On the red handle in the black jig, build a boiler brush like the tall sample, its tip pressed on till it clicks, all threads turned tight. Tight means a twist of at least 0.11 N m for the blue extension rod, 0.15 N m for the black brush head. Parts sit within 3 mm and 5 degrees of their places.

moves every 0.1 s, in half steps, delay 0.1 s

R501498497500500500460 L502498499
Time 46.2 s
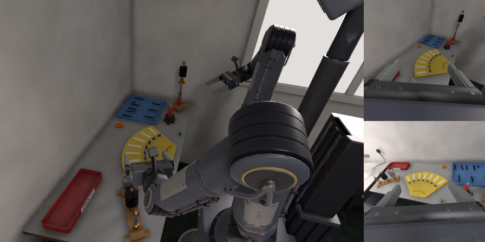C533 R548611490412543480483511598110e589538440 L486626380471529591596503529110e533542300

R489508472503492496460 L510490476
R469524433505480488460 L525478442
R459534402508472482500 L537472415
R454538390510468481460 L543472405
R456536394510468481460 L545478408
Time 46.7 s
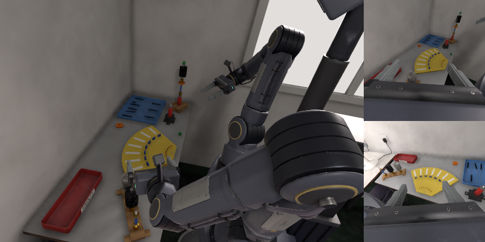C533 R541617475420552470470509595074e592538434 L491622368471528591596503529110e545541295

R456538396510466481500 L546482410
R456538394511466482500 L550490410
R457538396514466483500 L552498409
R458538397514466483500 L554506412
R458538397514466483500 L556512411
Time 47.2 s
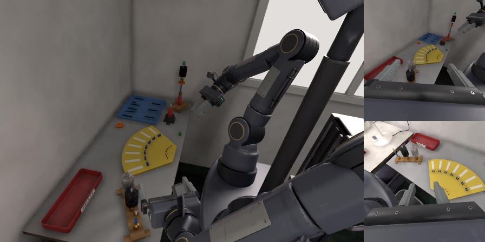C533 R531625451438565456447507585041e599538426 L502619348471528591595503530110e568541293

R460538401514466485500 L556520416
R461536402517466486500 L558526419
R460536405518466487500 L552526429
R461534407516466488500 L544524443
R462534411516466488500 L528516464
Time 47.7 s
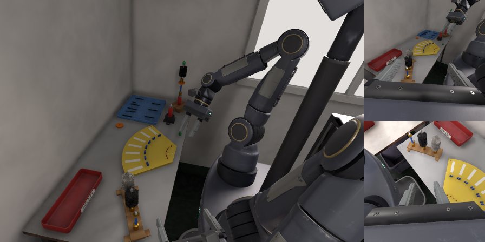C533 R520635426463579452425505566041e599539434 L516624327471528591595503530110e566540296

R462534416517466490500 L512508484
R461534414518464492500
R460530417519466494500
R460530417520466495500
R460530421520468495500
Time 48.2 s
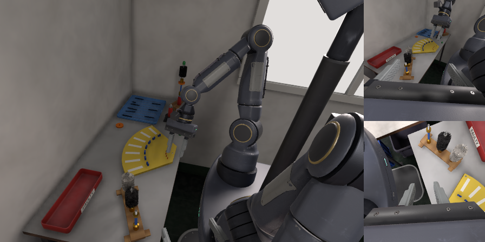C533 R510645402486590459407503538041e575543455 L520626322471529591596503529110e560540295

R459530422521466497500
R458528425521466497500
R458528425521466500500
R459526427521466500500e396532437
R457526428522466502500e404536428 L503498501
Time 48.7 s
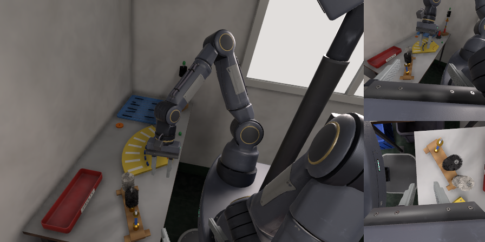C533 R499653382499597474400501508041e541550449 L519626322471529591596503529110e560540295

R454524427521466504500e414538420
R455522429519466505500
R454522430519466505500
R457520435519468505500
R459518440517470506500
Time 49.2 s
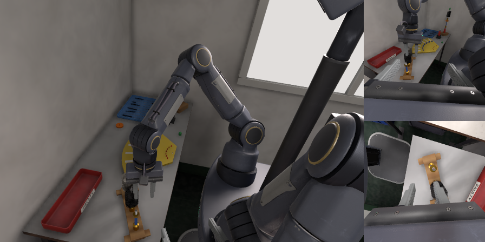C533 R486659363502600493402500478041e520560429 L519626322471529591596502529110e560540295

R472512458512480505500
R490504483505492502500
hold
hold
R501498502
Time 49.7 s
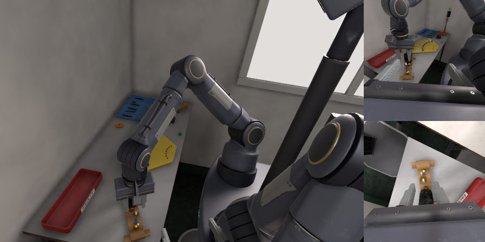C533 R482661356500600501406501466041e514565416 L519626322471529591596503529110e560540295

hold
hold
L505498502
hold
L504498503
hold
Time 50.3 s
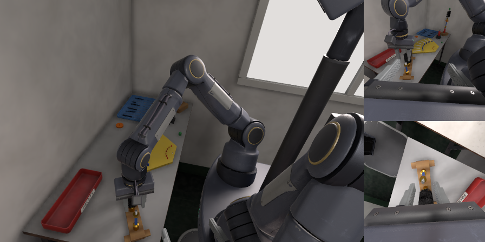C533 R481661356500600500406500467041e514565416 L520626322471529591596502529110e561540296

hold
R505526502
R508550502498498501500
R508560502e482526492
R505550502e482524492
R504538500e486520492
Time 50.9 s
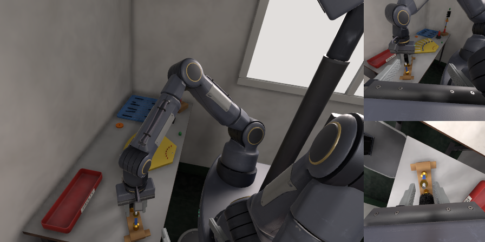C533 R482669356500600500406500466041e512568415 L520626322471529591596502529110e561540296

R502522499e492512493
R501510502
R501502502
hold
hold
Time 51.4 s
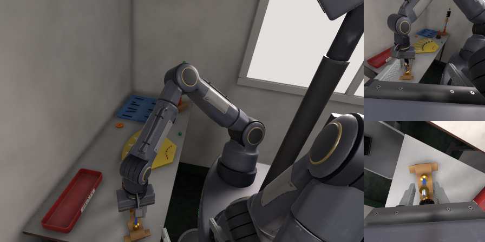C533 R482675356500600500406500466041e510571414 L520626322471529591596502529110e561540296

hold
hold
R504496503
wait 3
R503498501500500500460
R504498503500500500460
R503498501501500502460
hold
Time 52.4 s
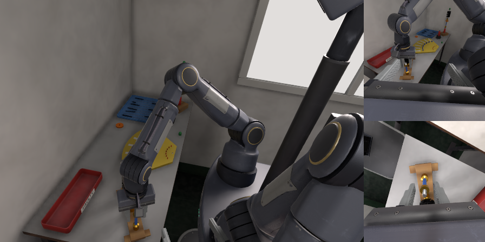C533 R483675356500600500406500466041e510571414 L520626322471529591596502529110e561540296

R503498501500500500471
hold
hold
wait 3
R501482502500496500500
R501460502500492500500
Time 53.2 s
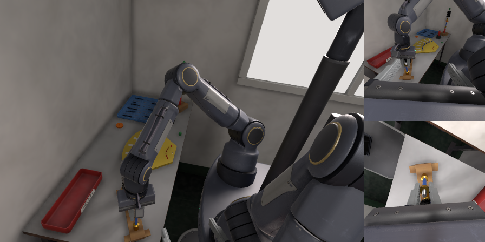C533 R483675356500600500406500466019e510571414 L520626322471529591596502529110e561540296

R503432501498488501500
R504412503498484501500
R504392507500478500500e529464532
R504390516502476499500e530468536
R505400538500472500500e535466549
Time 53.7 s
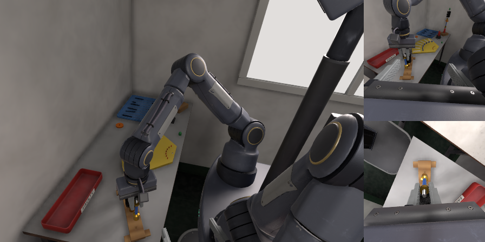C533 R483657356500600499411499454019e516564419 L520626322471529591596502529110e561540296

R508414564500470500500e540466563
R513442589500468500500e543470577
R513466605500470500500e543478581
R514482614500470500500e549482583
R514488614502470499500e552484576
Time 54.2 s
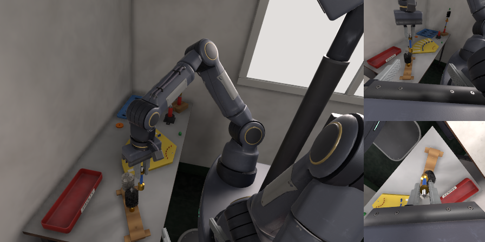C533 R485639374499600499426499433019e526556436 L520626322471529591596502529110e561540296

R514492614502470499500e556486572
R514492614502472499500e560488565
R515492616500472500500e566490560
R516494615500472500500e568490551
R515496613500470500500e566490543
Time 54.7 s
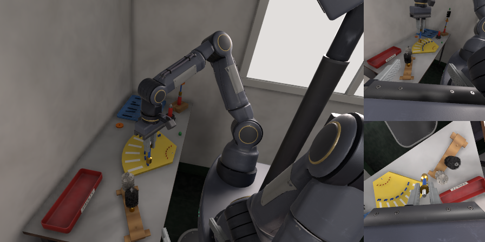C533 R488636403500600499446499416019e542552454 L520626322471529591596502529110e561540296

R515496616503470501500e564492535
R512496615503470501500
R513498617500470500500
R514500614500470500500
R514502614500470500500
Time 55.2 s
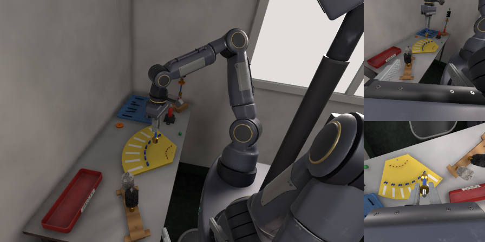C533 R490636429499600500467500406019e558550463 L520626322471529591596502529110e561540296

R514502614503470501500
R514504614503470501500
R515506616500470500500
R514506614500470500500e518514524
R514508614500472500500e514518529
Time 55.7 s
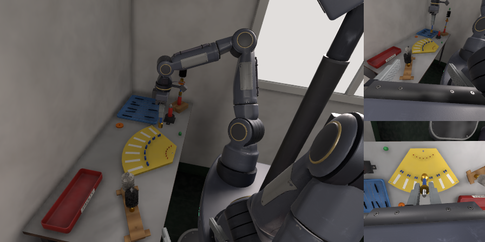C533 R494637462500600499495499400019e567550467 L520626322471529591596503529110e561540296

R513510612503472501500e508520530
R513512612503470501500
R514512614502470499500
R513512612500470500500
R513514612501470502500
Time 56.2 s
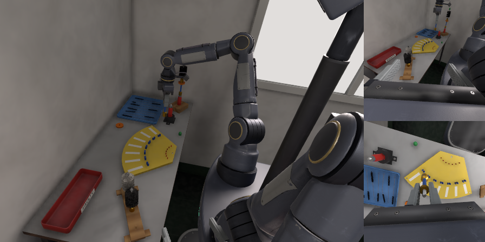C533 R497640491500600499521499402019e569556475 L520626322471529591596503529110e561540296

R514514614501470502500
R513516612502472499500
R513516612502472499500e489556545
R512516608503472501500
R512514594501474502500
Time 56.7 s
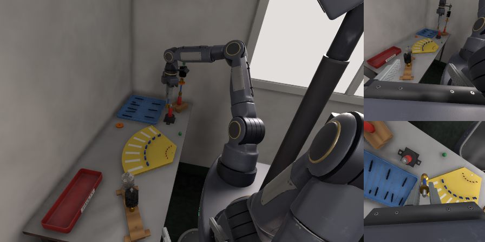C533 R500644520500600499545499411019e567567485 L520626322471529591596503529110e561540296

R508510571501480502500
R506504540
R502498512502496499500
hold
hold
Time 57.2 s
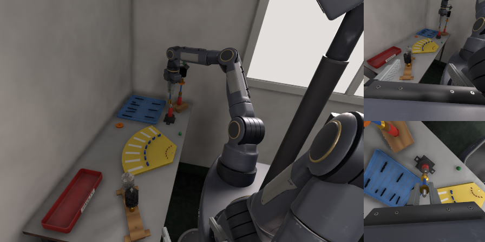C533 R502647536500600500557500418019e565576491 L520626322471529591596503529110e561540296

hold
hold
hold
R500496496
hold
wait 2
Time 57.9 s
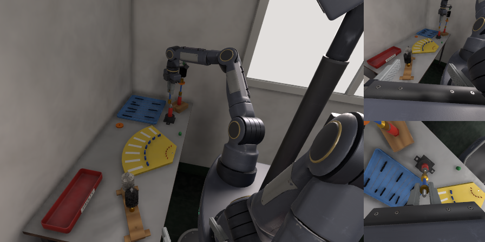C533 R501647536500600500557500418019e564576491 L520626322471529591596503529110e561540296

R509502500
R515504503
R518506504
R513506502
R507506501
R502508499
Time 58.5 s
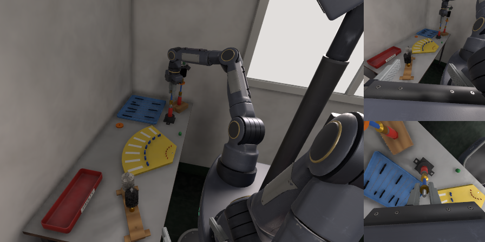C533 R504648536500600500557500418019e566575491 L520626322471529591596503529110e561540296

R502512499
R502514499
hold
R503504496
hold
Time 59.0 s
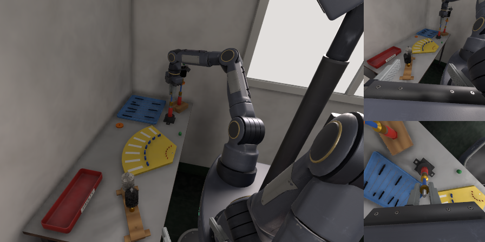C533 R504651537500600500557500418019e566576491 L520626322471529591596503529110e561540296

R502504499
R502504499
R502504499500508500500
R502504499500544500500
R502504499500586500500e494496497
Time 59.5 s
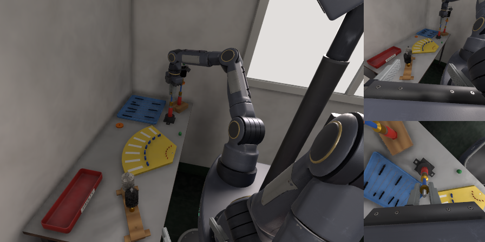C533 R504651537500600500556500417019e566576491 L520626322471529591596503529110e561540296

R502504499500608500500
R502504499500616500500
R502504499500616500500
R502504499498616501500
R502504499498614501500e490494494
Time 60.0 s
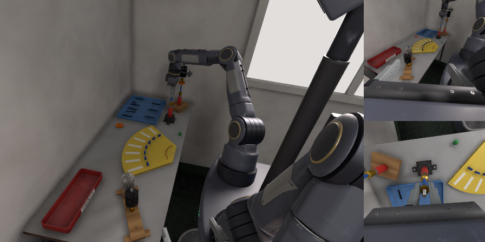C533 R504651537500600500472500404019e564573489 L520626322471529591596503529110e561540296

R501504497498616501500
R501504497500618500500
R501504497500616500500
R502504499498616501500
R502504499498614501500e490496494
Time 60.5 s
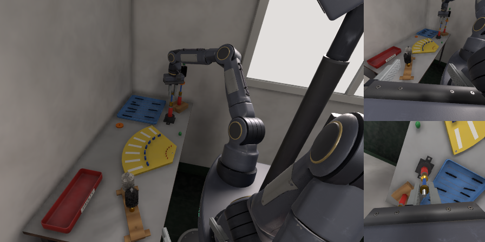C533 R504651536500600501404500472019e561570486 L520626322471529591596503529110e561540296

R501504497498616501500
R501504497498614501500
R501504497498616501500
R501504497500618500500
R501504497500616500500e489496492
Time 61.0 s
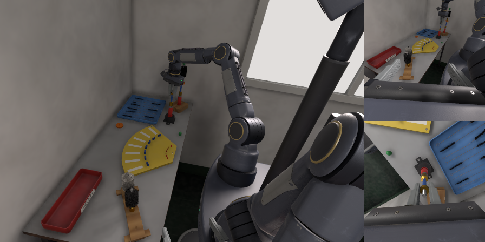C533 R504651536500600500425500566019e557569484 L520626322471529591596503529110e561540296

R501504497500616500500
R502504499498614501500
R502504499498614501500
R501504497500616500500
R501504497500608500500
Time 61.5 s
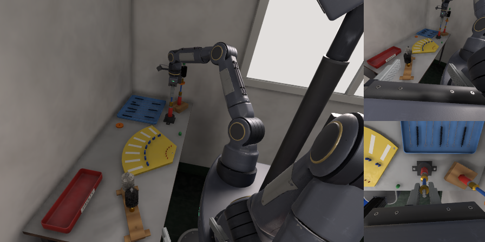C533 R504651537499600500516500599019e554567481 L520626322471529591596503529110e561540296

R501504497500572500500
hold
hold
hold
R502504499498500501512
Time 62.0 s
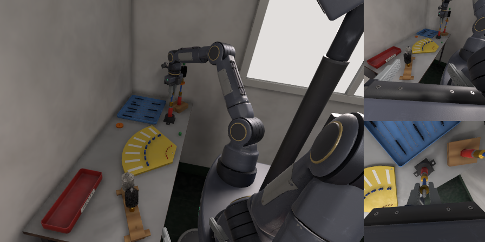C533 R504651536500600501562500578019e551566479 L520626322471529591596503529110e561540296

hold
R501504497
hold
hold
hold
R502498499500476500500
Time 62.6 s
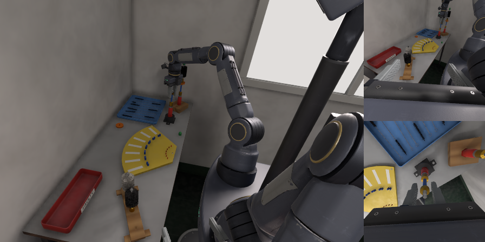C533 R504652536499600500562500578031e551567479 L520626322471529591596503529110e561540296

R502498499500432500500e513504511
R502498499500396500500
R503498501502382499500
R502498499501382502500
R501498497500380500500
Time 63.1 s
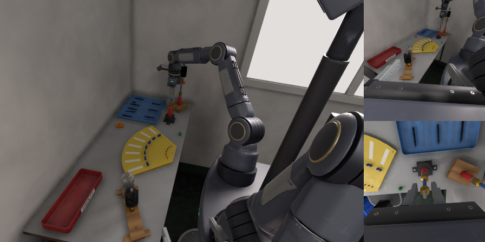C533 R504652536500600500506500600031e554567481 L520626322471529591596503529110e561540296

R503498498500382500500e519508513
R501498497500380500500
R502498499500382500500
R502498499500382500500
R502498499501382502500
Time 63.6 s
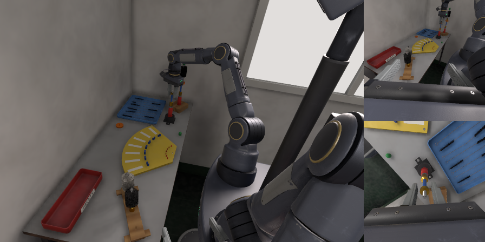C533 R504652536500600500416500554031e558569484 L520626322471529591596503529110e561540296

R502498499500382500500e519512514
R502496499500384500500
R502498499500382500500
R502498499501382502500
R501498497500380500500
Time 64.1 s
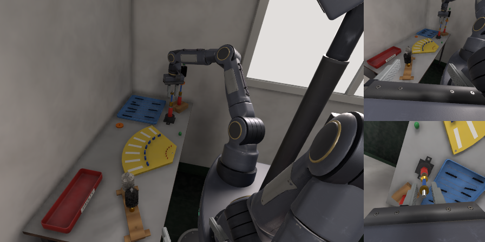C533 R504651536500600500410500455031e561572487 L520626322471529591596503529110e561540296

R502498499502382499500
R501498497500380500500e514514513
R503498498500382500500
R502498499500382500500
R502496499501380502500
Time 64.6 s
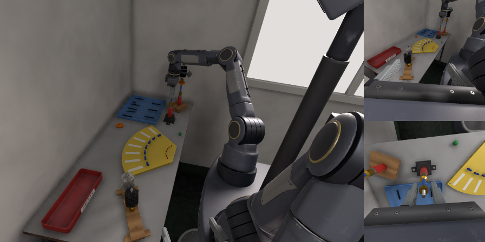C533 R504652536500600500494500400031e565574490 L520626322471529591596503529110e561540296

R502498499501380502500
R502498499502382499500e513516511
R501498497502380499500
R502498499500380500500
R502496499500382500500
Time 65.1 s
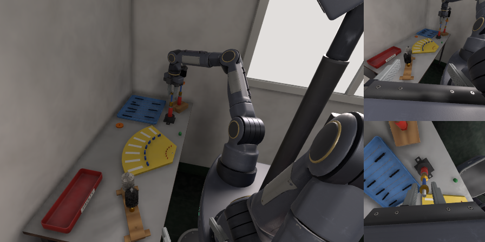C533 R504651536500600500584500445031e567578492 L520626322471529591596502529110e561540296

R502498499500380500500
R501498497500382500500e511518512
R501498497500408500500
R502498499501454502500
R501498497501486502500
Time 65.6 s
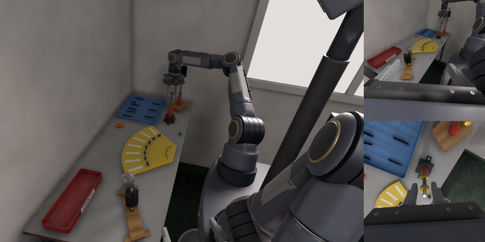C533 R504651536500600500592500540031e570581495 L520626322471529591596503529110e560540295

hold
R502498499500500500500
hold
hold
R499498498500500500469
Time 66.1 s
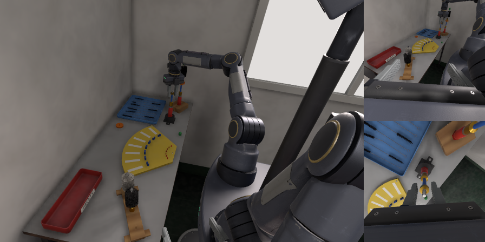C533 R504651536500600500589500546031e570581495 L520626322471529591596503529110e560540295

hold
hold
hold
hold
hold
R503498498500526500500
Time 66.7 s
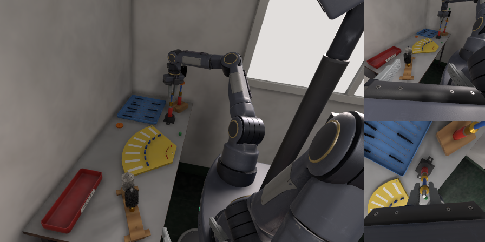C533 R504651536500600500589500546019e570581495 L520626322471529591596503529110e560540295

R503498498500570500500
R502498499500604500500
R501498497499616498500
R501498497499616498500e491490491
R501498497500618500500
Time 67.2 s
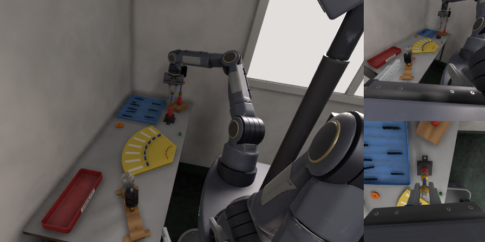C533 R504651536499600500600501496019e568579493 L520626322471529591596503529110e560540295

R503498496500620500500
R503498496500622500500
R501498497497620499500e489492492
R501498497497618499500
R501498497498618501500
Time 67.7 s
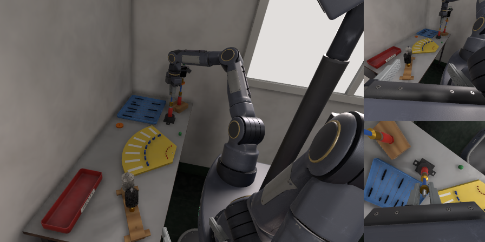C533 R504651536499600501537501407019e566575491 L520626322471529591596503529110e561540296

R503498496498620501500
R503498496498620501500
R501498497497620499500e489494492
R501498497497620499500
R502498499498618501500
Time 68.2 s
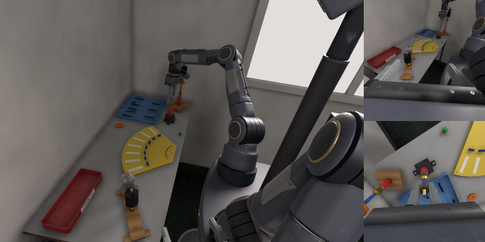C533 R504651536500600500438500422019e563572488 L520626322471529591596503529110e561540295

R502498499500618500500
R501498497500620500500
R501498497500618500500e491494491
R501498497500618500500
R502498499498620501500
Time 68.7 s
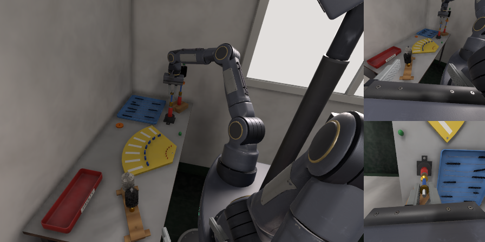C533 R504651536500600500401500514019e559570485 L520626322471529591596503529110e561540295

R503498498498618501500
R503498496500620500500
R501498497500620500500
R501498497500618500500e488496491
R501498497500618500500
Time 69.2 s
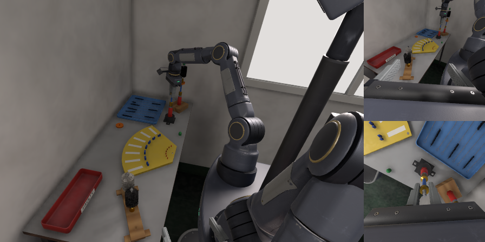C533 R504651536499600500463499593019e555568482 L520626322471529591596503529110e561540296

R503498496498616501500
R501498497498618501500
R501498497497596499500
R501498497499548498500
hold
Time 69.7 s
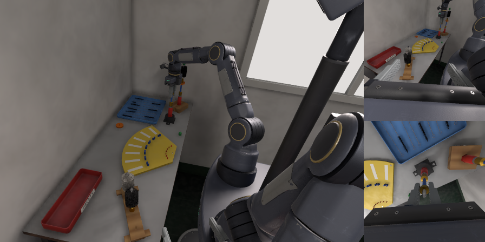C533 R504652537500600501553500585019e552567480 L520626322471529591596503529110e561540296

hold
hold
R502498499498500501512
hold
hold
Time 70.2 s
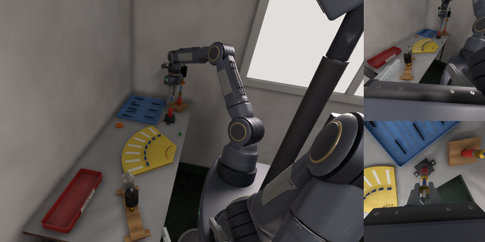C533 R504652536500600500563500578019e551567479 L520626322471529591596503529110e561540296

hold
hold
hold
R503498498500474500500
R503498498500430500500
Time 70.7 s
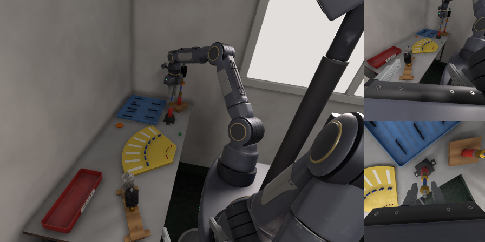C533 R504651536500600500562501579031e551567480 L520626322471529591596503529110e561540296

R502498499503396501500e519504513
R502498499501384502500
R502498499500382500500
R502498499500380500500
R502498499500380500500
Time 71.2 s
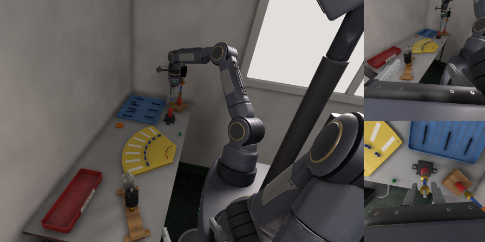C533 R504652536500600500475500597031e555568482 L520626322471529591596503529110e561540296

R501498497500380500500e519506513
R502498499500380500500
R502498499500382500500
R502498499501382502500
R501498497501384502500
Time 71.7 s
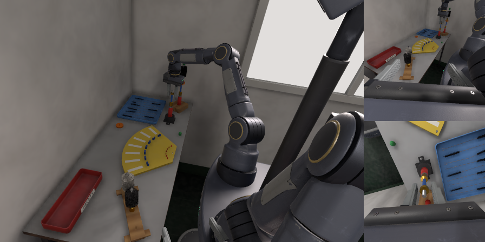C533 R504651536500600500404500526031e558570485 L520626322471529591596503529110e560540295

R502498499500380500500e517512514
R501500497500382500500
R502500499500382500500
R502498499500382500500
R502496499502380499500
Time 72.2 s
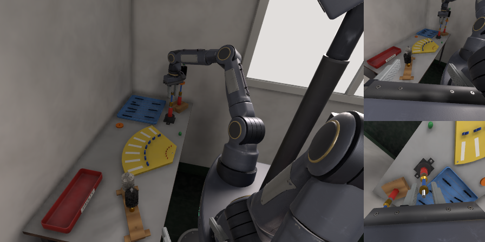C533 R504652536500600500422499438031e562572488 L520626322471529591596503529110e560540295

R502498499500382500500e515514510
R503498496500380500500
R502498499500382500500
R502496499501382502500
R502498499501382502500e514516513
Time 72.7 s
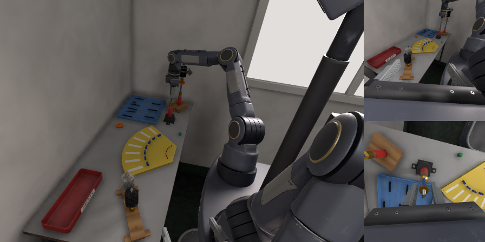C533 R504651536500600500515500401031e565575490 L520626322471529591596503529110e561540296

R502500499500380500500
R501500497502380499500
R501498497503380501500
R501496497501380502500e513514511
R502498499500382500500
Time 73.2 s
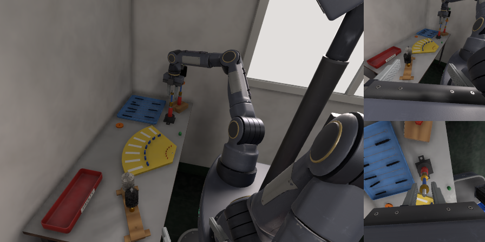C533 R504652536500600500596501473031e568578493 L520626322471529591596503529110e561540296

R502498499500380500500
R502498499500406500500
R502498499500452500500
hold
hold
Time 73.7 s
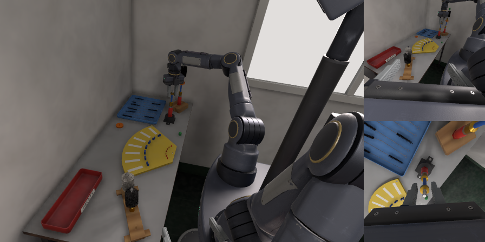C533 R504651536500600500589500546031e569581495 L520626322471529591596503529110e561540296

hold
R501498497500500500469
hold
hold
R502498499
hold
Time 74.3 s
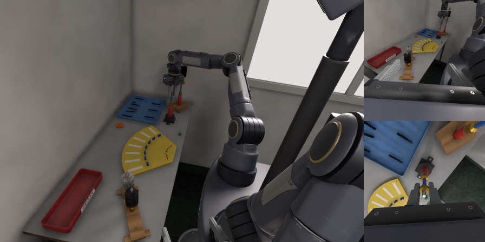C533 R504652536500600500589500546019e569581495 L520626322471529591596503529110e561540296

hold
R502498499500524500500
R502498499500570500500e498494497
R502498499502604499500
R501498497502616499500
R502498499500618500500
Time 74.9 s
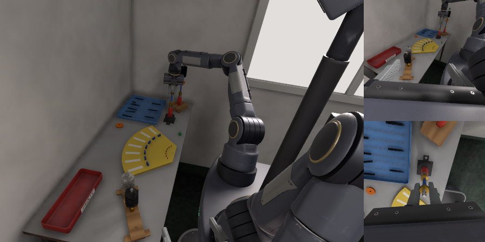C533 R504652536500600500600500496019e569580494 L520626322471529591596503529110e561540296

R502498499500618500500e492490493
R502498499499618498500
R502498499499618498500
R503498496500618500500
R503498496500618500500
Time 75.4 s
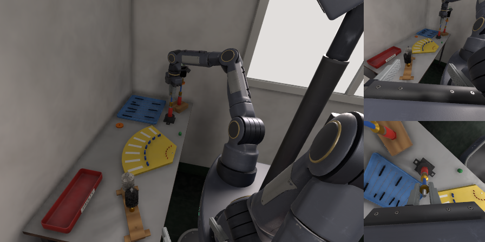C533 R504652537500600500546500411019e566576492 L520626322471529591596503529110e561540296

R503498496497618499500e489492492
R501498497497618499500
R503498496498618501500
R503498496498618501500
R501498497498618501500e489492492
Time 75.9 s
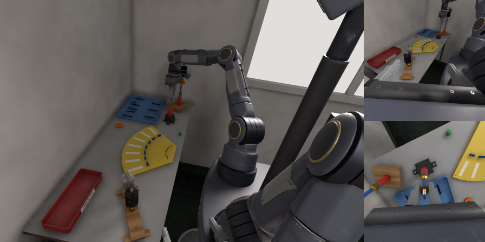C533 R504652537499600501447500415019e563573489 L520626322471529591596503529110e561540296

R501498497498620501500
R501498497498620501500
R501498497498620501500
R501498497498618501500e489494492
R501498497500618500500
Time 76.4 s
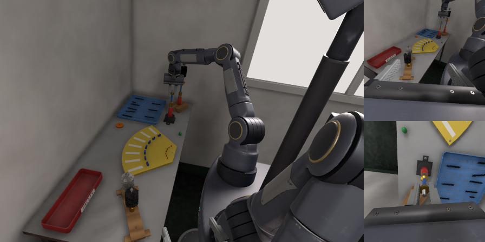C533 R504652536500600500400500503019e560570486 L520626322471529591596503529110e561540296

R501498497500620500500
R502498499500618500500
R502498499498618501500
R502498499498616501500e489496492
R501498497500620500500
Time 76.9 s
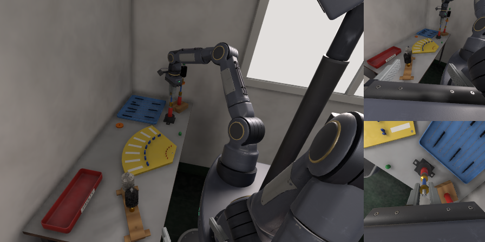C533 R504652537499600500453500588019e556568483 L520626322471529591596503529110e561540296

R503498496500620500500
R503498496500618500500
R501498497498620501500e486498492
R501498497497592499500
R501498497497548499500
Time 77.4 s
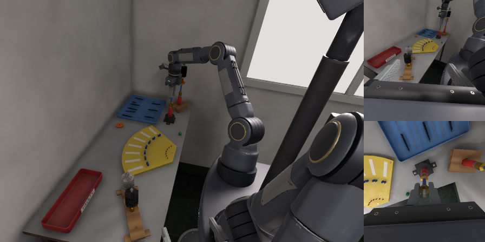C533 R504652536500600501553500585019e553566480 L520626322471529591596502529110e561540296

hold
hold
hold
R502498499500500500512
hold
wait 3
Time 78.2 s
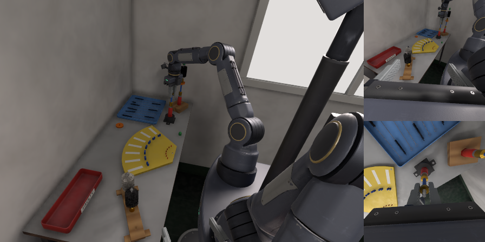C533 R504652536500600500563500578019e551567480 L520626322471529591596503529110e561540296

hold
R502498499500474500500
R502498499501430502500
R501498497501396502500
R503498498500384500500
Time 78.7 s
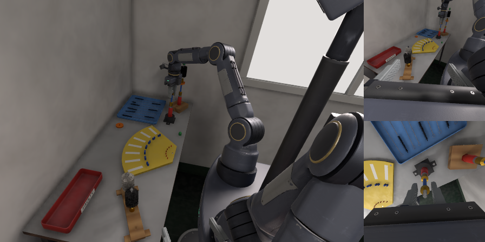C533 R504652536500600500545500589031e552567480 L520626322471529591596503529110e561540296

R503498498500382500500e518508515
R502498499500382500500
R502498499500382500500
R502498499500382500500
R502498499500382500500
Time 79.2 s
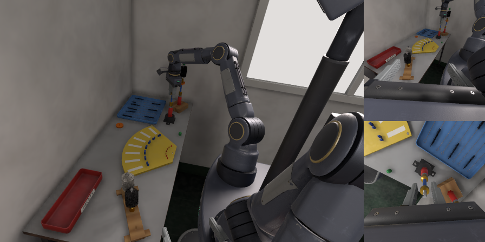C533 R504652536500600500446500584031e556568483 L520626322471529591596503529110e561540296

R502498499500382500500e518510515
R501498497500380500500
R502498499500382500500
R501500497500380500500
R502498499501380502500
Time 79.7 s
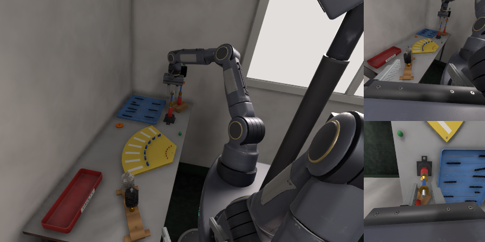C533 R504652536500600500400500496031e560571486 L520626322471529591596503529110e560540295

R503498498501380502500e518510511
R502498499500380500500
R502498499502382499500
R502498499500384500500
R501498497500382500500e514514513
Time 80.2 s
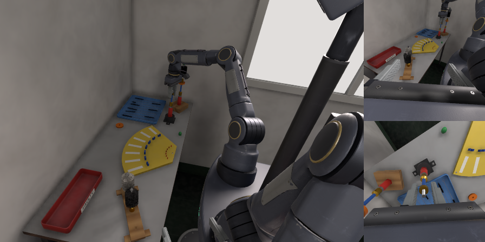C533 R504652536500600500455500411031e563573489 L520626322471529591596502529110e561540296

R502498499500382500500
R502498499501384502500
R502498499501380502500
R501498497500380500500e511516512
R502498499502380499500
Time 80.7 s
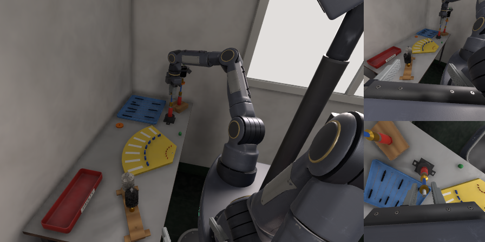C533 R504652536499600500553500415031e566576491 L520626322471529591596503529110e561540296

R502498499502382499500
R501498497500380500500
R501498497500382500500e510518510
R502498499501382502500
R502498499501408502500
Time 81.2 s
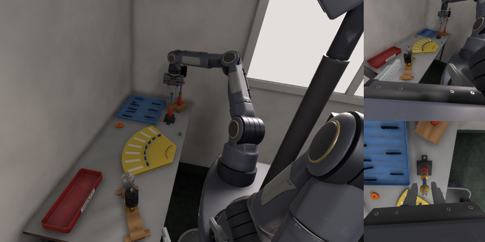C533 R504652536500600500600500505031e569580494 L520626322471529591596502529110e561540295

R502498499500450500500
hold
R501498497500498500500
R501498497
hold
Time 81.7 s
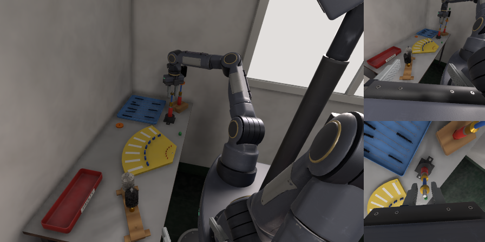C533 R504652536500600500589500546031e570582495 L520626322471529591596503529110e561540296

R502498499500502500469
hold
hold
hold
hold
hold
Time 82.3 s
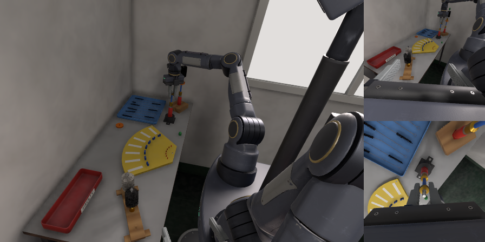C533 R504652536500600500589500545019e570582495 L520626322471529591596503529110e561540296

R502498499500524500500
R502498499500568500500
R501498497500604500500e494490494
R501498497500616500500
R502498499500620500500
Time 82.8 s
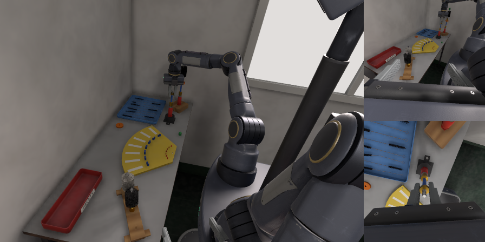C533 R504652536500600500600500507019e569580494 L520626322471529591596503529110e561540296

R502498499500616500500
R501498497500620500500
R501498497500618500500e491488491
R501498497500618500500
R503498498498616501500
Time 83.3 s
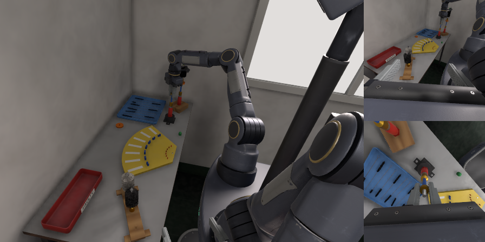C533 R504652536499600500563501422019e566576491 L520626322471529591596503529110e561540296

R503498496498616501500
R501498497497618499500e489492492
R501498497497618499500
R501498497497620499500
R503498496498620501500
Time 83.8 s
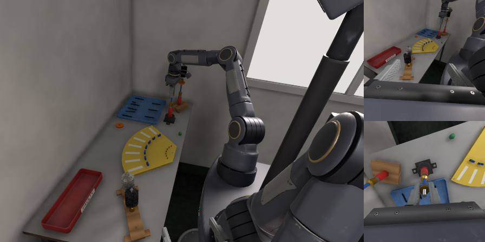C533 R504652537500600500456500410019e563573489 L520626322471529591596503529110e560540295

R503498496500620500500e490492490
R501498497500620500500
R501498497498618501500
R501498497498618501500
R502498499498620501500
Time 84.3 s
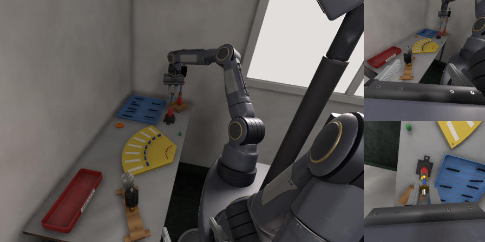C533 R504652536500600500400500493019e560571486 L520626322471529591596502529110e561540296

R502498499500618500500e489494492
R502498499500618500500
R502498499500620500500
R501500497500618500500
R501498497500618500500
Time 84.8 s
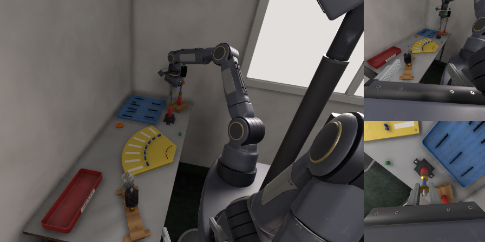C533 R504652537499600500445500583019e557569483 L520626322471529591596503529110e561540296

R503498496500618500500
R503500496498620501500e487496493
R501500497498618501500
R501498497497594499500
R501498497497550499500
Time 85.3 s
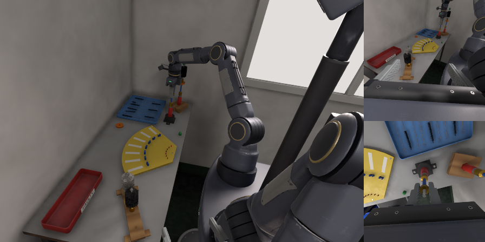C533 R504652536499600501544500590019e553567480 L520626322471529591596503529110e561540296

hold
hold
R501498497500500500512
hold
hold
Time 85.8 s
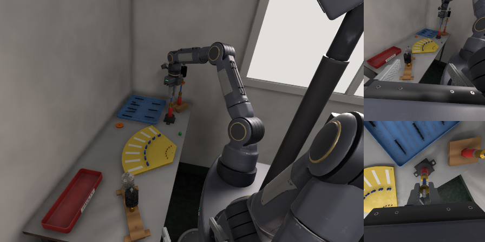C533 R504652536500600500563500578019e551567480 L520626322471529591596503529110e561540296

hold
R503498501500492500500
R503498501500456500500
R502498499500414500500
R502498499501392502500
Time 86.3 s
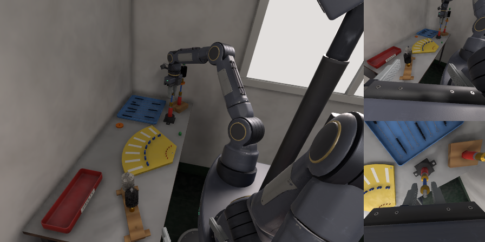C533 R504652536500600500553500585031e552567480 L520626322471529591596503529110e561540296

R503498498501386502500e522506515
R503498498500388500500
R502498499500386500500
R499498498500388500500
R502498499500386500500
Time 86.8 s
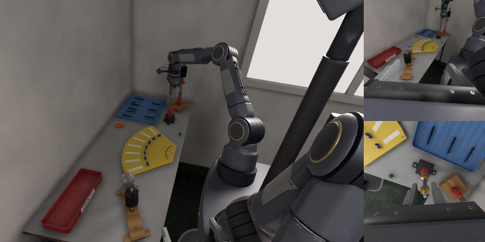C533 R504652536500600500460500592031e556568483 L520626322471529591596503529110e561540296

R502498499500386500500
R502498499500386500500e517510514
R501498497500388500500
R502500499500388500500
R502500499500388500500
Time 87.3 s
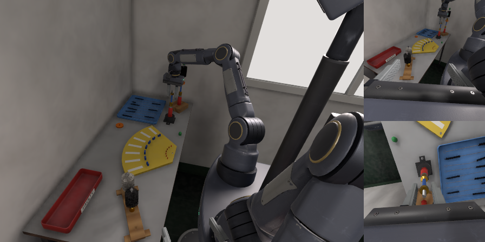C533 R504652536500600500401500515031e559570486 L520626322471529591596503529110e561540296

R502498499500386500500
R503496498500388500500e516510512
R501498497501388502500
R502498499501388502500
R502498499500386500500
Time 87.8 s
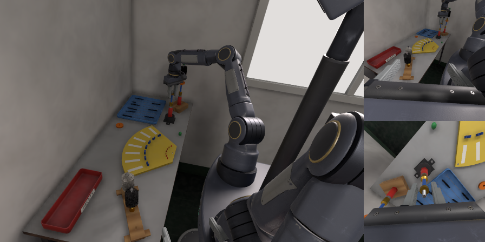C533 R504652536500600500433499425031e563573488 L520626322471529591596503529110e561540296

R501498497502386499500e511514512
R501500497502386499500
R502498499500386500500
R502498499500394500500
R502498499500432500500
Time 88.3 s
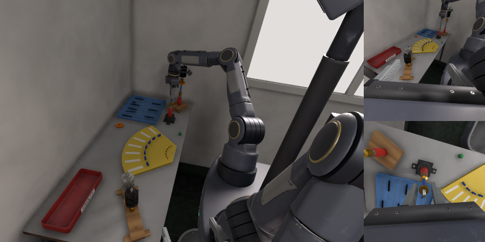C533 R504652536500600500528500404031e565576491 L520626322471529591596503529110e561540296

hold
hold
R501498497501500502500
hold
hold
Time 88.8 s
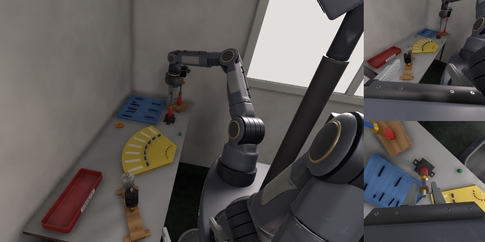C533 R504652536500600500555500417031e566576492 L520626322471529591596503529110e561540296

R502498499500500500469
hold
hold
hold
hold
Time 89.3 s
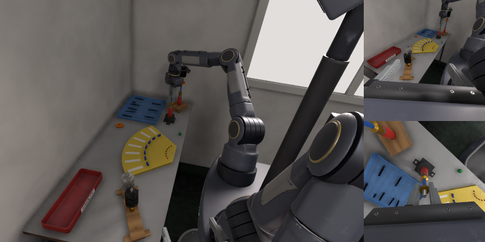C533 R504652536500600500555500417019e566576492 L520626322471529591596503529110e561540296

hold
R501498497500508500500
R501498497500544500500
R501498497500586500500e495494496
R502498499500608500500
R502498499498612501500
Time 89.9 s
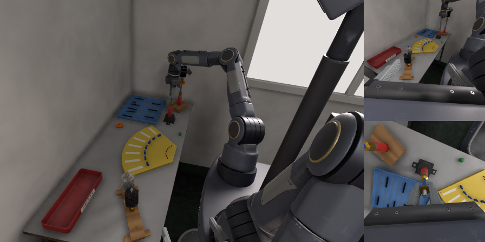C533 R504652536500600500529501404019e566575491 L520626322471529591596503529110e561540296

R502498499498612501500
R501498497498614501500
R501498497500614500500
R501498497500612500500e489494492
R501498497498612501500
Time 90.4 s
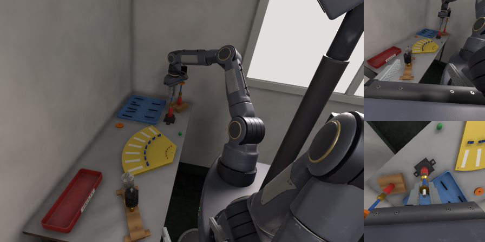C533 R504652537500600501428500431019e562572488 L520626322471529591596503529110e561540296

R503498496498612501500
R501498497498614501500
R501498497498614501500
R501498497498614501500
R501498497500612500500e492494493
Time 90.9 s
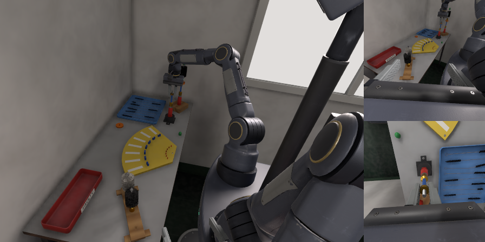C533 R504652536500600500403500523019e559570486 L520626322471529591596503529110e561540296

R501498497500612500500
R502498499500614500500
R502498499498614501500
R501498497500614500500
R501498497500614500500
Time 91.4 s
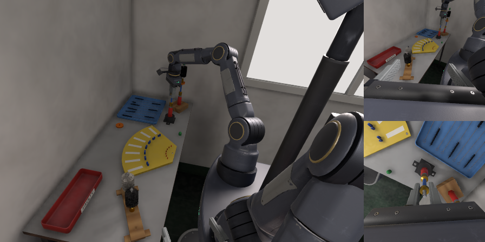C533 R504652536500600500466500594019e556569483 L520626322471529591596503529110e561540296

R503498498500606500500
R505498497500570500500
hold
hold
hold
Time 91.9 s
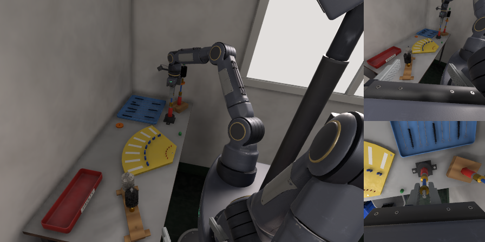C533 R504652537500600500525500597019e553567481 L520626322471529591596503529110e561540296

R503498496500500500540
R503498496500500500540
R503498496500500500540
R503498496500502500540
R502498499500500500535
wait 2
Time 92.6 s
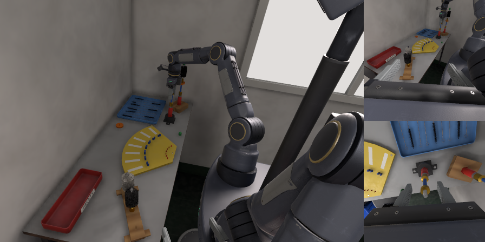C533 R504652536500600500525500597059e553567481 L520626322471529591596503529110e561540296

hold
R502474499e509496500
R502434499
R496404497501500502500
R486396492501500506500
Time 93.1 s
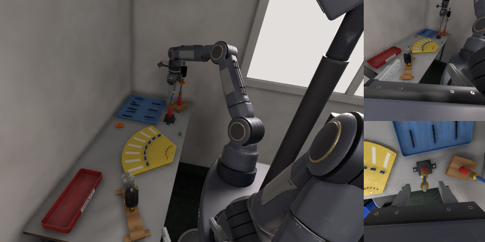C533 R504644536500600500525500597063e554566480 L520626322471529591596503529110e561540296

R465434483502502512500
R440498474505502520500
R424550467507502524500
R419566465508502526500
R419564465508504527500
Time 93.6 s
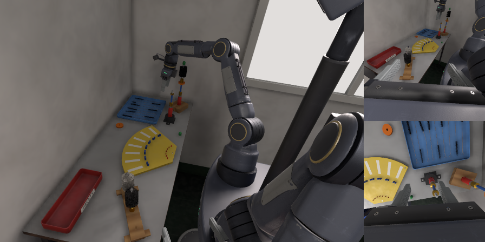C533 R491640531485599504527500596063e555562476 L520626322471529591596503529110e561540296

R419564465508504530500
R418564464508502530500e487516510
R418564464508502530500e482522513
R416560465509502529500e474524510
R415556463510502531500e463524503
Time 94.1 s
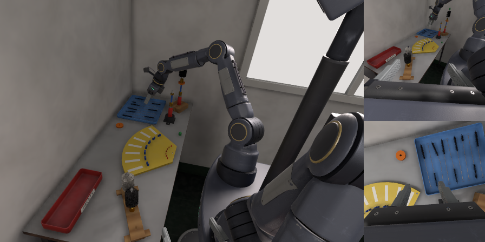C533 R469657522461592511529500596063e550565478 L520626322471529591596503529110e561540296

R416556460509502532500e451526495
R416556460510504534500e443532493
R417552462511504533500e446540498
R418550461512504534500e451552507
R426546462510502531500e460560515
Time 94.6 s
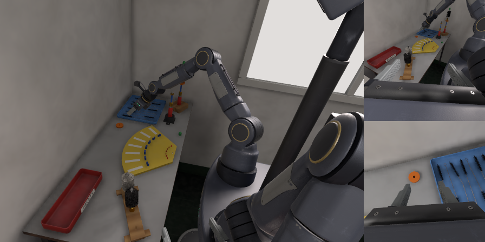C533 R447671513438576520531500595063e538573477 L520626322471529591596503529110e561540296

R439538470510502526500
R458524478506502519500
R481508490
R496498497
hold
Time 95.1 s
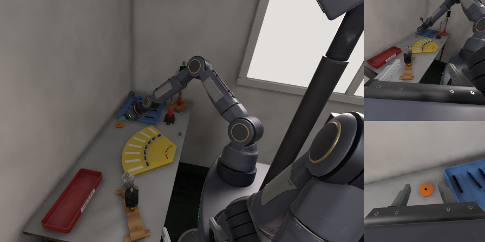C533 R435678507427564525533501594063e531584480 L520626322471529591596503529110e561540296

hold
hold
hold
R503500501
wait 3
R489522504501500502500
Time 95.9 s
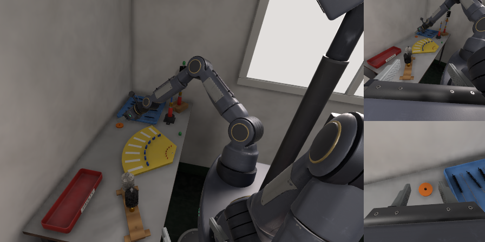C533 R436678507427564525533501594063e531584481 L520626322471529591596503529110e561540296

R479546507
R477558508
R483548507503498501500
R493536504
R498522501
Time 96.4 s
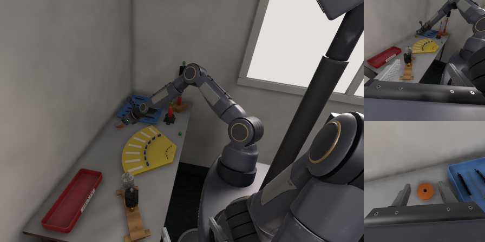C533 R431689509427563525532500595063e528595483 L520626322471529591596502529110e561540296

R502510499
hold
R502498499
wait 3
R502498499500500500471
hold
hold
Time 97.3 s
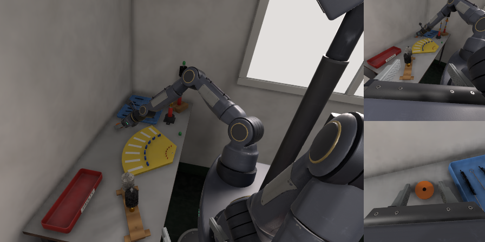C533 R431692509427563525532499595063e527598484 L520626322471529591596503529110e561540296

hold
hold
hold
hold
hold
hold
R502498499500500500490
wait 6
R502482499
R507464501500502500500
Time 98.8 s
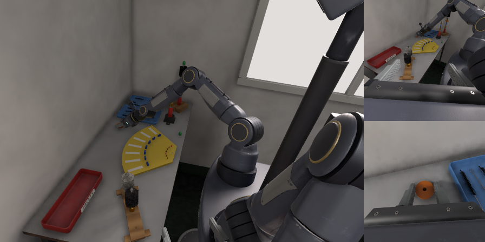C533 R431692509427563525532499595042e527598484 L520626322471529591596503529110e561540296

R528448500500506500500
R555442499500510500500
R579440502500514500500
R591440502500518500500e545416482
R598440502500520500500e548416475
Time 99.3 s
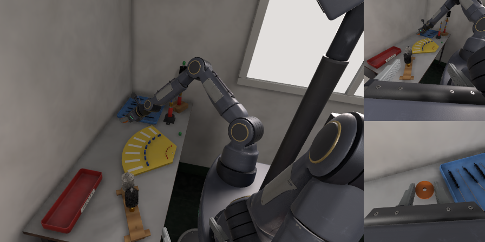C533 R440680509428563530538500592042e533584481 L520626322471529591596503529110e561540296

R595442502500520500500e549422473
R597442505500520500500e552424471
R596442508499520498500
R596438512499522498500
R596438515498524501500
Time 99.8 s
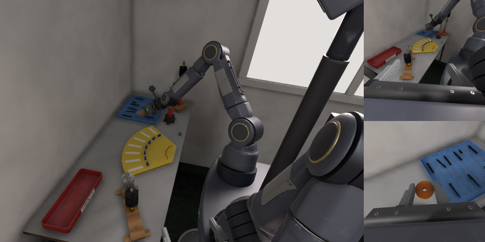C533 R462667510434563541552500585042e546564475 L520626322471529591596503529110e561540295

R592440521500524500500
R594440528500524500500
R591438536500526500500
R591440543500528500500
R586444548500526500500
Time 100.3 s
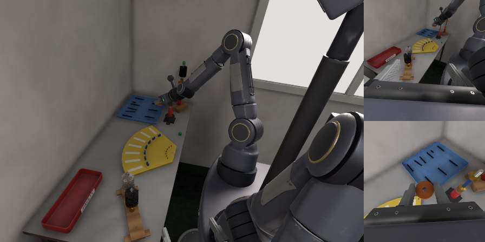C533 R487651515444563553569500573042e563549464 L520626322471529591596503529110e560540295

R584446551500526500500
R571456545500522500500
R556466538500518500500
R532482524
R512492509500504500500
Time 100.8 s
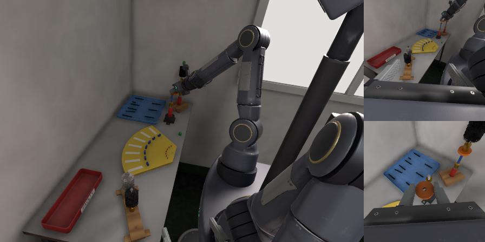C533 R508638528457563564583501555042e573543455 L520626322471529591596503529110e560540295

hold
hold
R490502515
R479504532501500497500
R474506540
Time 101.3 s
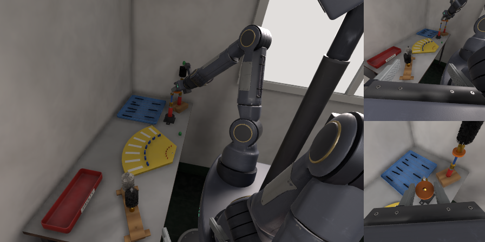C533 R509637529458563565584501554042e573543455 L520626322471529591596503529110e561540295

R476506534
R484506525
R491506517
R497506506
R499508503
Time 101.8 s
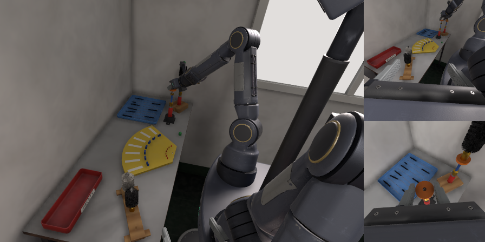C533 R503639538459564565584499554042e565546459 L520626322471529591596503529110e561540295

R502512499
R502516499
R502522499
R502524499
R502516499
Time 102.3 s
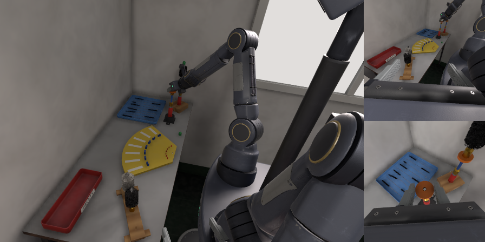C533 R503643538459564565584499554042e565548463 L520626322471529591596503529110e561540295

hold
hold
R502502499500500500526
hold
hold
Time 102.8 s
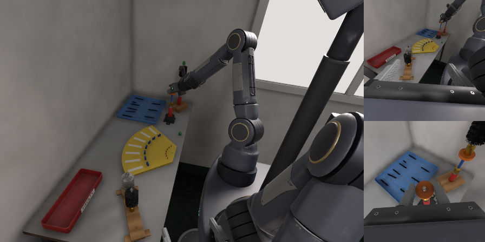C533 R503645538459563566584499554042e565549464 L520626322471529591596503529110e560540295

hold
hold
hold
R500494496
R496472489497496499500
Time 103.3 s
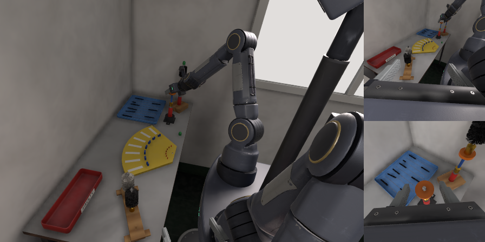C533 R503645538459563565584499554068e565549464 L520626322471529591596503529110e561540295

R493448479496494497500
R485440465496490497500
R473464440496482497500
R464490419494474494500
R460504408493470492500
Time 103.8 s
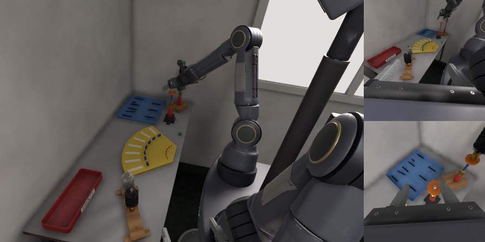C533 R499636529454566559579500562068e565544454 L520626322471529591596503529110e561540295

R453504400493468492500
R456504396491468491500e466488436
R454504386490466490500e470488434
R462508384491464489500e481490442
R466508382494462490500e488492447
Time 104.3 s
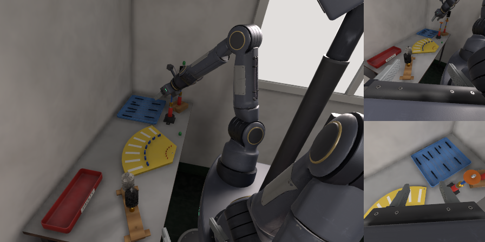C533 R487637502446574539558499582068e560540441 L520626322471529591596503529110e561540296

R470506381494462490500e492494449
R472506380493462488500e494494453
R476508380495462487500
R480508383495462487500
R484506385495462487500
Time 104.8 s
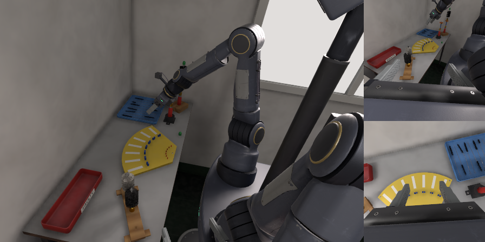C533 R480640472444581517527499596068e558539428 L520626322471529591596503529110e561540296

R488508390497462486500
R493508394499462487500
R496510395499462487500
R498510395499462487500
R499510400499462487500
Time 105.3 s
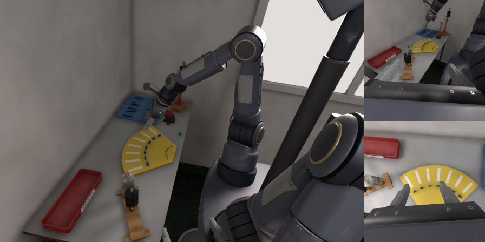C533 R477642444452588498494499600068e557539417 L520626322471529591596503529110e561540296

R502510402502462487500
R504510408502462487500
R506510412502462487500
R507510418504462486500
R508510420505462488500
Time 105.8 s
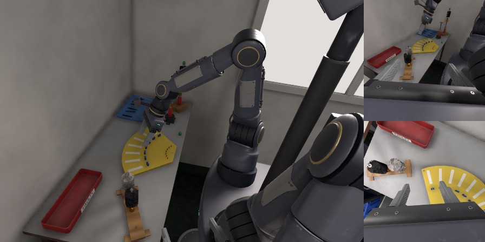C533 R478645420466593486462499592068e555540408 L520626322471529591596503529110e561540296

R509512422506462490500
R507512427506464490500
R506512433508464489500
R505512435509462491500
R504514438509462491500
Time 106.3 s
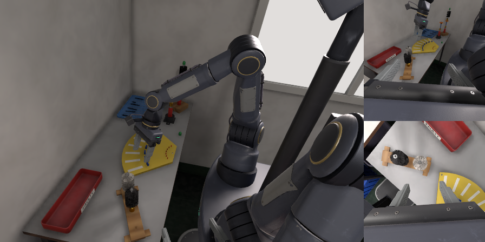C533 R479648401481597484433499575068e551543400 L520626322471529591596502529110e561540296

R503514441509462491500
R501514444511462491500
R498512448512462493500
R496512452510464494500
R494512453510462494500
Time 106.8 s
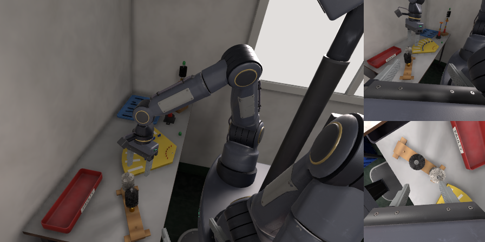C533 R479652386493599489412499548068e547547391 L520626322471529591596502529110e561540296

R491514455511462496500
R489514456511462496500
R488512458511464496500
R491508468510472497500
hold
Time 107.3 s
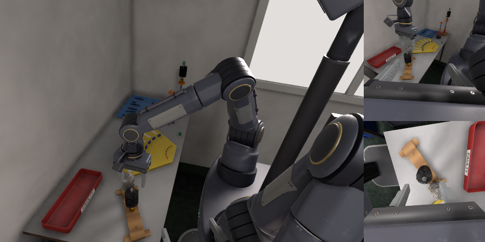C533 R476655374500600498401500517068e542554383 L520626322471529591596502529110e561540296

R502500499
hold
R501498502500500500500
hold
hold
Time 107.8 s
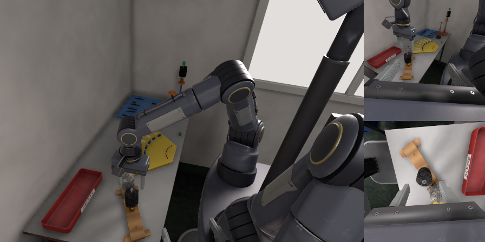C533 R476656373500600500401500513068e541555381 L520626322471529591596502529110e561540296

R501530502
R501562502
R504576503
R504566503
R504550503
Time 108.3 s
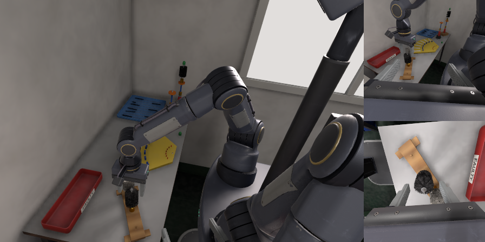C533 R476667373500600500401500513068e537559379 L520626322471529591596502529110e561540296

R501530502
R503514501
R503504501
hold
hold
hold
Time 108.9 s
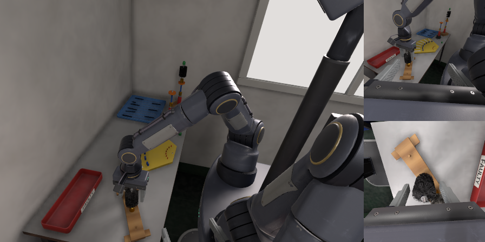C533 R476673373500600500401500513068e534563378 L520626322471529591596502529110e561540296

hold
hold
hold
R501498502501500502473
hold
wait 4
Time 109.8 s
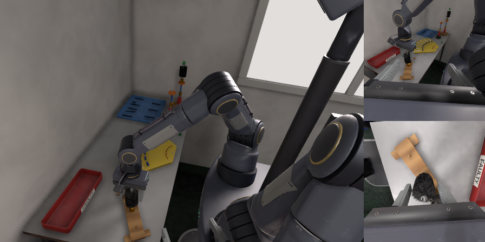C533 R475673373500600500401500513053e534562378 L520626322471529591596502529110e561540296

hold
hold
R503498501500500500492
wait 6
R502480503498494501500
R502460503498486501500
R504432503500478500500
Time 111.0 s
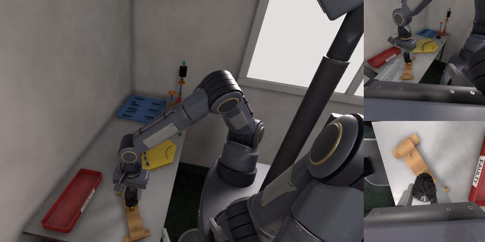C533 R475671374499600500401499511046e535562378 L520626322471529591596502529110e561540296

R505412504500472500500
R510404517500468500500
R518410536500464500500e542454545
R532426558500460500500
R545444576500460500500
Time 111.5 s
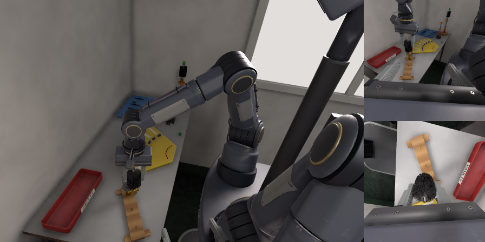C533 R478650378499600500402499483046e543551387 L520626322471529591596502529110e561540296

R552460588500462500500
R556468595500462500500
R556474595502462499500
R554472596502462499500
R553474590500462500500
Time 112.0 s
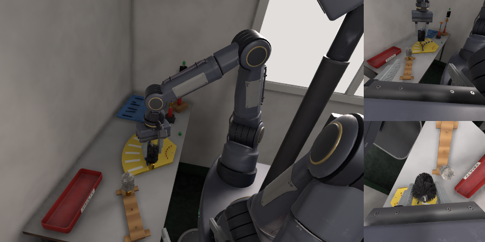C533 R491640401499600500413499450046e556540407 L520626322471529591596502529110e561540296

R552474588500460500500
R549474583502460499500
R544474578502460499500
R539476577500462500500
R536478576500460500500
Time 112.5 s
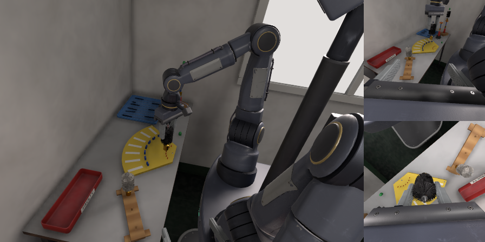C533 R503634422499600499436499423046e570537429 L520626322471529591596502529110e561540296

R531478572500460500500
R525478569502462499500
R520480572502462499500
R515482572502460499500
R512484574500460500500
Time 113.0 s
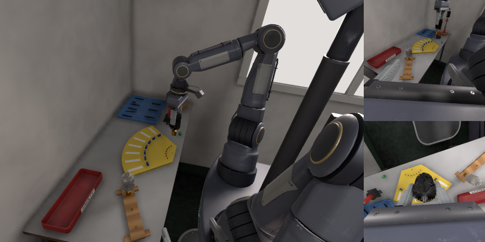C533 R510629441500600499466499406046e581539445 L520626322471529591596503529110e561540296

R506484577500460500500
R503484579500460500500
R498486582501460502500
R492488585501460502500
R490490588503460501500
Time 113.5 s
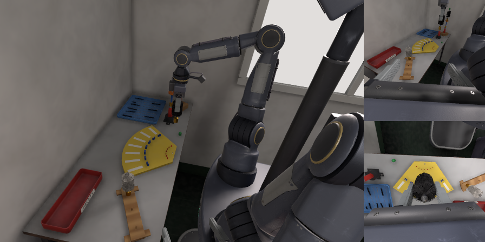C533 R510625461500600499501499400046e583540448 L520626322471529591596503529110e561540296

R489490591502460499500e443490468
R488490596500460500500
R483492601501460502500
R484494606501460502500
R485494607501460502500
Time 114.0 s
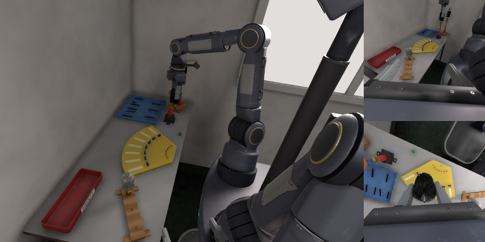C533 R507623485500600499535499406046e568539442 L520626322471529591596503529110e561540296

R483494613501458502500
R484496614503460501500
R486498614502462499500
R489496614500464500500
R488496610501464502500
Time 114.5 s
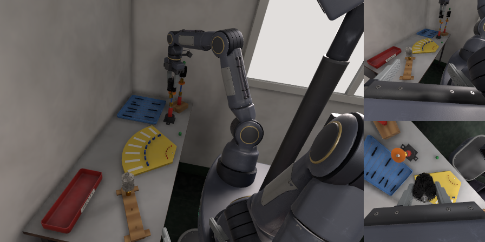C533 R502622514501600499565499424046e548547450 L520626322471529591596503529110e561540296

R491496594501470502500
R493498573503476501500
R497498543503486501500
R499496514
hold
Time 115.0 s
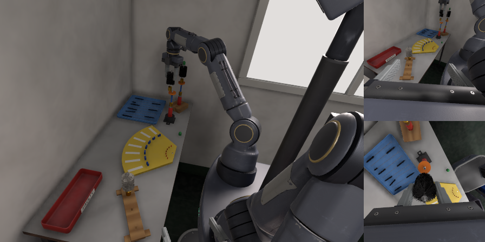C533 R500622533500600499579499439046e539561465 L520626322471529591596503529110e561540296

hold
hold
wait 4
R513500507
R523502517
R526504518e501504506
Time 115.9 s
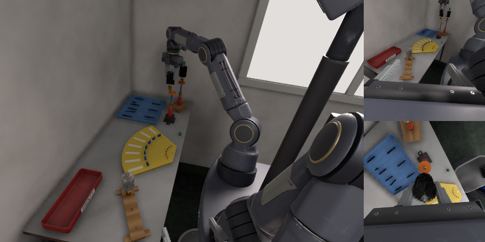C533 R501622533500600500579500439046e539561466 L520626322471529591596502529110e561540296

R518504511
R508506502
R504508500
R502512499
R502512499
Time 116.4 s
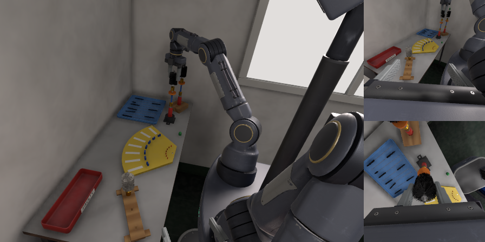C533 R504624536500600500579500439046e539562467 L520626322471529591596503529110e561540296

R502508499
hold
hold
R502502499501544502500
R502502499500590500500
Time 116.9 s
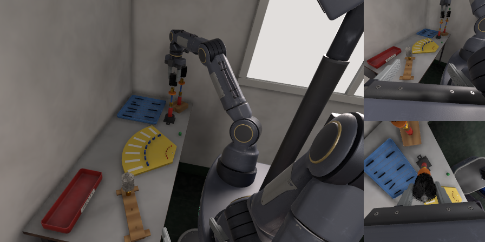C533 R504626536500600500578500438046e539562467 L520626322471529591596503529110e561540296

R500504500500612500500
R500504500500616500500e478508489
R502504499500614500500
R502504499500616500500
R502504499499616498500
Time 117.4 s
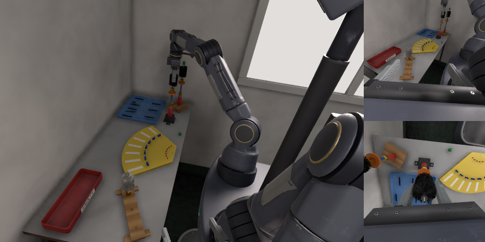C533 R504626536499600500493500400046e535563465 L520626322471529591596503529110e561540296

R502504499499618498500
R502504499499616498500e477514492
R502504499499618498500
R502504499499618498500
R502504499499616498500
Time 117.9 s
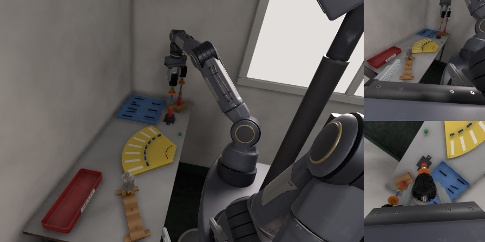C533 R504626537499600500412500453046e531565463 L520626322471529591596502529110e561540296

R503504498499616498500e478514494
R503504498498616501500
R503504498498616501500
R503504498497618499500
R501504497497616499500e479520496
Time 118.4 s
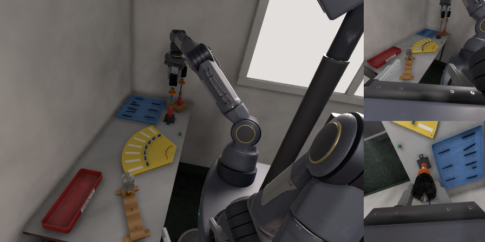C533 R504626537500600501413499549046e527568462 L520626322471529591596503529110e561540296

R501504497498616501500
R503504496498614501500
R503504496498616501500
R501504497498614501500e483518498
R501504497498614501500
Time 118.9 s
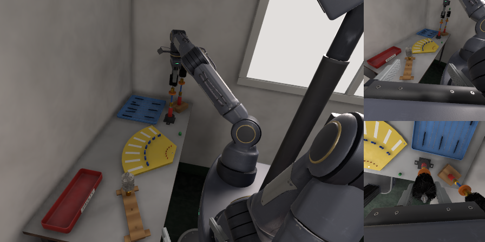C533 R504626537500600501496499600046e523571461 L520626322471529591596503529110e561540296

R501504497498614501500
R501504497498616501500e486518499
R501504497498616501500
R501504497498608501500
R501504497498572501500
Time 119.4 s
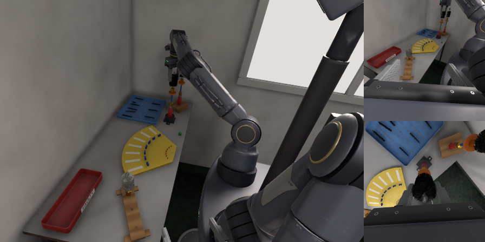C533 R504626536500600500582500558046e520575460 L520626322471529591596502529110e561540296

hold
R502504499498506501500
hold
hold
R501504497498500501512
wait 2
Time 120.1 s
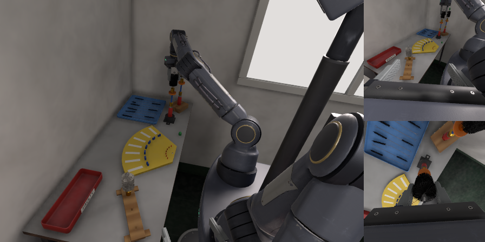C533 R504626537500600500592500538046e519576460 L520626322471529591596503529110e561540296

hold
hold
hold
R503496498501492502500
R502498499501454502500e499498498
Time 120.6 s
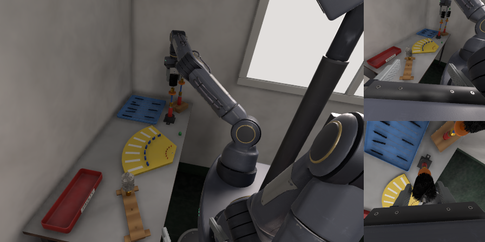C533 R504627536500600499592500539058e519576460 L520626322471529591596503529110e561540296

R502498499500412500500
R502498499500388500500
R502496499501382502500
R502496499501380502500e512486500
R502498499500380500500
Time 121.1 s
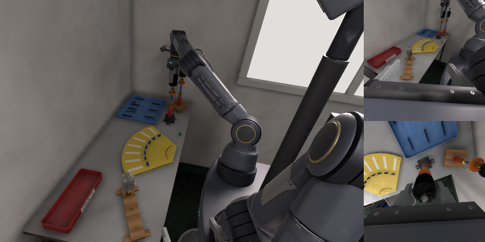C533 R504626536499600499534501594058e521573460 L520626322471529591596503529110e561540296

R502498499502382499500
R502498499501382502500
R502498499501382502500e514488504
R503498501500380500500
R502498499500380500500
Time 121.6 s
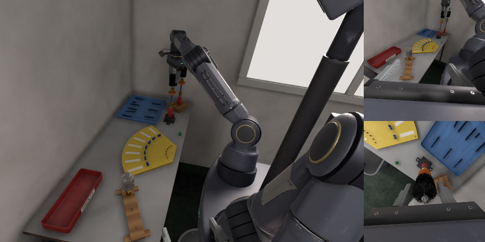C533 R504626537499600500436500577058e525570461 L520626322471529591596502529110e561540296

R502498499500380500500
R502498499500382500500
R501498497500380500500e514490504
R502496499501382502500
R501498497501380502500
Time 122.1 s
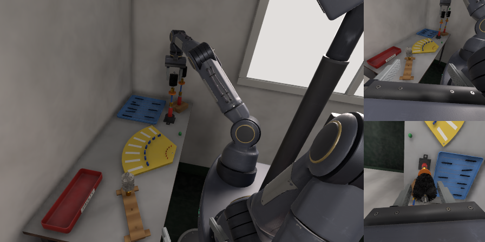C533 R504626536500600500402500482058e529566462 L520626322471529591596503529110e561540296

R503498498500382500500
R502498499500382500500e513494507
R502498499500382500500
R502498499500382500500
R502498499501380502500
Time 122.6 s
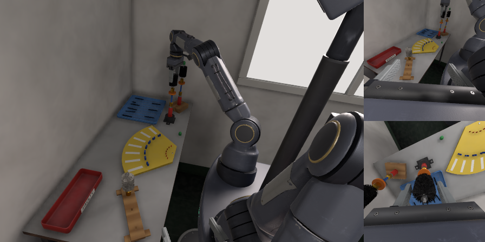C533 R504626536500600499466499406058e533564464 L520626322471529591596503529110e561540296

R503496501501382502500
R503496498500382500500e515494506
R501498497502380499500
R502498499501380502500
R502498499501384502500
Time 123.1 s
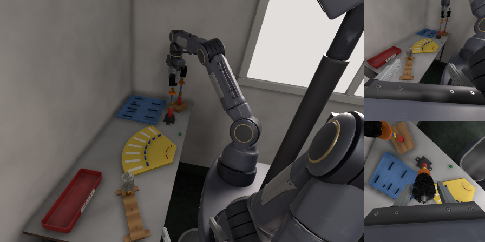C533 R504626536500600500557500418058e538562466 L520626322471529591596503529110e560540295

R502498499500382500500e513498507
R502498499500388500500
R502498499500430500500
R503498498501472502500
R501498497
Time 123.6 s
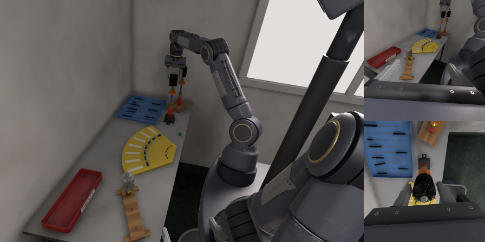C533 R504626537500600500600500497058e542561468 L520626322471529591596503529110e560540295

hold
R502498499500502500483
R502498499
hold
hold
hold
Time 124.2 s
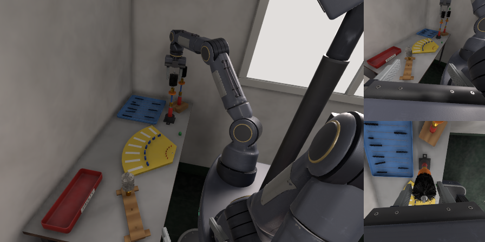C533 R504626537500600500600500497050e542561468 L520626322471529591596503529110e560540295

hold
R502498499500508500500
R502498499500546500492
R502498499500588500500
R503498498500612500500
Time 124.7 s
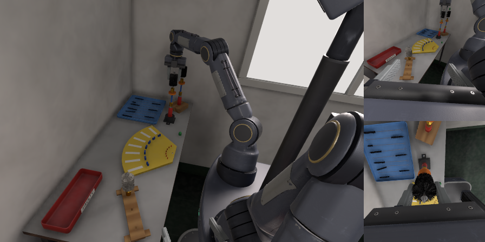C533 R504626537500600500597500476046e541561468 L520626322471529591596503529110e560540295

R503498498500618500500e478506489
R502498499499616498500
R502498499499620498500
R503498498500618500500
R503498498500618500500
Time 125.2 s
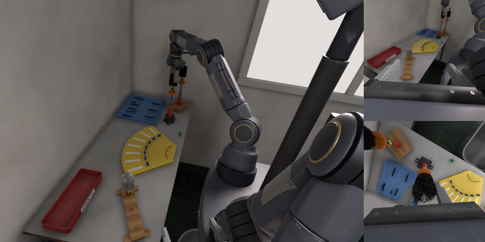C533 R504626537500600500529500404046e537562466 L520626322471529591596502529110e561540296

R501498497499618498500e477512492
R501498497497622499500
R503498496498618501500
R503498498498618501500
R503498496498616501500e478514494
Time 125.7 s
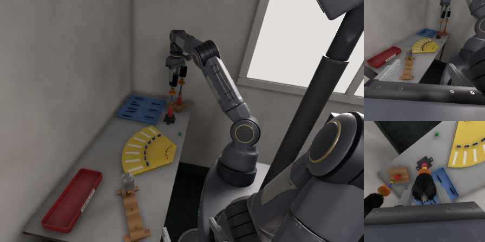C533 R504626537500600501432500427046e533564463 L520626322471529591596503529110e561540296

R501500497498620501500
R501500497498620501500
R501500497498620501500
R502500499498618501500
R501500497498620501500e480516497
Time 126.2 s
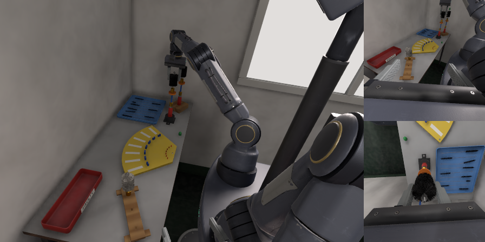C533 R504626537500600500403500522046e528567462 L520626322471529591596503529110e561540296

R502500499498620501500
R501500497498620501500
R502500499500618500500
R501500497500618500500e483516494
R502500499500618500500
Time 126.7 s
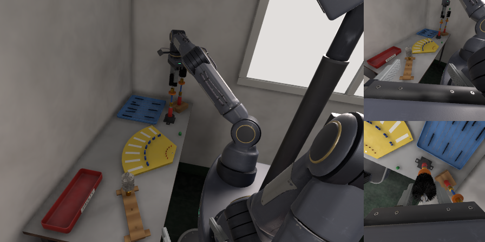C533 R504626537500600500471500596046e524570461 L520626322471529591596503529110e561540296

R503500498500618500500
R503500498500620500500e485516497
R503500498500618500500
R502500499500618500500
R502500499500610500500
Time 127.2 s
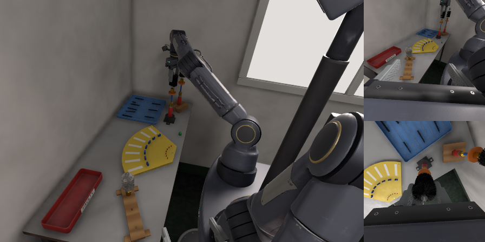C533 R504626536500600500569500573046e520574460 L520626322471529591596503529110e561540296

R502500499500572500500
hold
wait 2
R502498499500500500512
hold
hold
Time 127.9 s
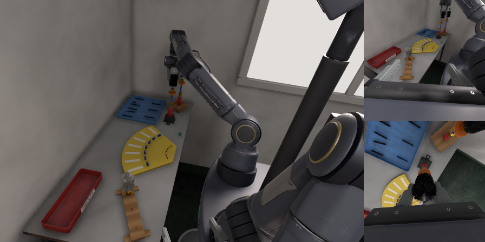C533 R504626536500600500592500538046e519576460 L520626322471529591596503529110e561540296

hold
hold
hold
R503500498500476500500e497504502
R502500499500430500500
R502498499500396500500
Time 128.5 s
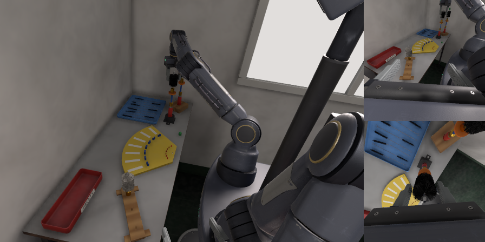C533 R504626536500600500590500543058e519576460 L520626322471529591596503529110e561540296

R502496499501384502500
R503498498500380500500e513486502
R502498499500378500500
R502498499500380500500
R502498499501382502500e512486505
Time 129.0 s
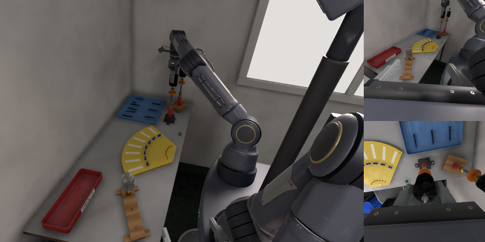C533 R504626536500600500513500599058e522572460 L520626322471529591596502529110e561540296

R502500499500382500500
R502498499500382500500
R502496499500382500500
R502498499500382500500e514488504
R502498499500380500500
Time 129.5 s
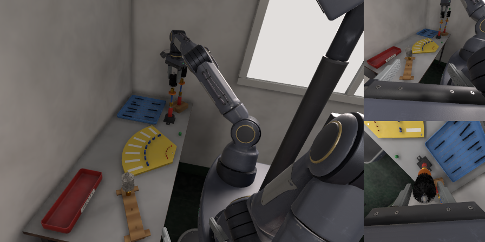C533 R504626537500600500428500570058e526569461 L520626322471529591596503529110e561540296

R502500499500380500500
R502498499500380500500e516490505
R503498498500382500500
R502498499500380500500
R502498499501380502500
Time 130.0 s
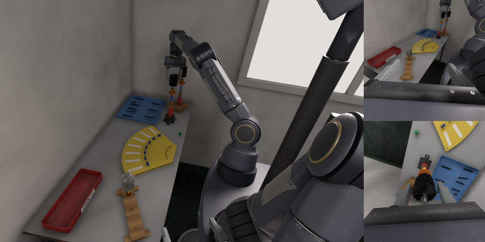C533 R504626537500600500404500473058e530566463 L520626322471529591596503529110e561540296

R502498499501380502500e515492506
R503498498500380500500
R501498497500382500500
R502498499500382500500
R502498499500384500500
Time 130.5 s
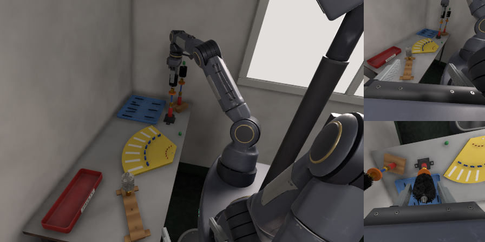C533 R504626536500600500487500401058e535563465 L520626322471529591596502529110e561540296

R502498499500382500500e513494507
R502498499501380502500
R502498499501380502500
R503498498500380500500
R502498499500382500500
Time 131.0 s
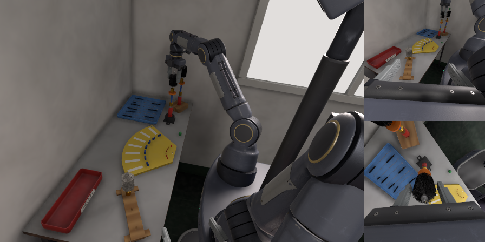C533 R504626537500600500572500430058e539562467 L520626322471529591596503529110e560540295

R502498499501408502500
R502498499501450502500
R503498498500486500500
R502498499
Re493502495
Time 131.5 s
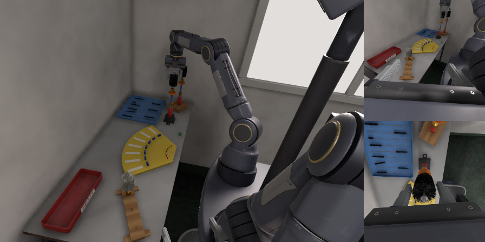C533 R504626536500600500600500498058e542561469 L520626322471529591596503529110e561540295

hold
hold
hold
R503498498500500500483
hold
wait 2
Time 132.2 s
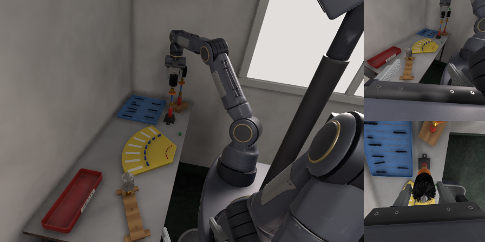C533 R504626536500600499600500498058e541561468 L520626322471529591596503529110e561540295

hold
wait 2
R502498499500500500492
R502498499500526500500
R502498499500570500500
R502498499500604500500
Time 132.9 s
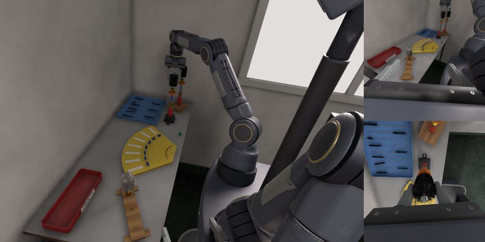C533 R504626536500600499600500491046e541561468 L520626322471529591596503529110e561540295

R502498499500614500500
R502498499502618499500
R502498499502620499500e479506487
R502498499500622500500
R502498499500620500500
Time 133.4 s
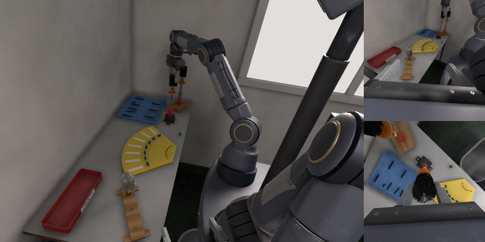C533 R504626536499600500549500413046e538562466 L520626322471529591596503529110e561540296

R503498498499616498500
R503498498499616498500e479510491
R503498498499620498500
R503498498499620498500
R503498496499620498500
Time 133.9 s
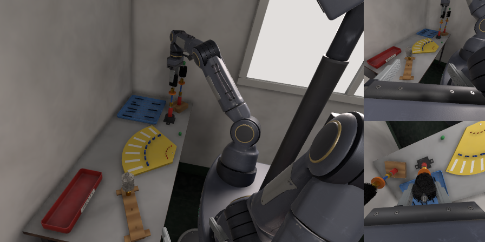C533 R504627537499600500449500414046e533564464 L520626322471529591596503529110e561540296

R503498496499620498500e478514494
R503498496497618499500
R503498496497620499500
R502498499497618499500e481518495
R502498499498618501500
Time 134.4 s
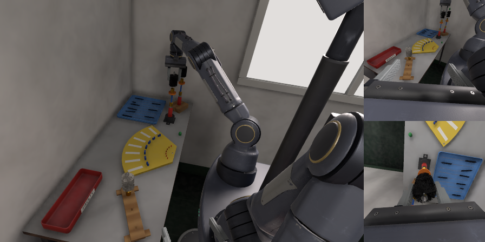C533 R504627537500600500400500502046e529566462 L520626322471529591596503529110e561540296

R501498497500620500500
R501498497500618500500
R501498497500618500500e480518497
R502498499498618501500
R502498499498618501500
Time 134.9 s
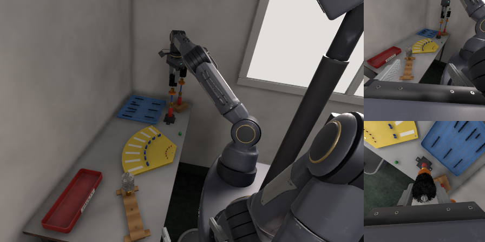C533 R504627537500600500452500588046e524570461 L520626322471529591596503529110e561540296

R503498498498616501500
R503498496500618500500e481518499
R501498497500618500500
R501498497500620500500
R502498499498616501500
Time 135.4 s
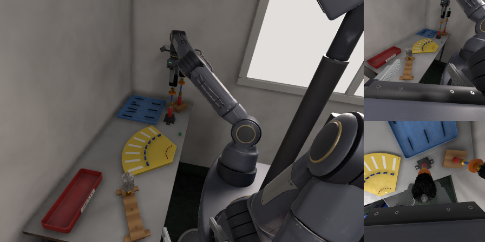C533 R504627537500600500552500585046e520574460 L520626322471529591596503529110e561540296

R502498499498594501500
R502498499498550501500
hold
hold
hold
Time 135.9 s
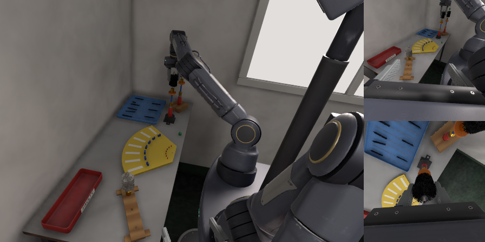C533 R504627537500600500592500538046e519576460 L520626322471529591596503529110e561540296

R501498497498500501512
hold
hold
hold
hold
hold
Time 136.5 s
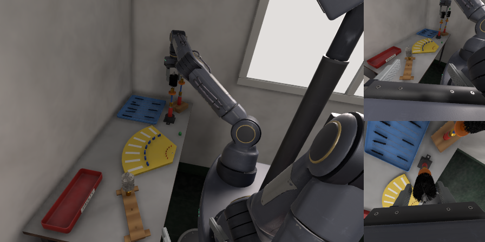C533 R504627536500600499592500538058e519576460 L520626322471529591596503529110e561540296

R503498498500476500500e497502499
R503498498500430500500
R502498499500396500500
R502498499501384502500e512486500
R502498499501382502500
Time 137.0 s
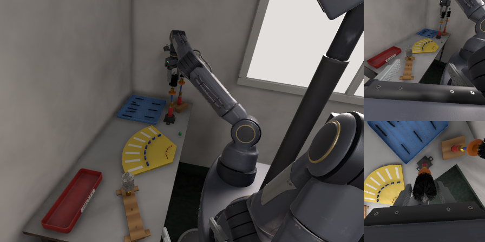C533 R504627536500600499562500579058e520575460 L520626322471529591596503529110e561540296

R502498499501380502500
R502498499500382500500
R502498499500382500500e511490503
R502498499500380500500
R502498499501380502500
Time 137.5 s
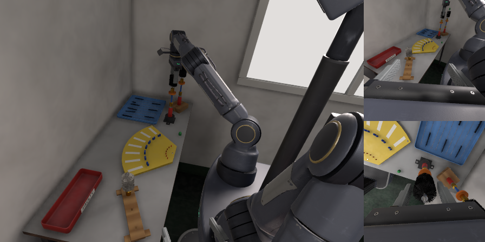C533 R504627536500600499463501593058e523571461 L520626322471529591596503529110e561540296

R502498499501380502500
R502498499500380500500e514490504
R502498499500380500500
R502500499500382500500
R502498499501380502500
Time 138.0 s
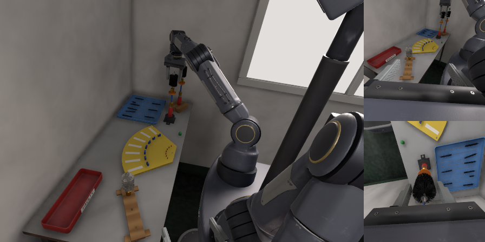C533 R504627537500600500401500513058e527568462 L520626322471529591596502529110e561540296

R503498498501384502500e515490506
R502498499500382500500
R502498499500380500500
R502498499500382500500
R503498498500384500500
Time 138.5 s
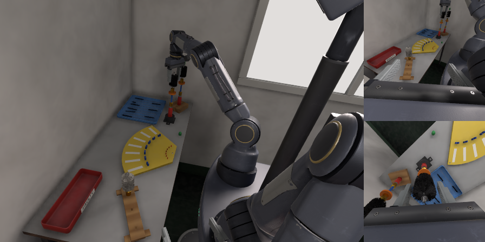C533 R504627537500600499438499421058e532565464 L520626322471529591596502529110e561540296

R501498497501380502500e514490504
R502498499501382502500
R502498499501382502500
R502498499500380500500
R502498499500382500500
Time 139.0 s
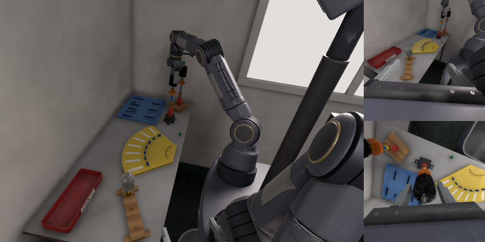C533 R504627537499600499538500408058e537563466 L520626322471529591596503529110e561540296

R502498499500384500500
R503496498501382502500e514494504
R503498498501382502500
R501498497501406502500
R502498499500450500500
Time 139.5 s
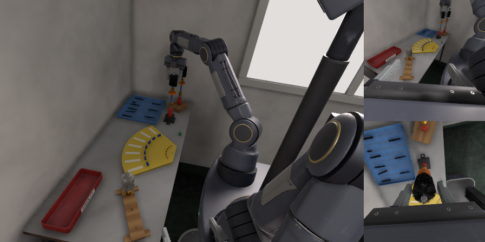C533 R504627536500600499599500485058e541561468 L520626322471529591596503529110e561540296

hold
hold
hold
R502498499501500502483
hold
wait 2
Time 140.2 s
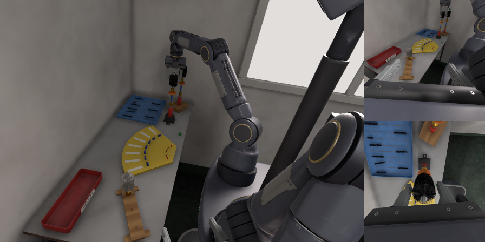C533 R504627537500600500600500497058e542561468 L520626322471529591596503529110e561540296

hold
hold
hold
R502498499500500500493
R502498499500526500500
R502498499500570500500
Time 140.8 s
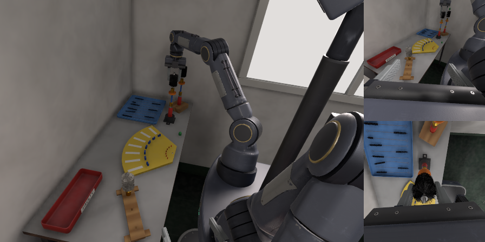C533 R504627537500600500600500496046e542561468 L520626322471529591596503529110e561540296

R501498497500604500500
R502498499500616500500e480506488
R502498499499618498500
R502498499499618498500
R503498496500620500500
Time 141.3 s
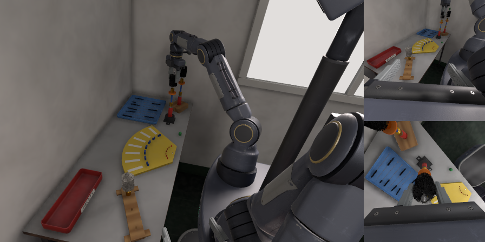C533 R504627537500600500557500418046e538562466 L520626322471529591596502529110e561540296

R503498496500618500500
R503498498499618498500e477510492
R502498499497618499500
R503498498497620499500
R503498496498618501500
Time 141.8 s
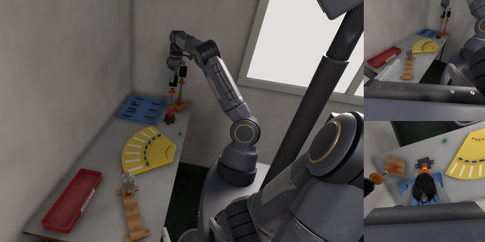C533 R504627537500600500457500410046e534564464 L520626322471529591596503529110e561540296

R503498496498618501500e480512493
R501498497498618501500
R501498497497620499500
R501498497498618501500
R503498498498618501500e481514495
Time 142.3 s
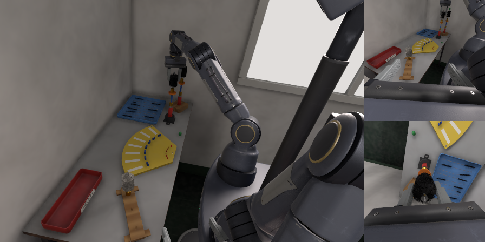C533 R504627537500600500402500481046e529566462 L520626322471529591596502529110e561540296

R501498497498618501500
R501498497500620500500
R501498497500616500500
R503498498500618500500e485516497
R502498499500618500500
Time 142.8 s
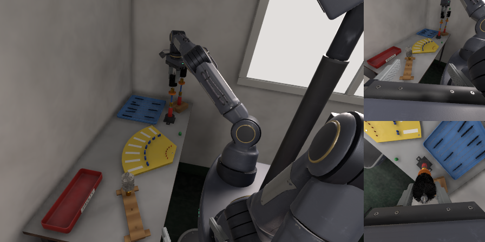C533 R504627537500600500443500582046e525569461 L520626322471529591596503529110e561540296

R502498499500620500500
R502498499500616500500e483516498
R503500498500620500500
R502498499500618500500
R502498499500620500500
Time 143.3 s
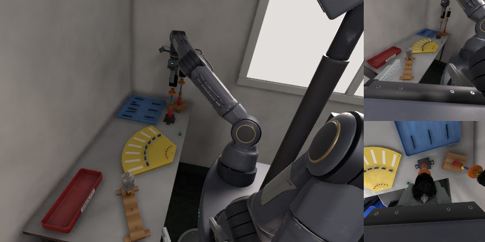C533 R504627537500600500543500590046e521573460 L520626322471529591596503529110e561540296

R502500499500618500500e487520501
R503498498500596500500
R503498498500548500500
hold
hold
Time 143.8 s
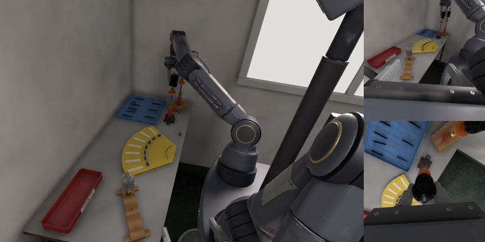C533 R504627537500600500592500538046e518576460 L520626322471529591596502529110e561540296

R502498499500500500512
hold
hold
hold
R502500499500492500500
R502500499500456500500
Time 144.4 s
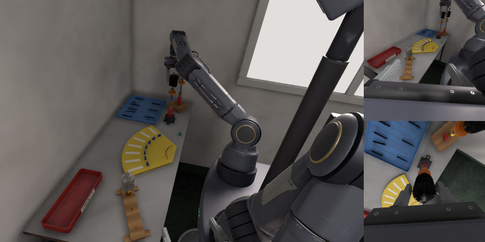C533 R504627537500600500592500539058e518576460 L520626322471529591596503529110e561540296

R502498499500414500500
R502496499500388500500e508488502
R501498497500386500500
R502498499500384500500
R502498499500384500500
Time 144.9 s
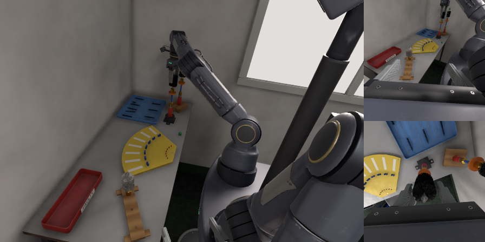C533 R504627536500600500537500593058e520574460 L520626322471529591596503529110e561540295

R503498498500382500500e514488504
R502498499500386500500
R502498499500386500500
R502498499501386502500e512486505
R501498497498386501500
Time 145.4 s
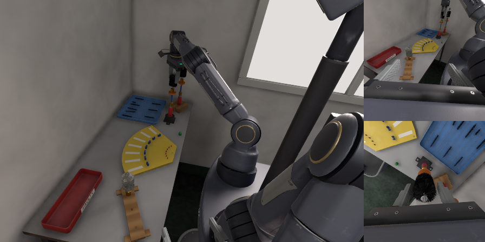C533 R504627537500600500440500580058e524570461 L520626322471529591596503529110e561540296

R501498497500386500500
R502498499500384500500
R502498499501384502500e516488505
R502498499500386500500
R503498498500386500500
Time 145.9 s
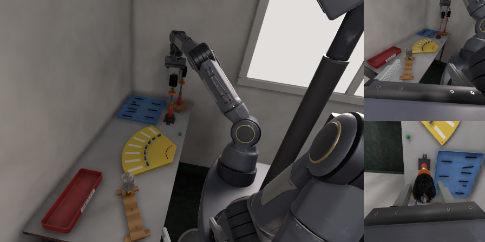C533 R504627536499600500400499491058e528567462 L520626322471529591596502529110e561540296

R502498499500384500500
R502498499501392502500e512492505
R502498499500428500500
hold
R502498499500496500500
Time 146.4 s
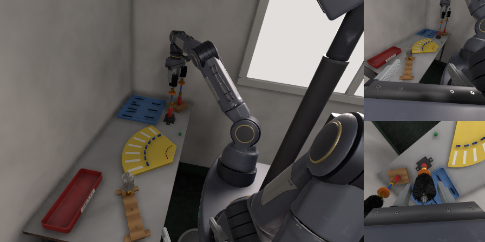C533 R504627537500600500439500421058e532565463 L520626322471529591596503529110e561540296

hold
R502498499500500500483
hold
hold
hold
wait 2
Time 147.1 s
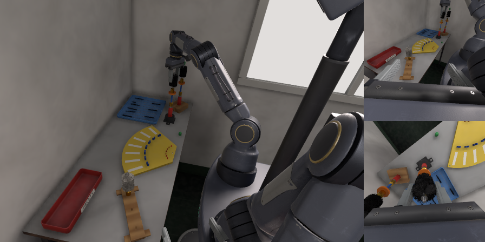C533 R504627537500600500439500421046e532565464 L520626322471529591596503529110e561540296

R503498498501508502493
R503500498500546500500
R502500499500588500500
R502500499500610500500
R502500499500614500500
R502500499500616500500e479514491
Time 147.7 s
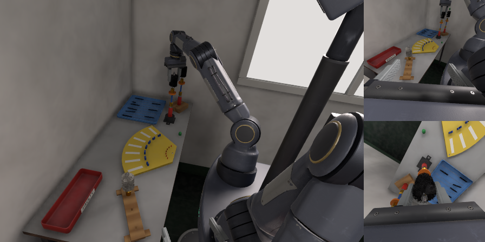C533 R504627537500600500408500460046e530566463 L520626322471529591596503529110e561540296

R502500499500616500500
R501500497500614500500
R502500499500614500500
R502500499500614500500e481516495
R502500499500614500500
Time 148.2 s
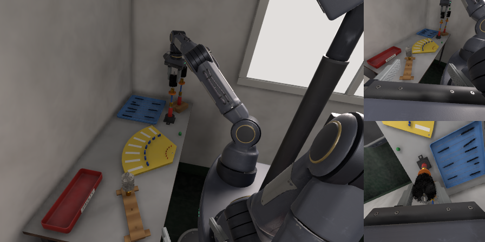C533 R504627537500600500418500557046e526569461 L520626322471529591596503529110e561540296

R501500497499616498500
R503500498500614500500
R503500498500616500500e483516498
R502500499498616501500
R502500499497616499500
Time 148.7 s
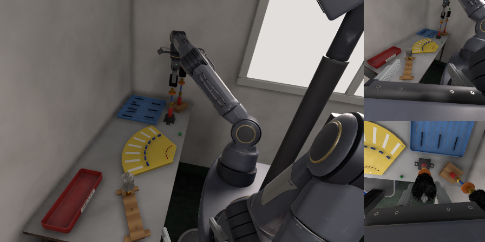C533 R504627537499600500495500600046e522572460 L520626322471529591596503529110e561540296

R503500498499612498500e486518499
R503500498499576498500
hold
hold
hold
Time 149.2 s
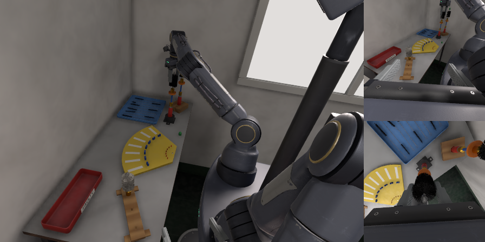C533 R504627537500600500569500573047e519575460 L520626322471529591596503529110e561540296

R502500499500506500517
hold
hold
hold
hold
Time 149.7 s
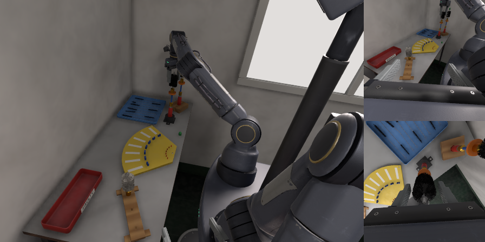C533 R504627537500600500570500571063e519576460 L520626322471529591596502529110e561540296

R502498499501500502500
R502472499
R501428497
R510410494503496505500
R523428487511490512500
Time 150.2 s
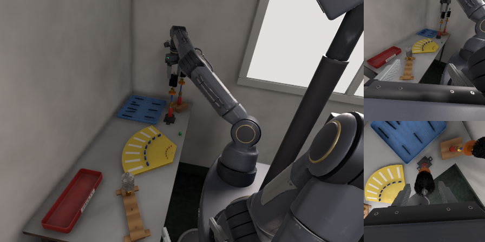C533 R504619537499600500570500571063e521574461 L520626322471529591596503529110e561540296

R531468478515484519500e511444434
R534504471520480523500
R534532467521478525500
R533550461520478528500
R530564456517480527500
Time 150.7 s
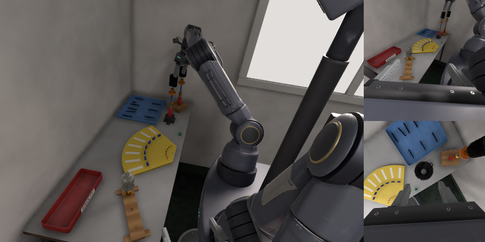C533 R511617530480597514558500582063e526559446 L520626322471529591596503529110e561540296

R529580449517480527500e544456457
R525592447516482525500e547462478
R523596448513484523500e555466504
R520598450510484522500e562472529
R516600452509484520500e560484549
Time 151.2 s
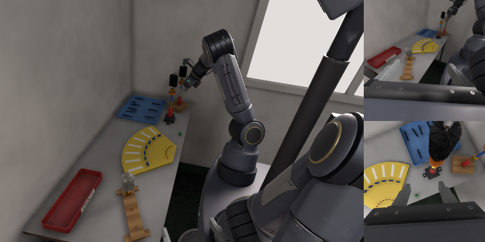C533 R517638518456587521544500590063e538548438 L520626322471529591596503529110e561540296

R516600452509486520500e545500564
R514598451508486518500e515520572
R514598451507486517500e479544576
R512598452507486517500e448568580
R513588458507490517500e441580579
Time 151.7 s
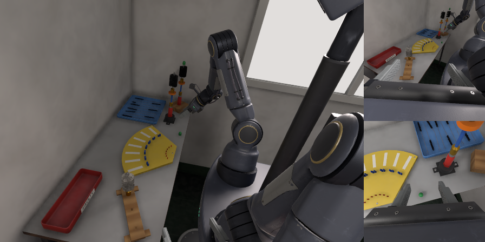C533 R521664505439577520532501595063e545550454 L520626322471529591596503529110e561540296

R513572465506492515500e450580570
R509548475503494510500
R505524488
R501504497501498502500
hold
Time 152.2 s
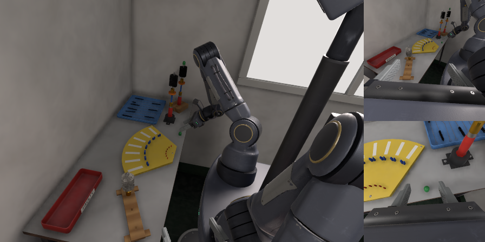C533 R523678499432571519527500596063e535566468 L520626322471529591596503529110e561540296

hold
R491524505500498500472
R484550509499496498500
R483560510499496498500
R488552507
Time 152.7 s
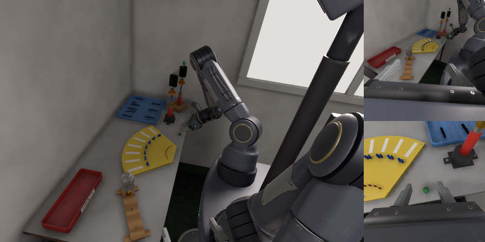C533 R520685500432571517525500597051e532572471 L520626322471529591596503529110e561540296

R495538503
R500524500
R502512499
hold
hold
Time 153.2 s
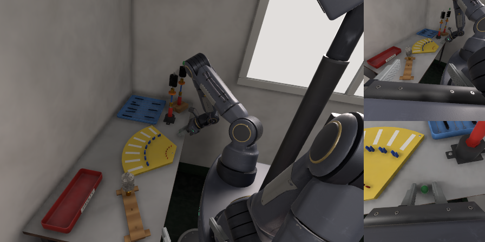C533 R519692501431571517525500597035e528581475 L520626322471529591596503529110e561540296

hold
R502498499500498500477
hold
hold
hold
hold
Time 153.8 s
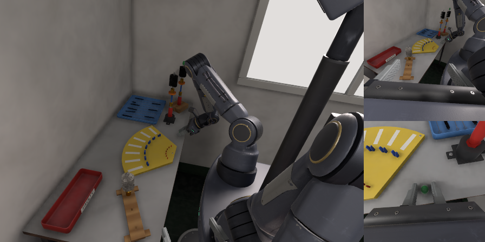C533 R519692501431571517524500597024e528581475 L520626322471529591596503529110e561540296

hold
hold
R502498499500500500493
R502498499500500500504
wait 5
R500480500
R499460503500502500500e508462477
R498432508500504500500
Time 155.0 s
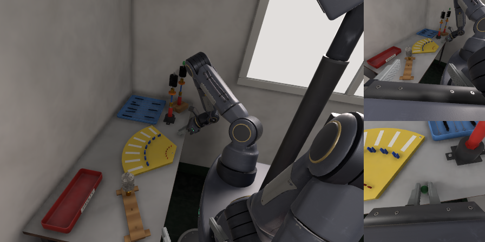C533 R519690501431571517524500597017e528579475 L520626322471529591596503529110e561540296

R496412514500508500500
R494396522500510500500
R492390527500512500500e567400432
R492388530500512500500e580406430
R490386531501512502500e594416431
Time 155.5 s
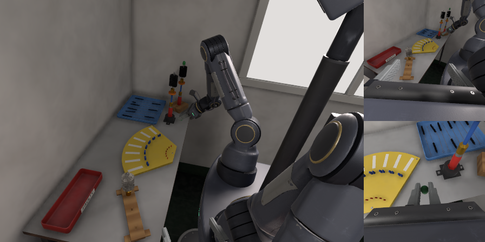C533 R517666506433571522532500595017e540557461 L520626322471529591596503529110e561540296

R490388531501514502500e609430437
R490390531500514500500e618442445
R492406527500512500500e616460465
R492428523500510500500
R493440520500510500500e565488482
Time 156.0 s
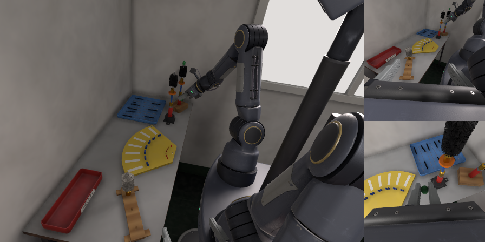C533 R515640514436571530542500591017e567541447 L520626322471529591596503529110e561540296

R490434524500512500500e504490463
R487416530500516500500e441490437
R482400542502520499500e408496426
R479398553502526499500
R479414560501532502500
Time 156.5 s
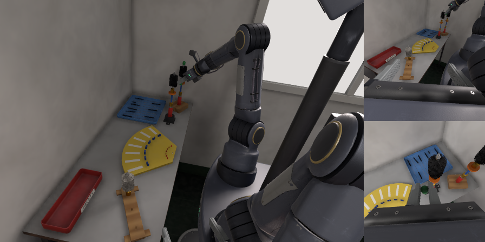C533 R512619522441571538554499584017e564538435 L520626322471529591596503529110e561540296

R475436562501536502500
R479464553501530502500
R488484527500516500500
hold
hold
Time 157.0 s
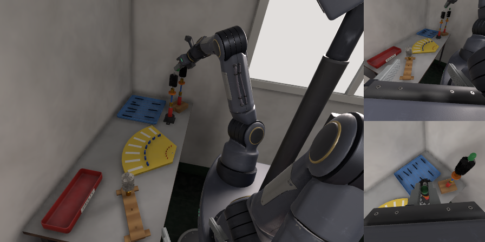C533 R507608534451571551571499570017e546543430 L520626322471529591596503529110e561540296

hold
R503500501
R501500502
R492502511
R482506521499500503500
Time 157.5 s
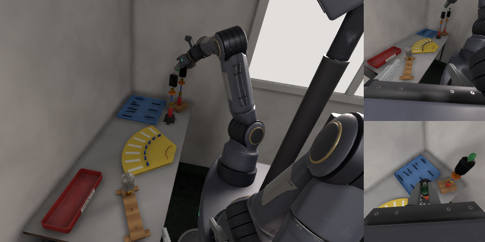C533 R507608534451571551571500570017e546543430 L520626322471529591596503529110e561540296

R480510522
R485512518
R491512509500500500500
R497510504
R502512499
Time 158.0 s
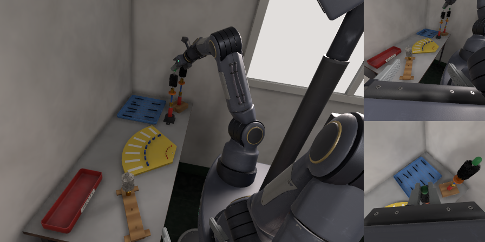C533 R503611538450571550571500570017e543545435 L520626322471529591596503529110e561540296

R503516498
R502514499
R502506499
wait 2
R502502499500500500510
R502502499499500498509
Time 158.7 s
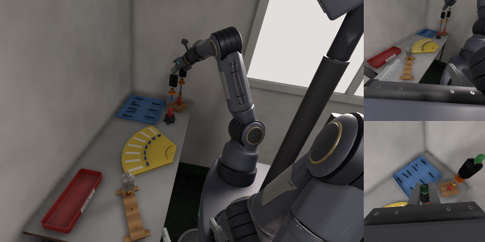C533 R503613538450570551571500570017e544545436 L520626322471529591596503529110e561540296

hold
hold
hold
R502478499
R502456499
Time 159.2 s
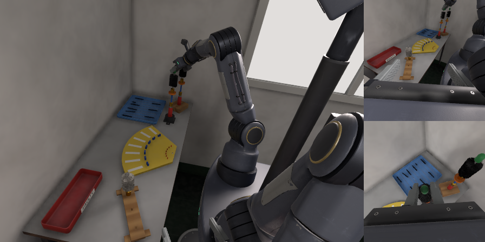C533 R503613538451571550571500570026e543545436 L520626322471529591596503529110e561540296

R502458499
hold
hold
hold
hold
R502498499501500502474
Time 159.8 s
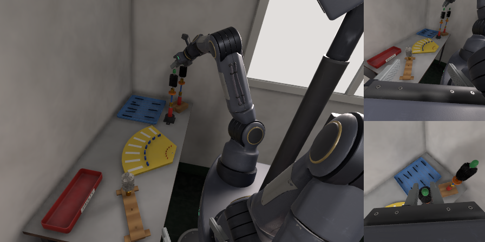C533 R503607538451571550571500570026e543545434 L520626322471529591596503529110e561540296

hold
hold
hold
hold
hold
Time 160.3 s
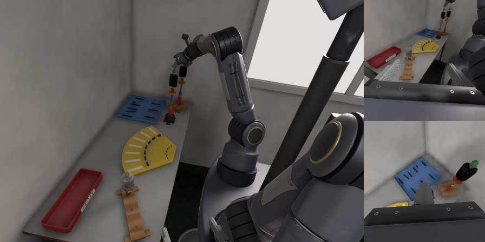C533 R503607538450570551571500570000e543545434 L520626322471529591596503529110e561540296

hold
R502504499
R503510498
hold
hold
hold
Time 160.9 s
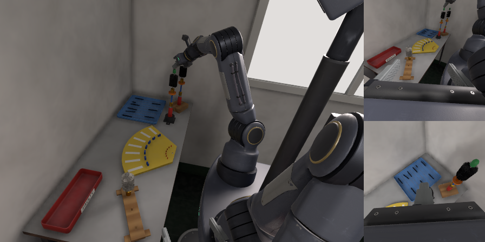C533 R503608538450570551571500570000e544544434 L520626322471529591596503529110e561540296

R502510499
R502516499
R503522498
R502528499
hold
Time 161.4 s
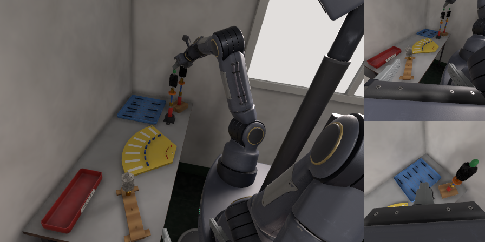C533 R503608538449569552572500570000e545544435 L520626322471528591596503529110e561540296

R500528500
R500528500
hold
R501526497
R502514499
R500504500
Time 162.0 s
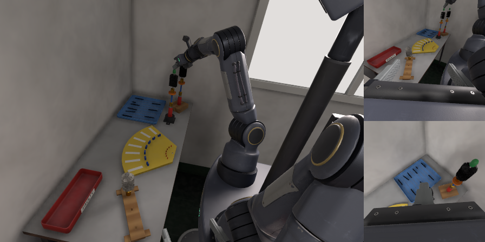C533 R503608538449568552572500570000e545544435 L520626322471528591596503529110e561540296

R498500501
hold
hold
hold
R506454494499500498540
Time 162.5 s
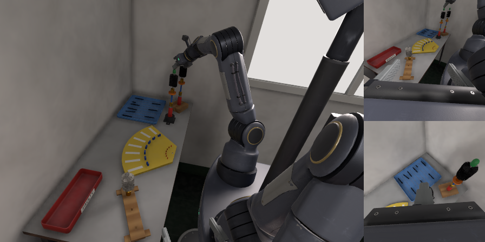C533 R503608538450570551571500570000e544544434 L520626322471529591596503529110e561540296

R512408489498500497540
R525386475499500498540e503492457
R537400463498500501540
R540414461498500501540
R534432467500500500540
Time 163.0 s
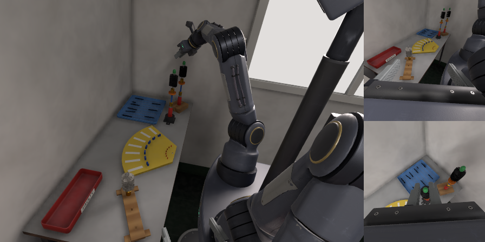C533 R507589534451571550571500570026e545543427 L520626322471529591596503529110e561540296

R520462482500500500539
hold
hold
hold
hold
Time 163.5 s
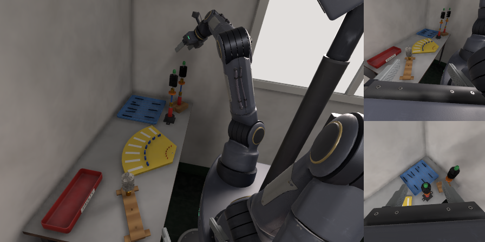C533 R512580529451571550572500570080e547542422 L520626322471529591596503529110e561540296

R502498499
hold
hold
hold
hold
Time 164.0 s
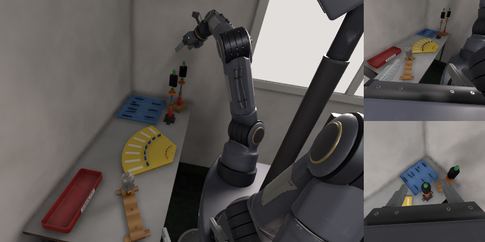C533 R512580529451571550571500570080e547542422 L520626322471529591596503529110e561540296

hold
hold
hold
hold
hold
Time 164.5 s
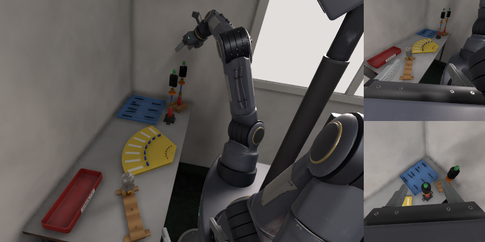C533 R511580529451571550571500570080e547542422 L520626322471529591596503529110e561540296

done
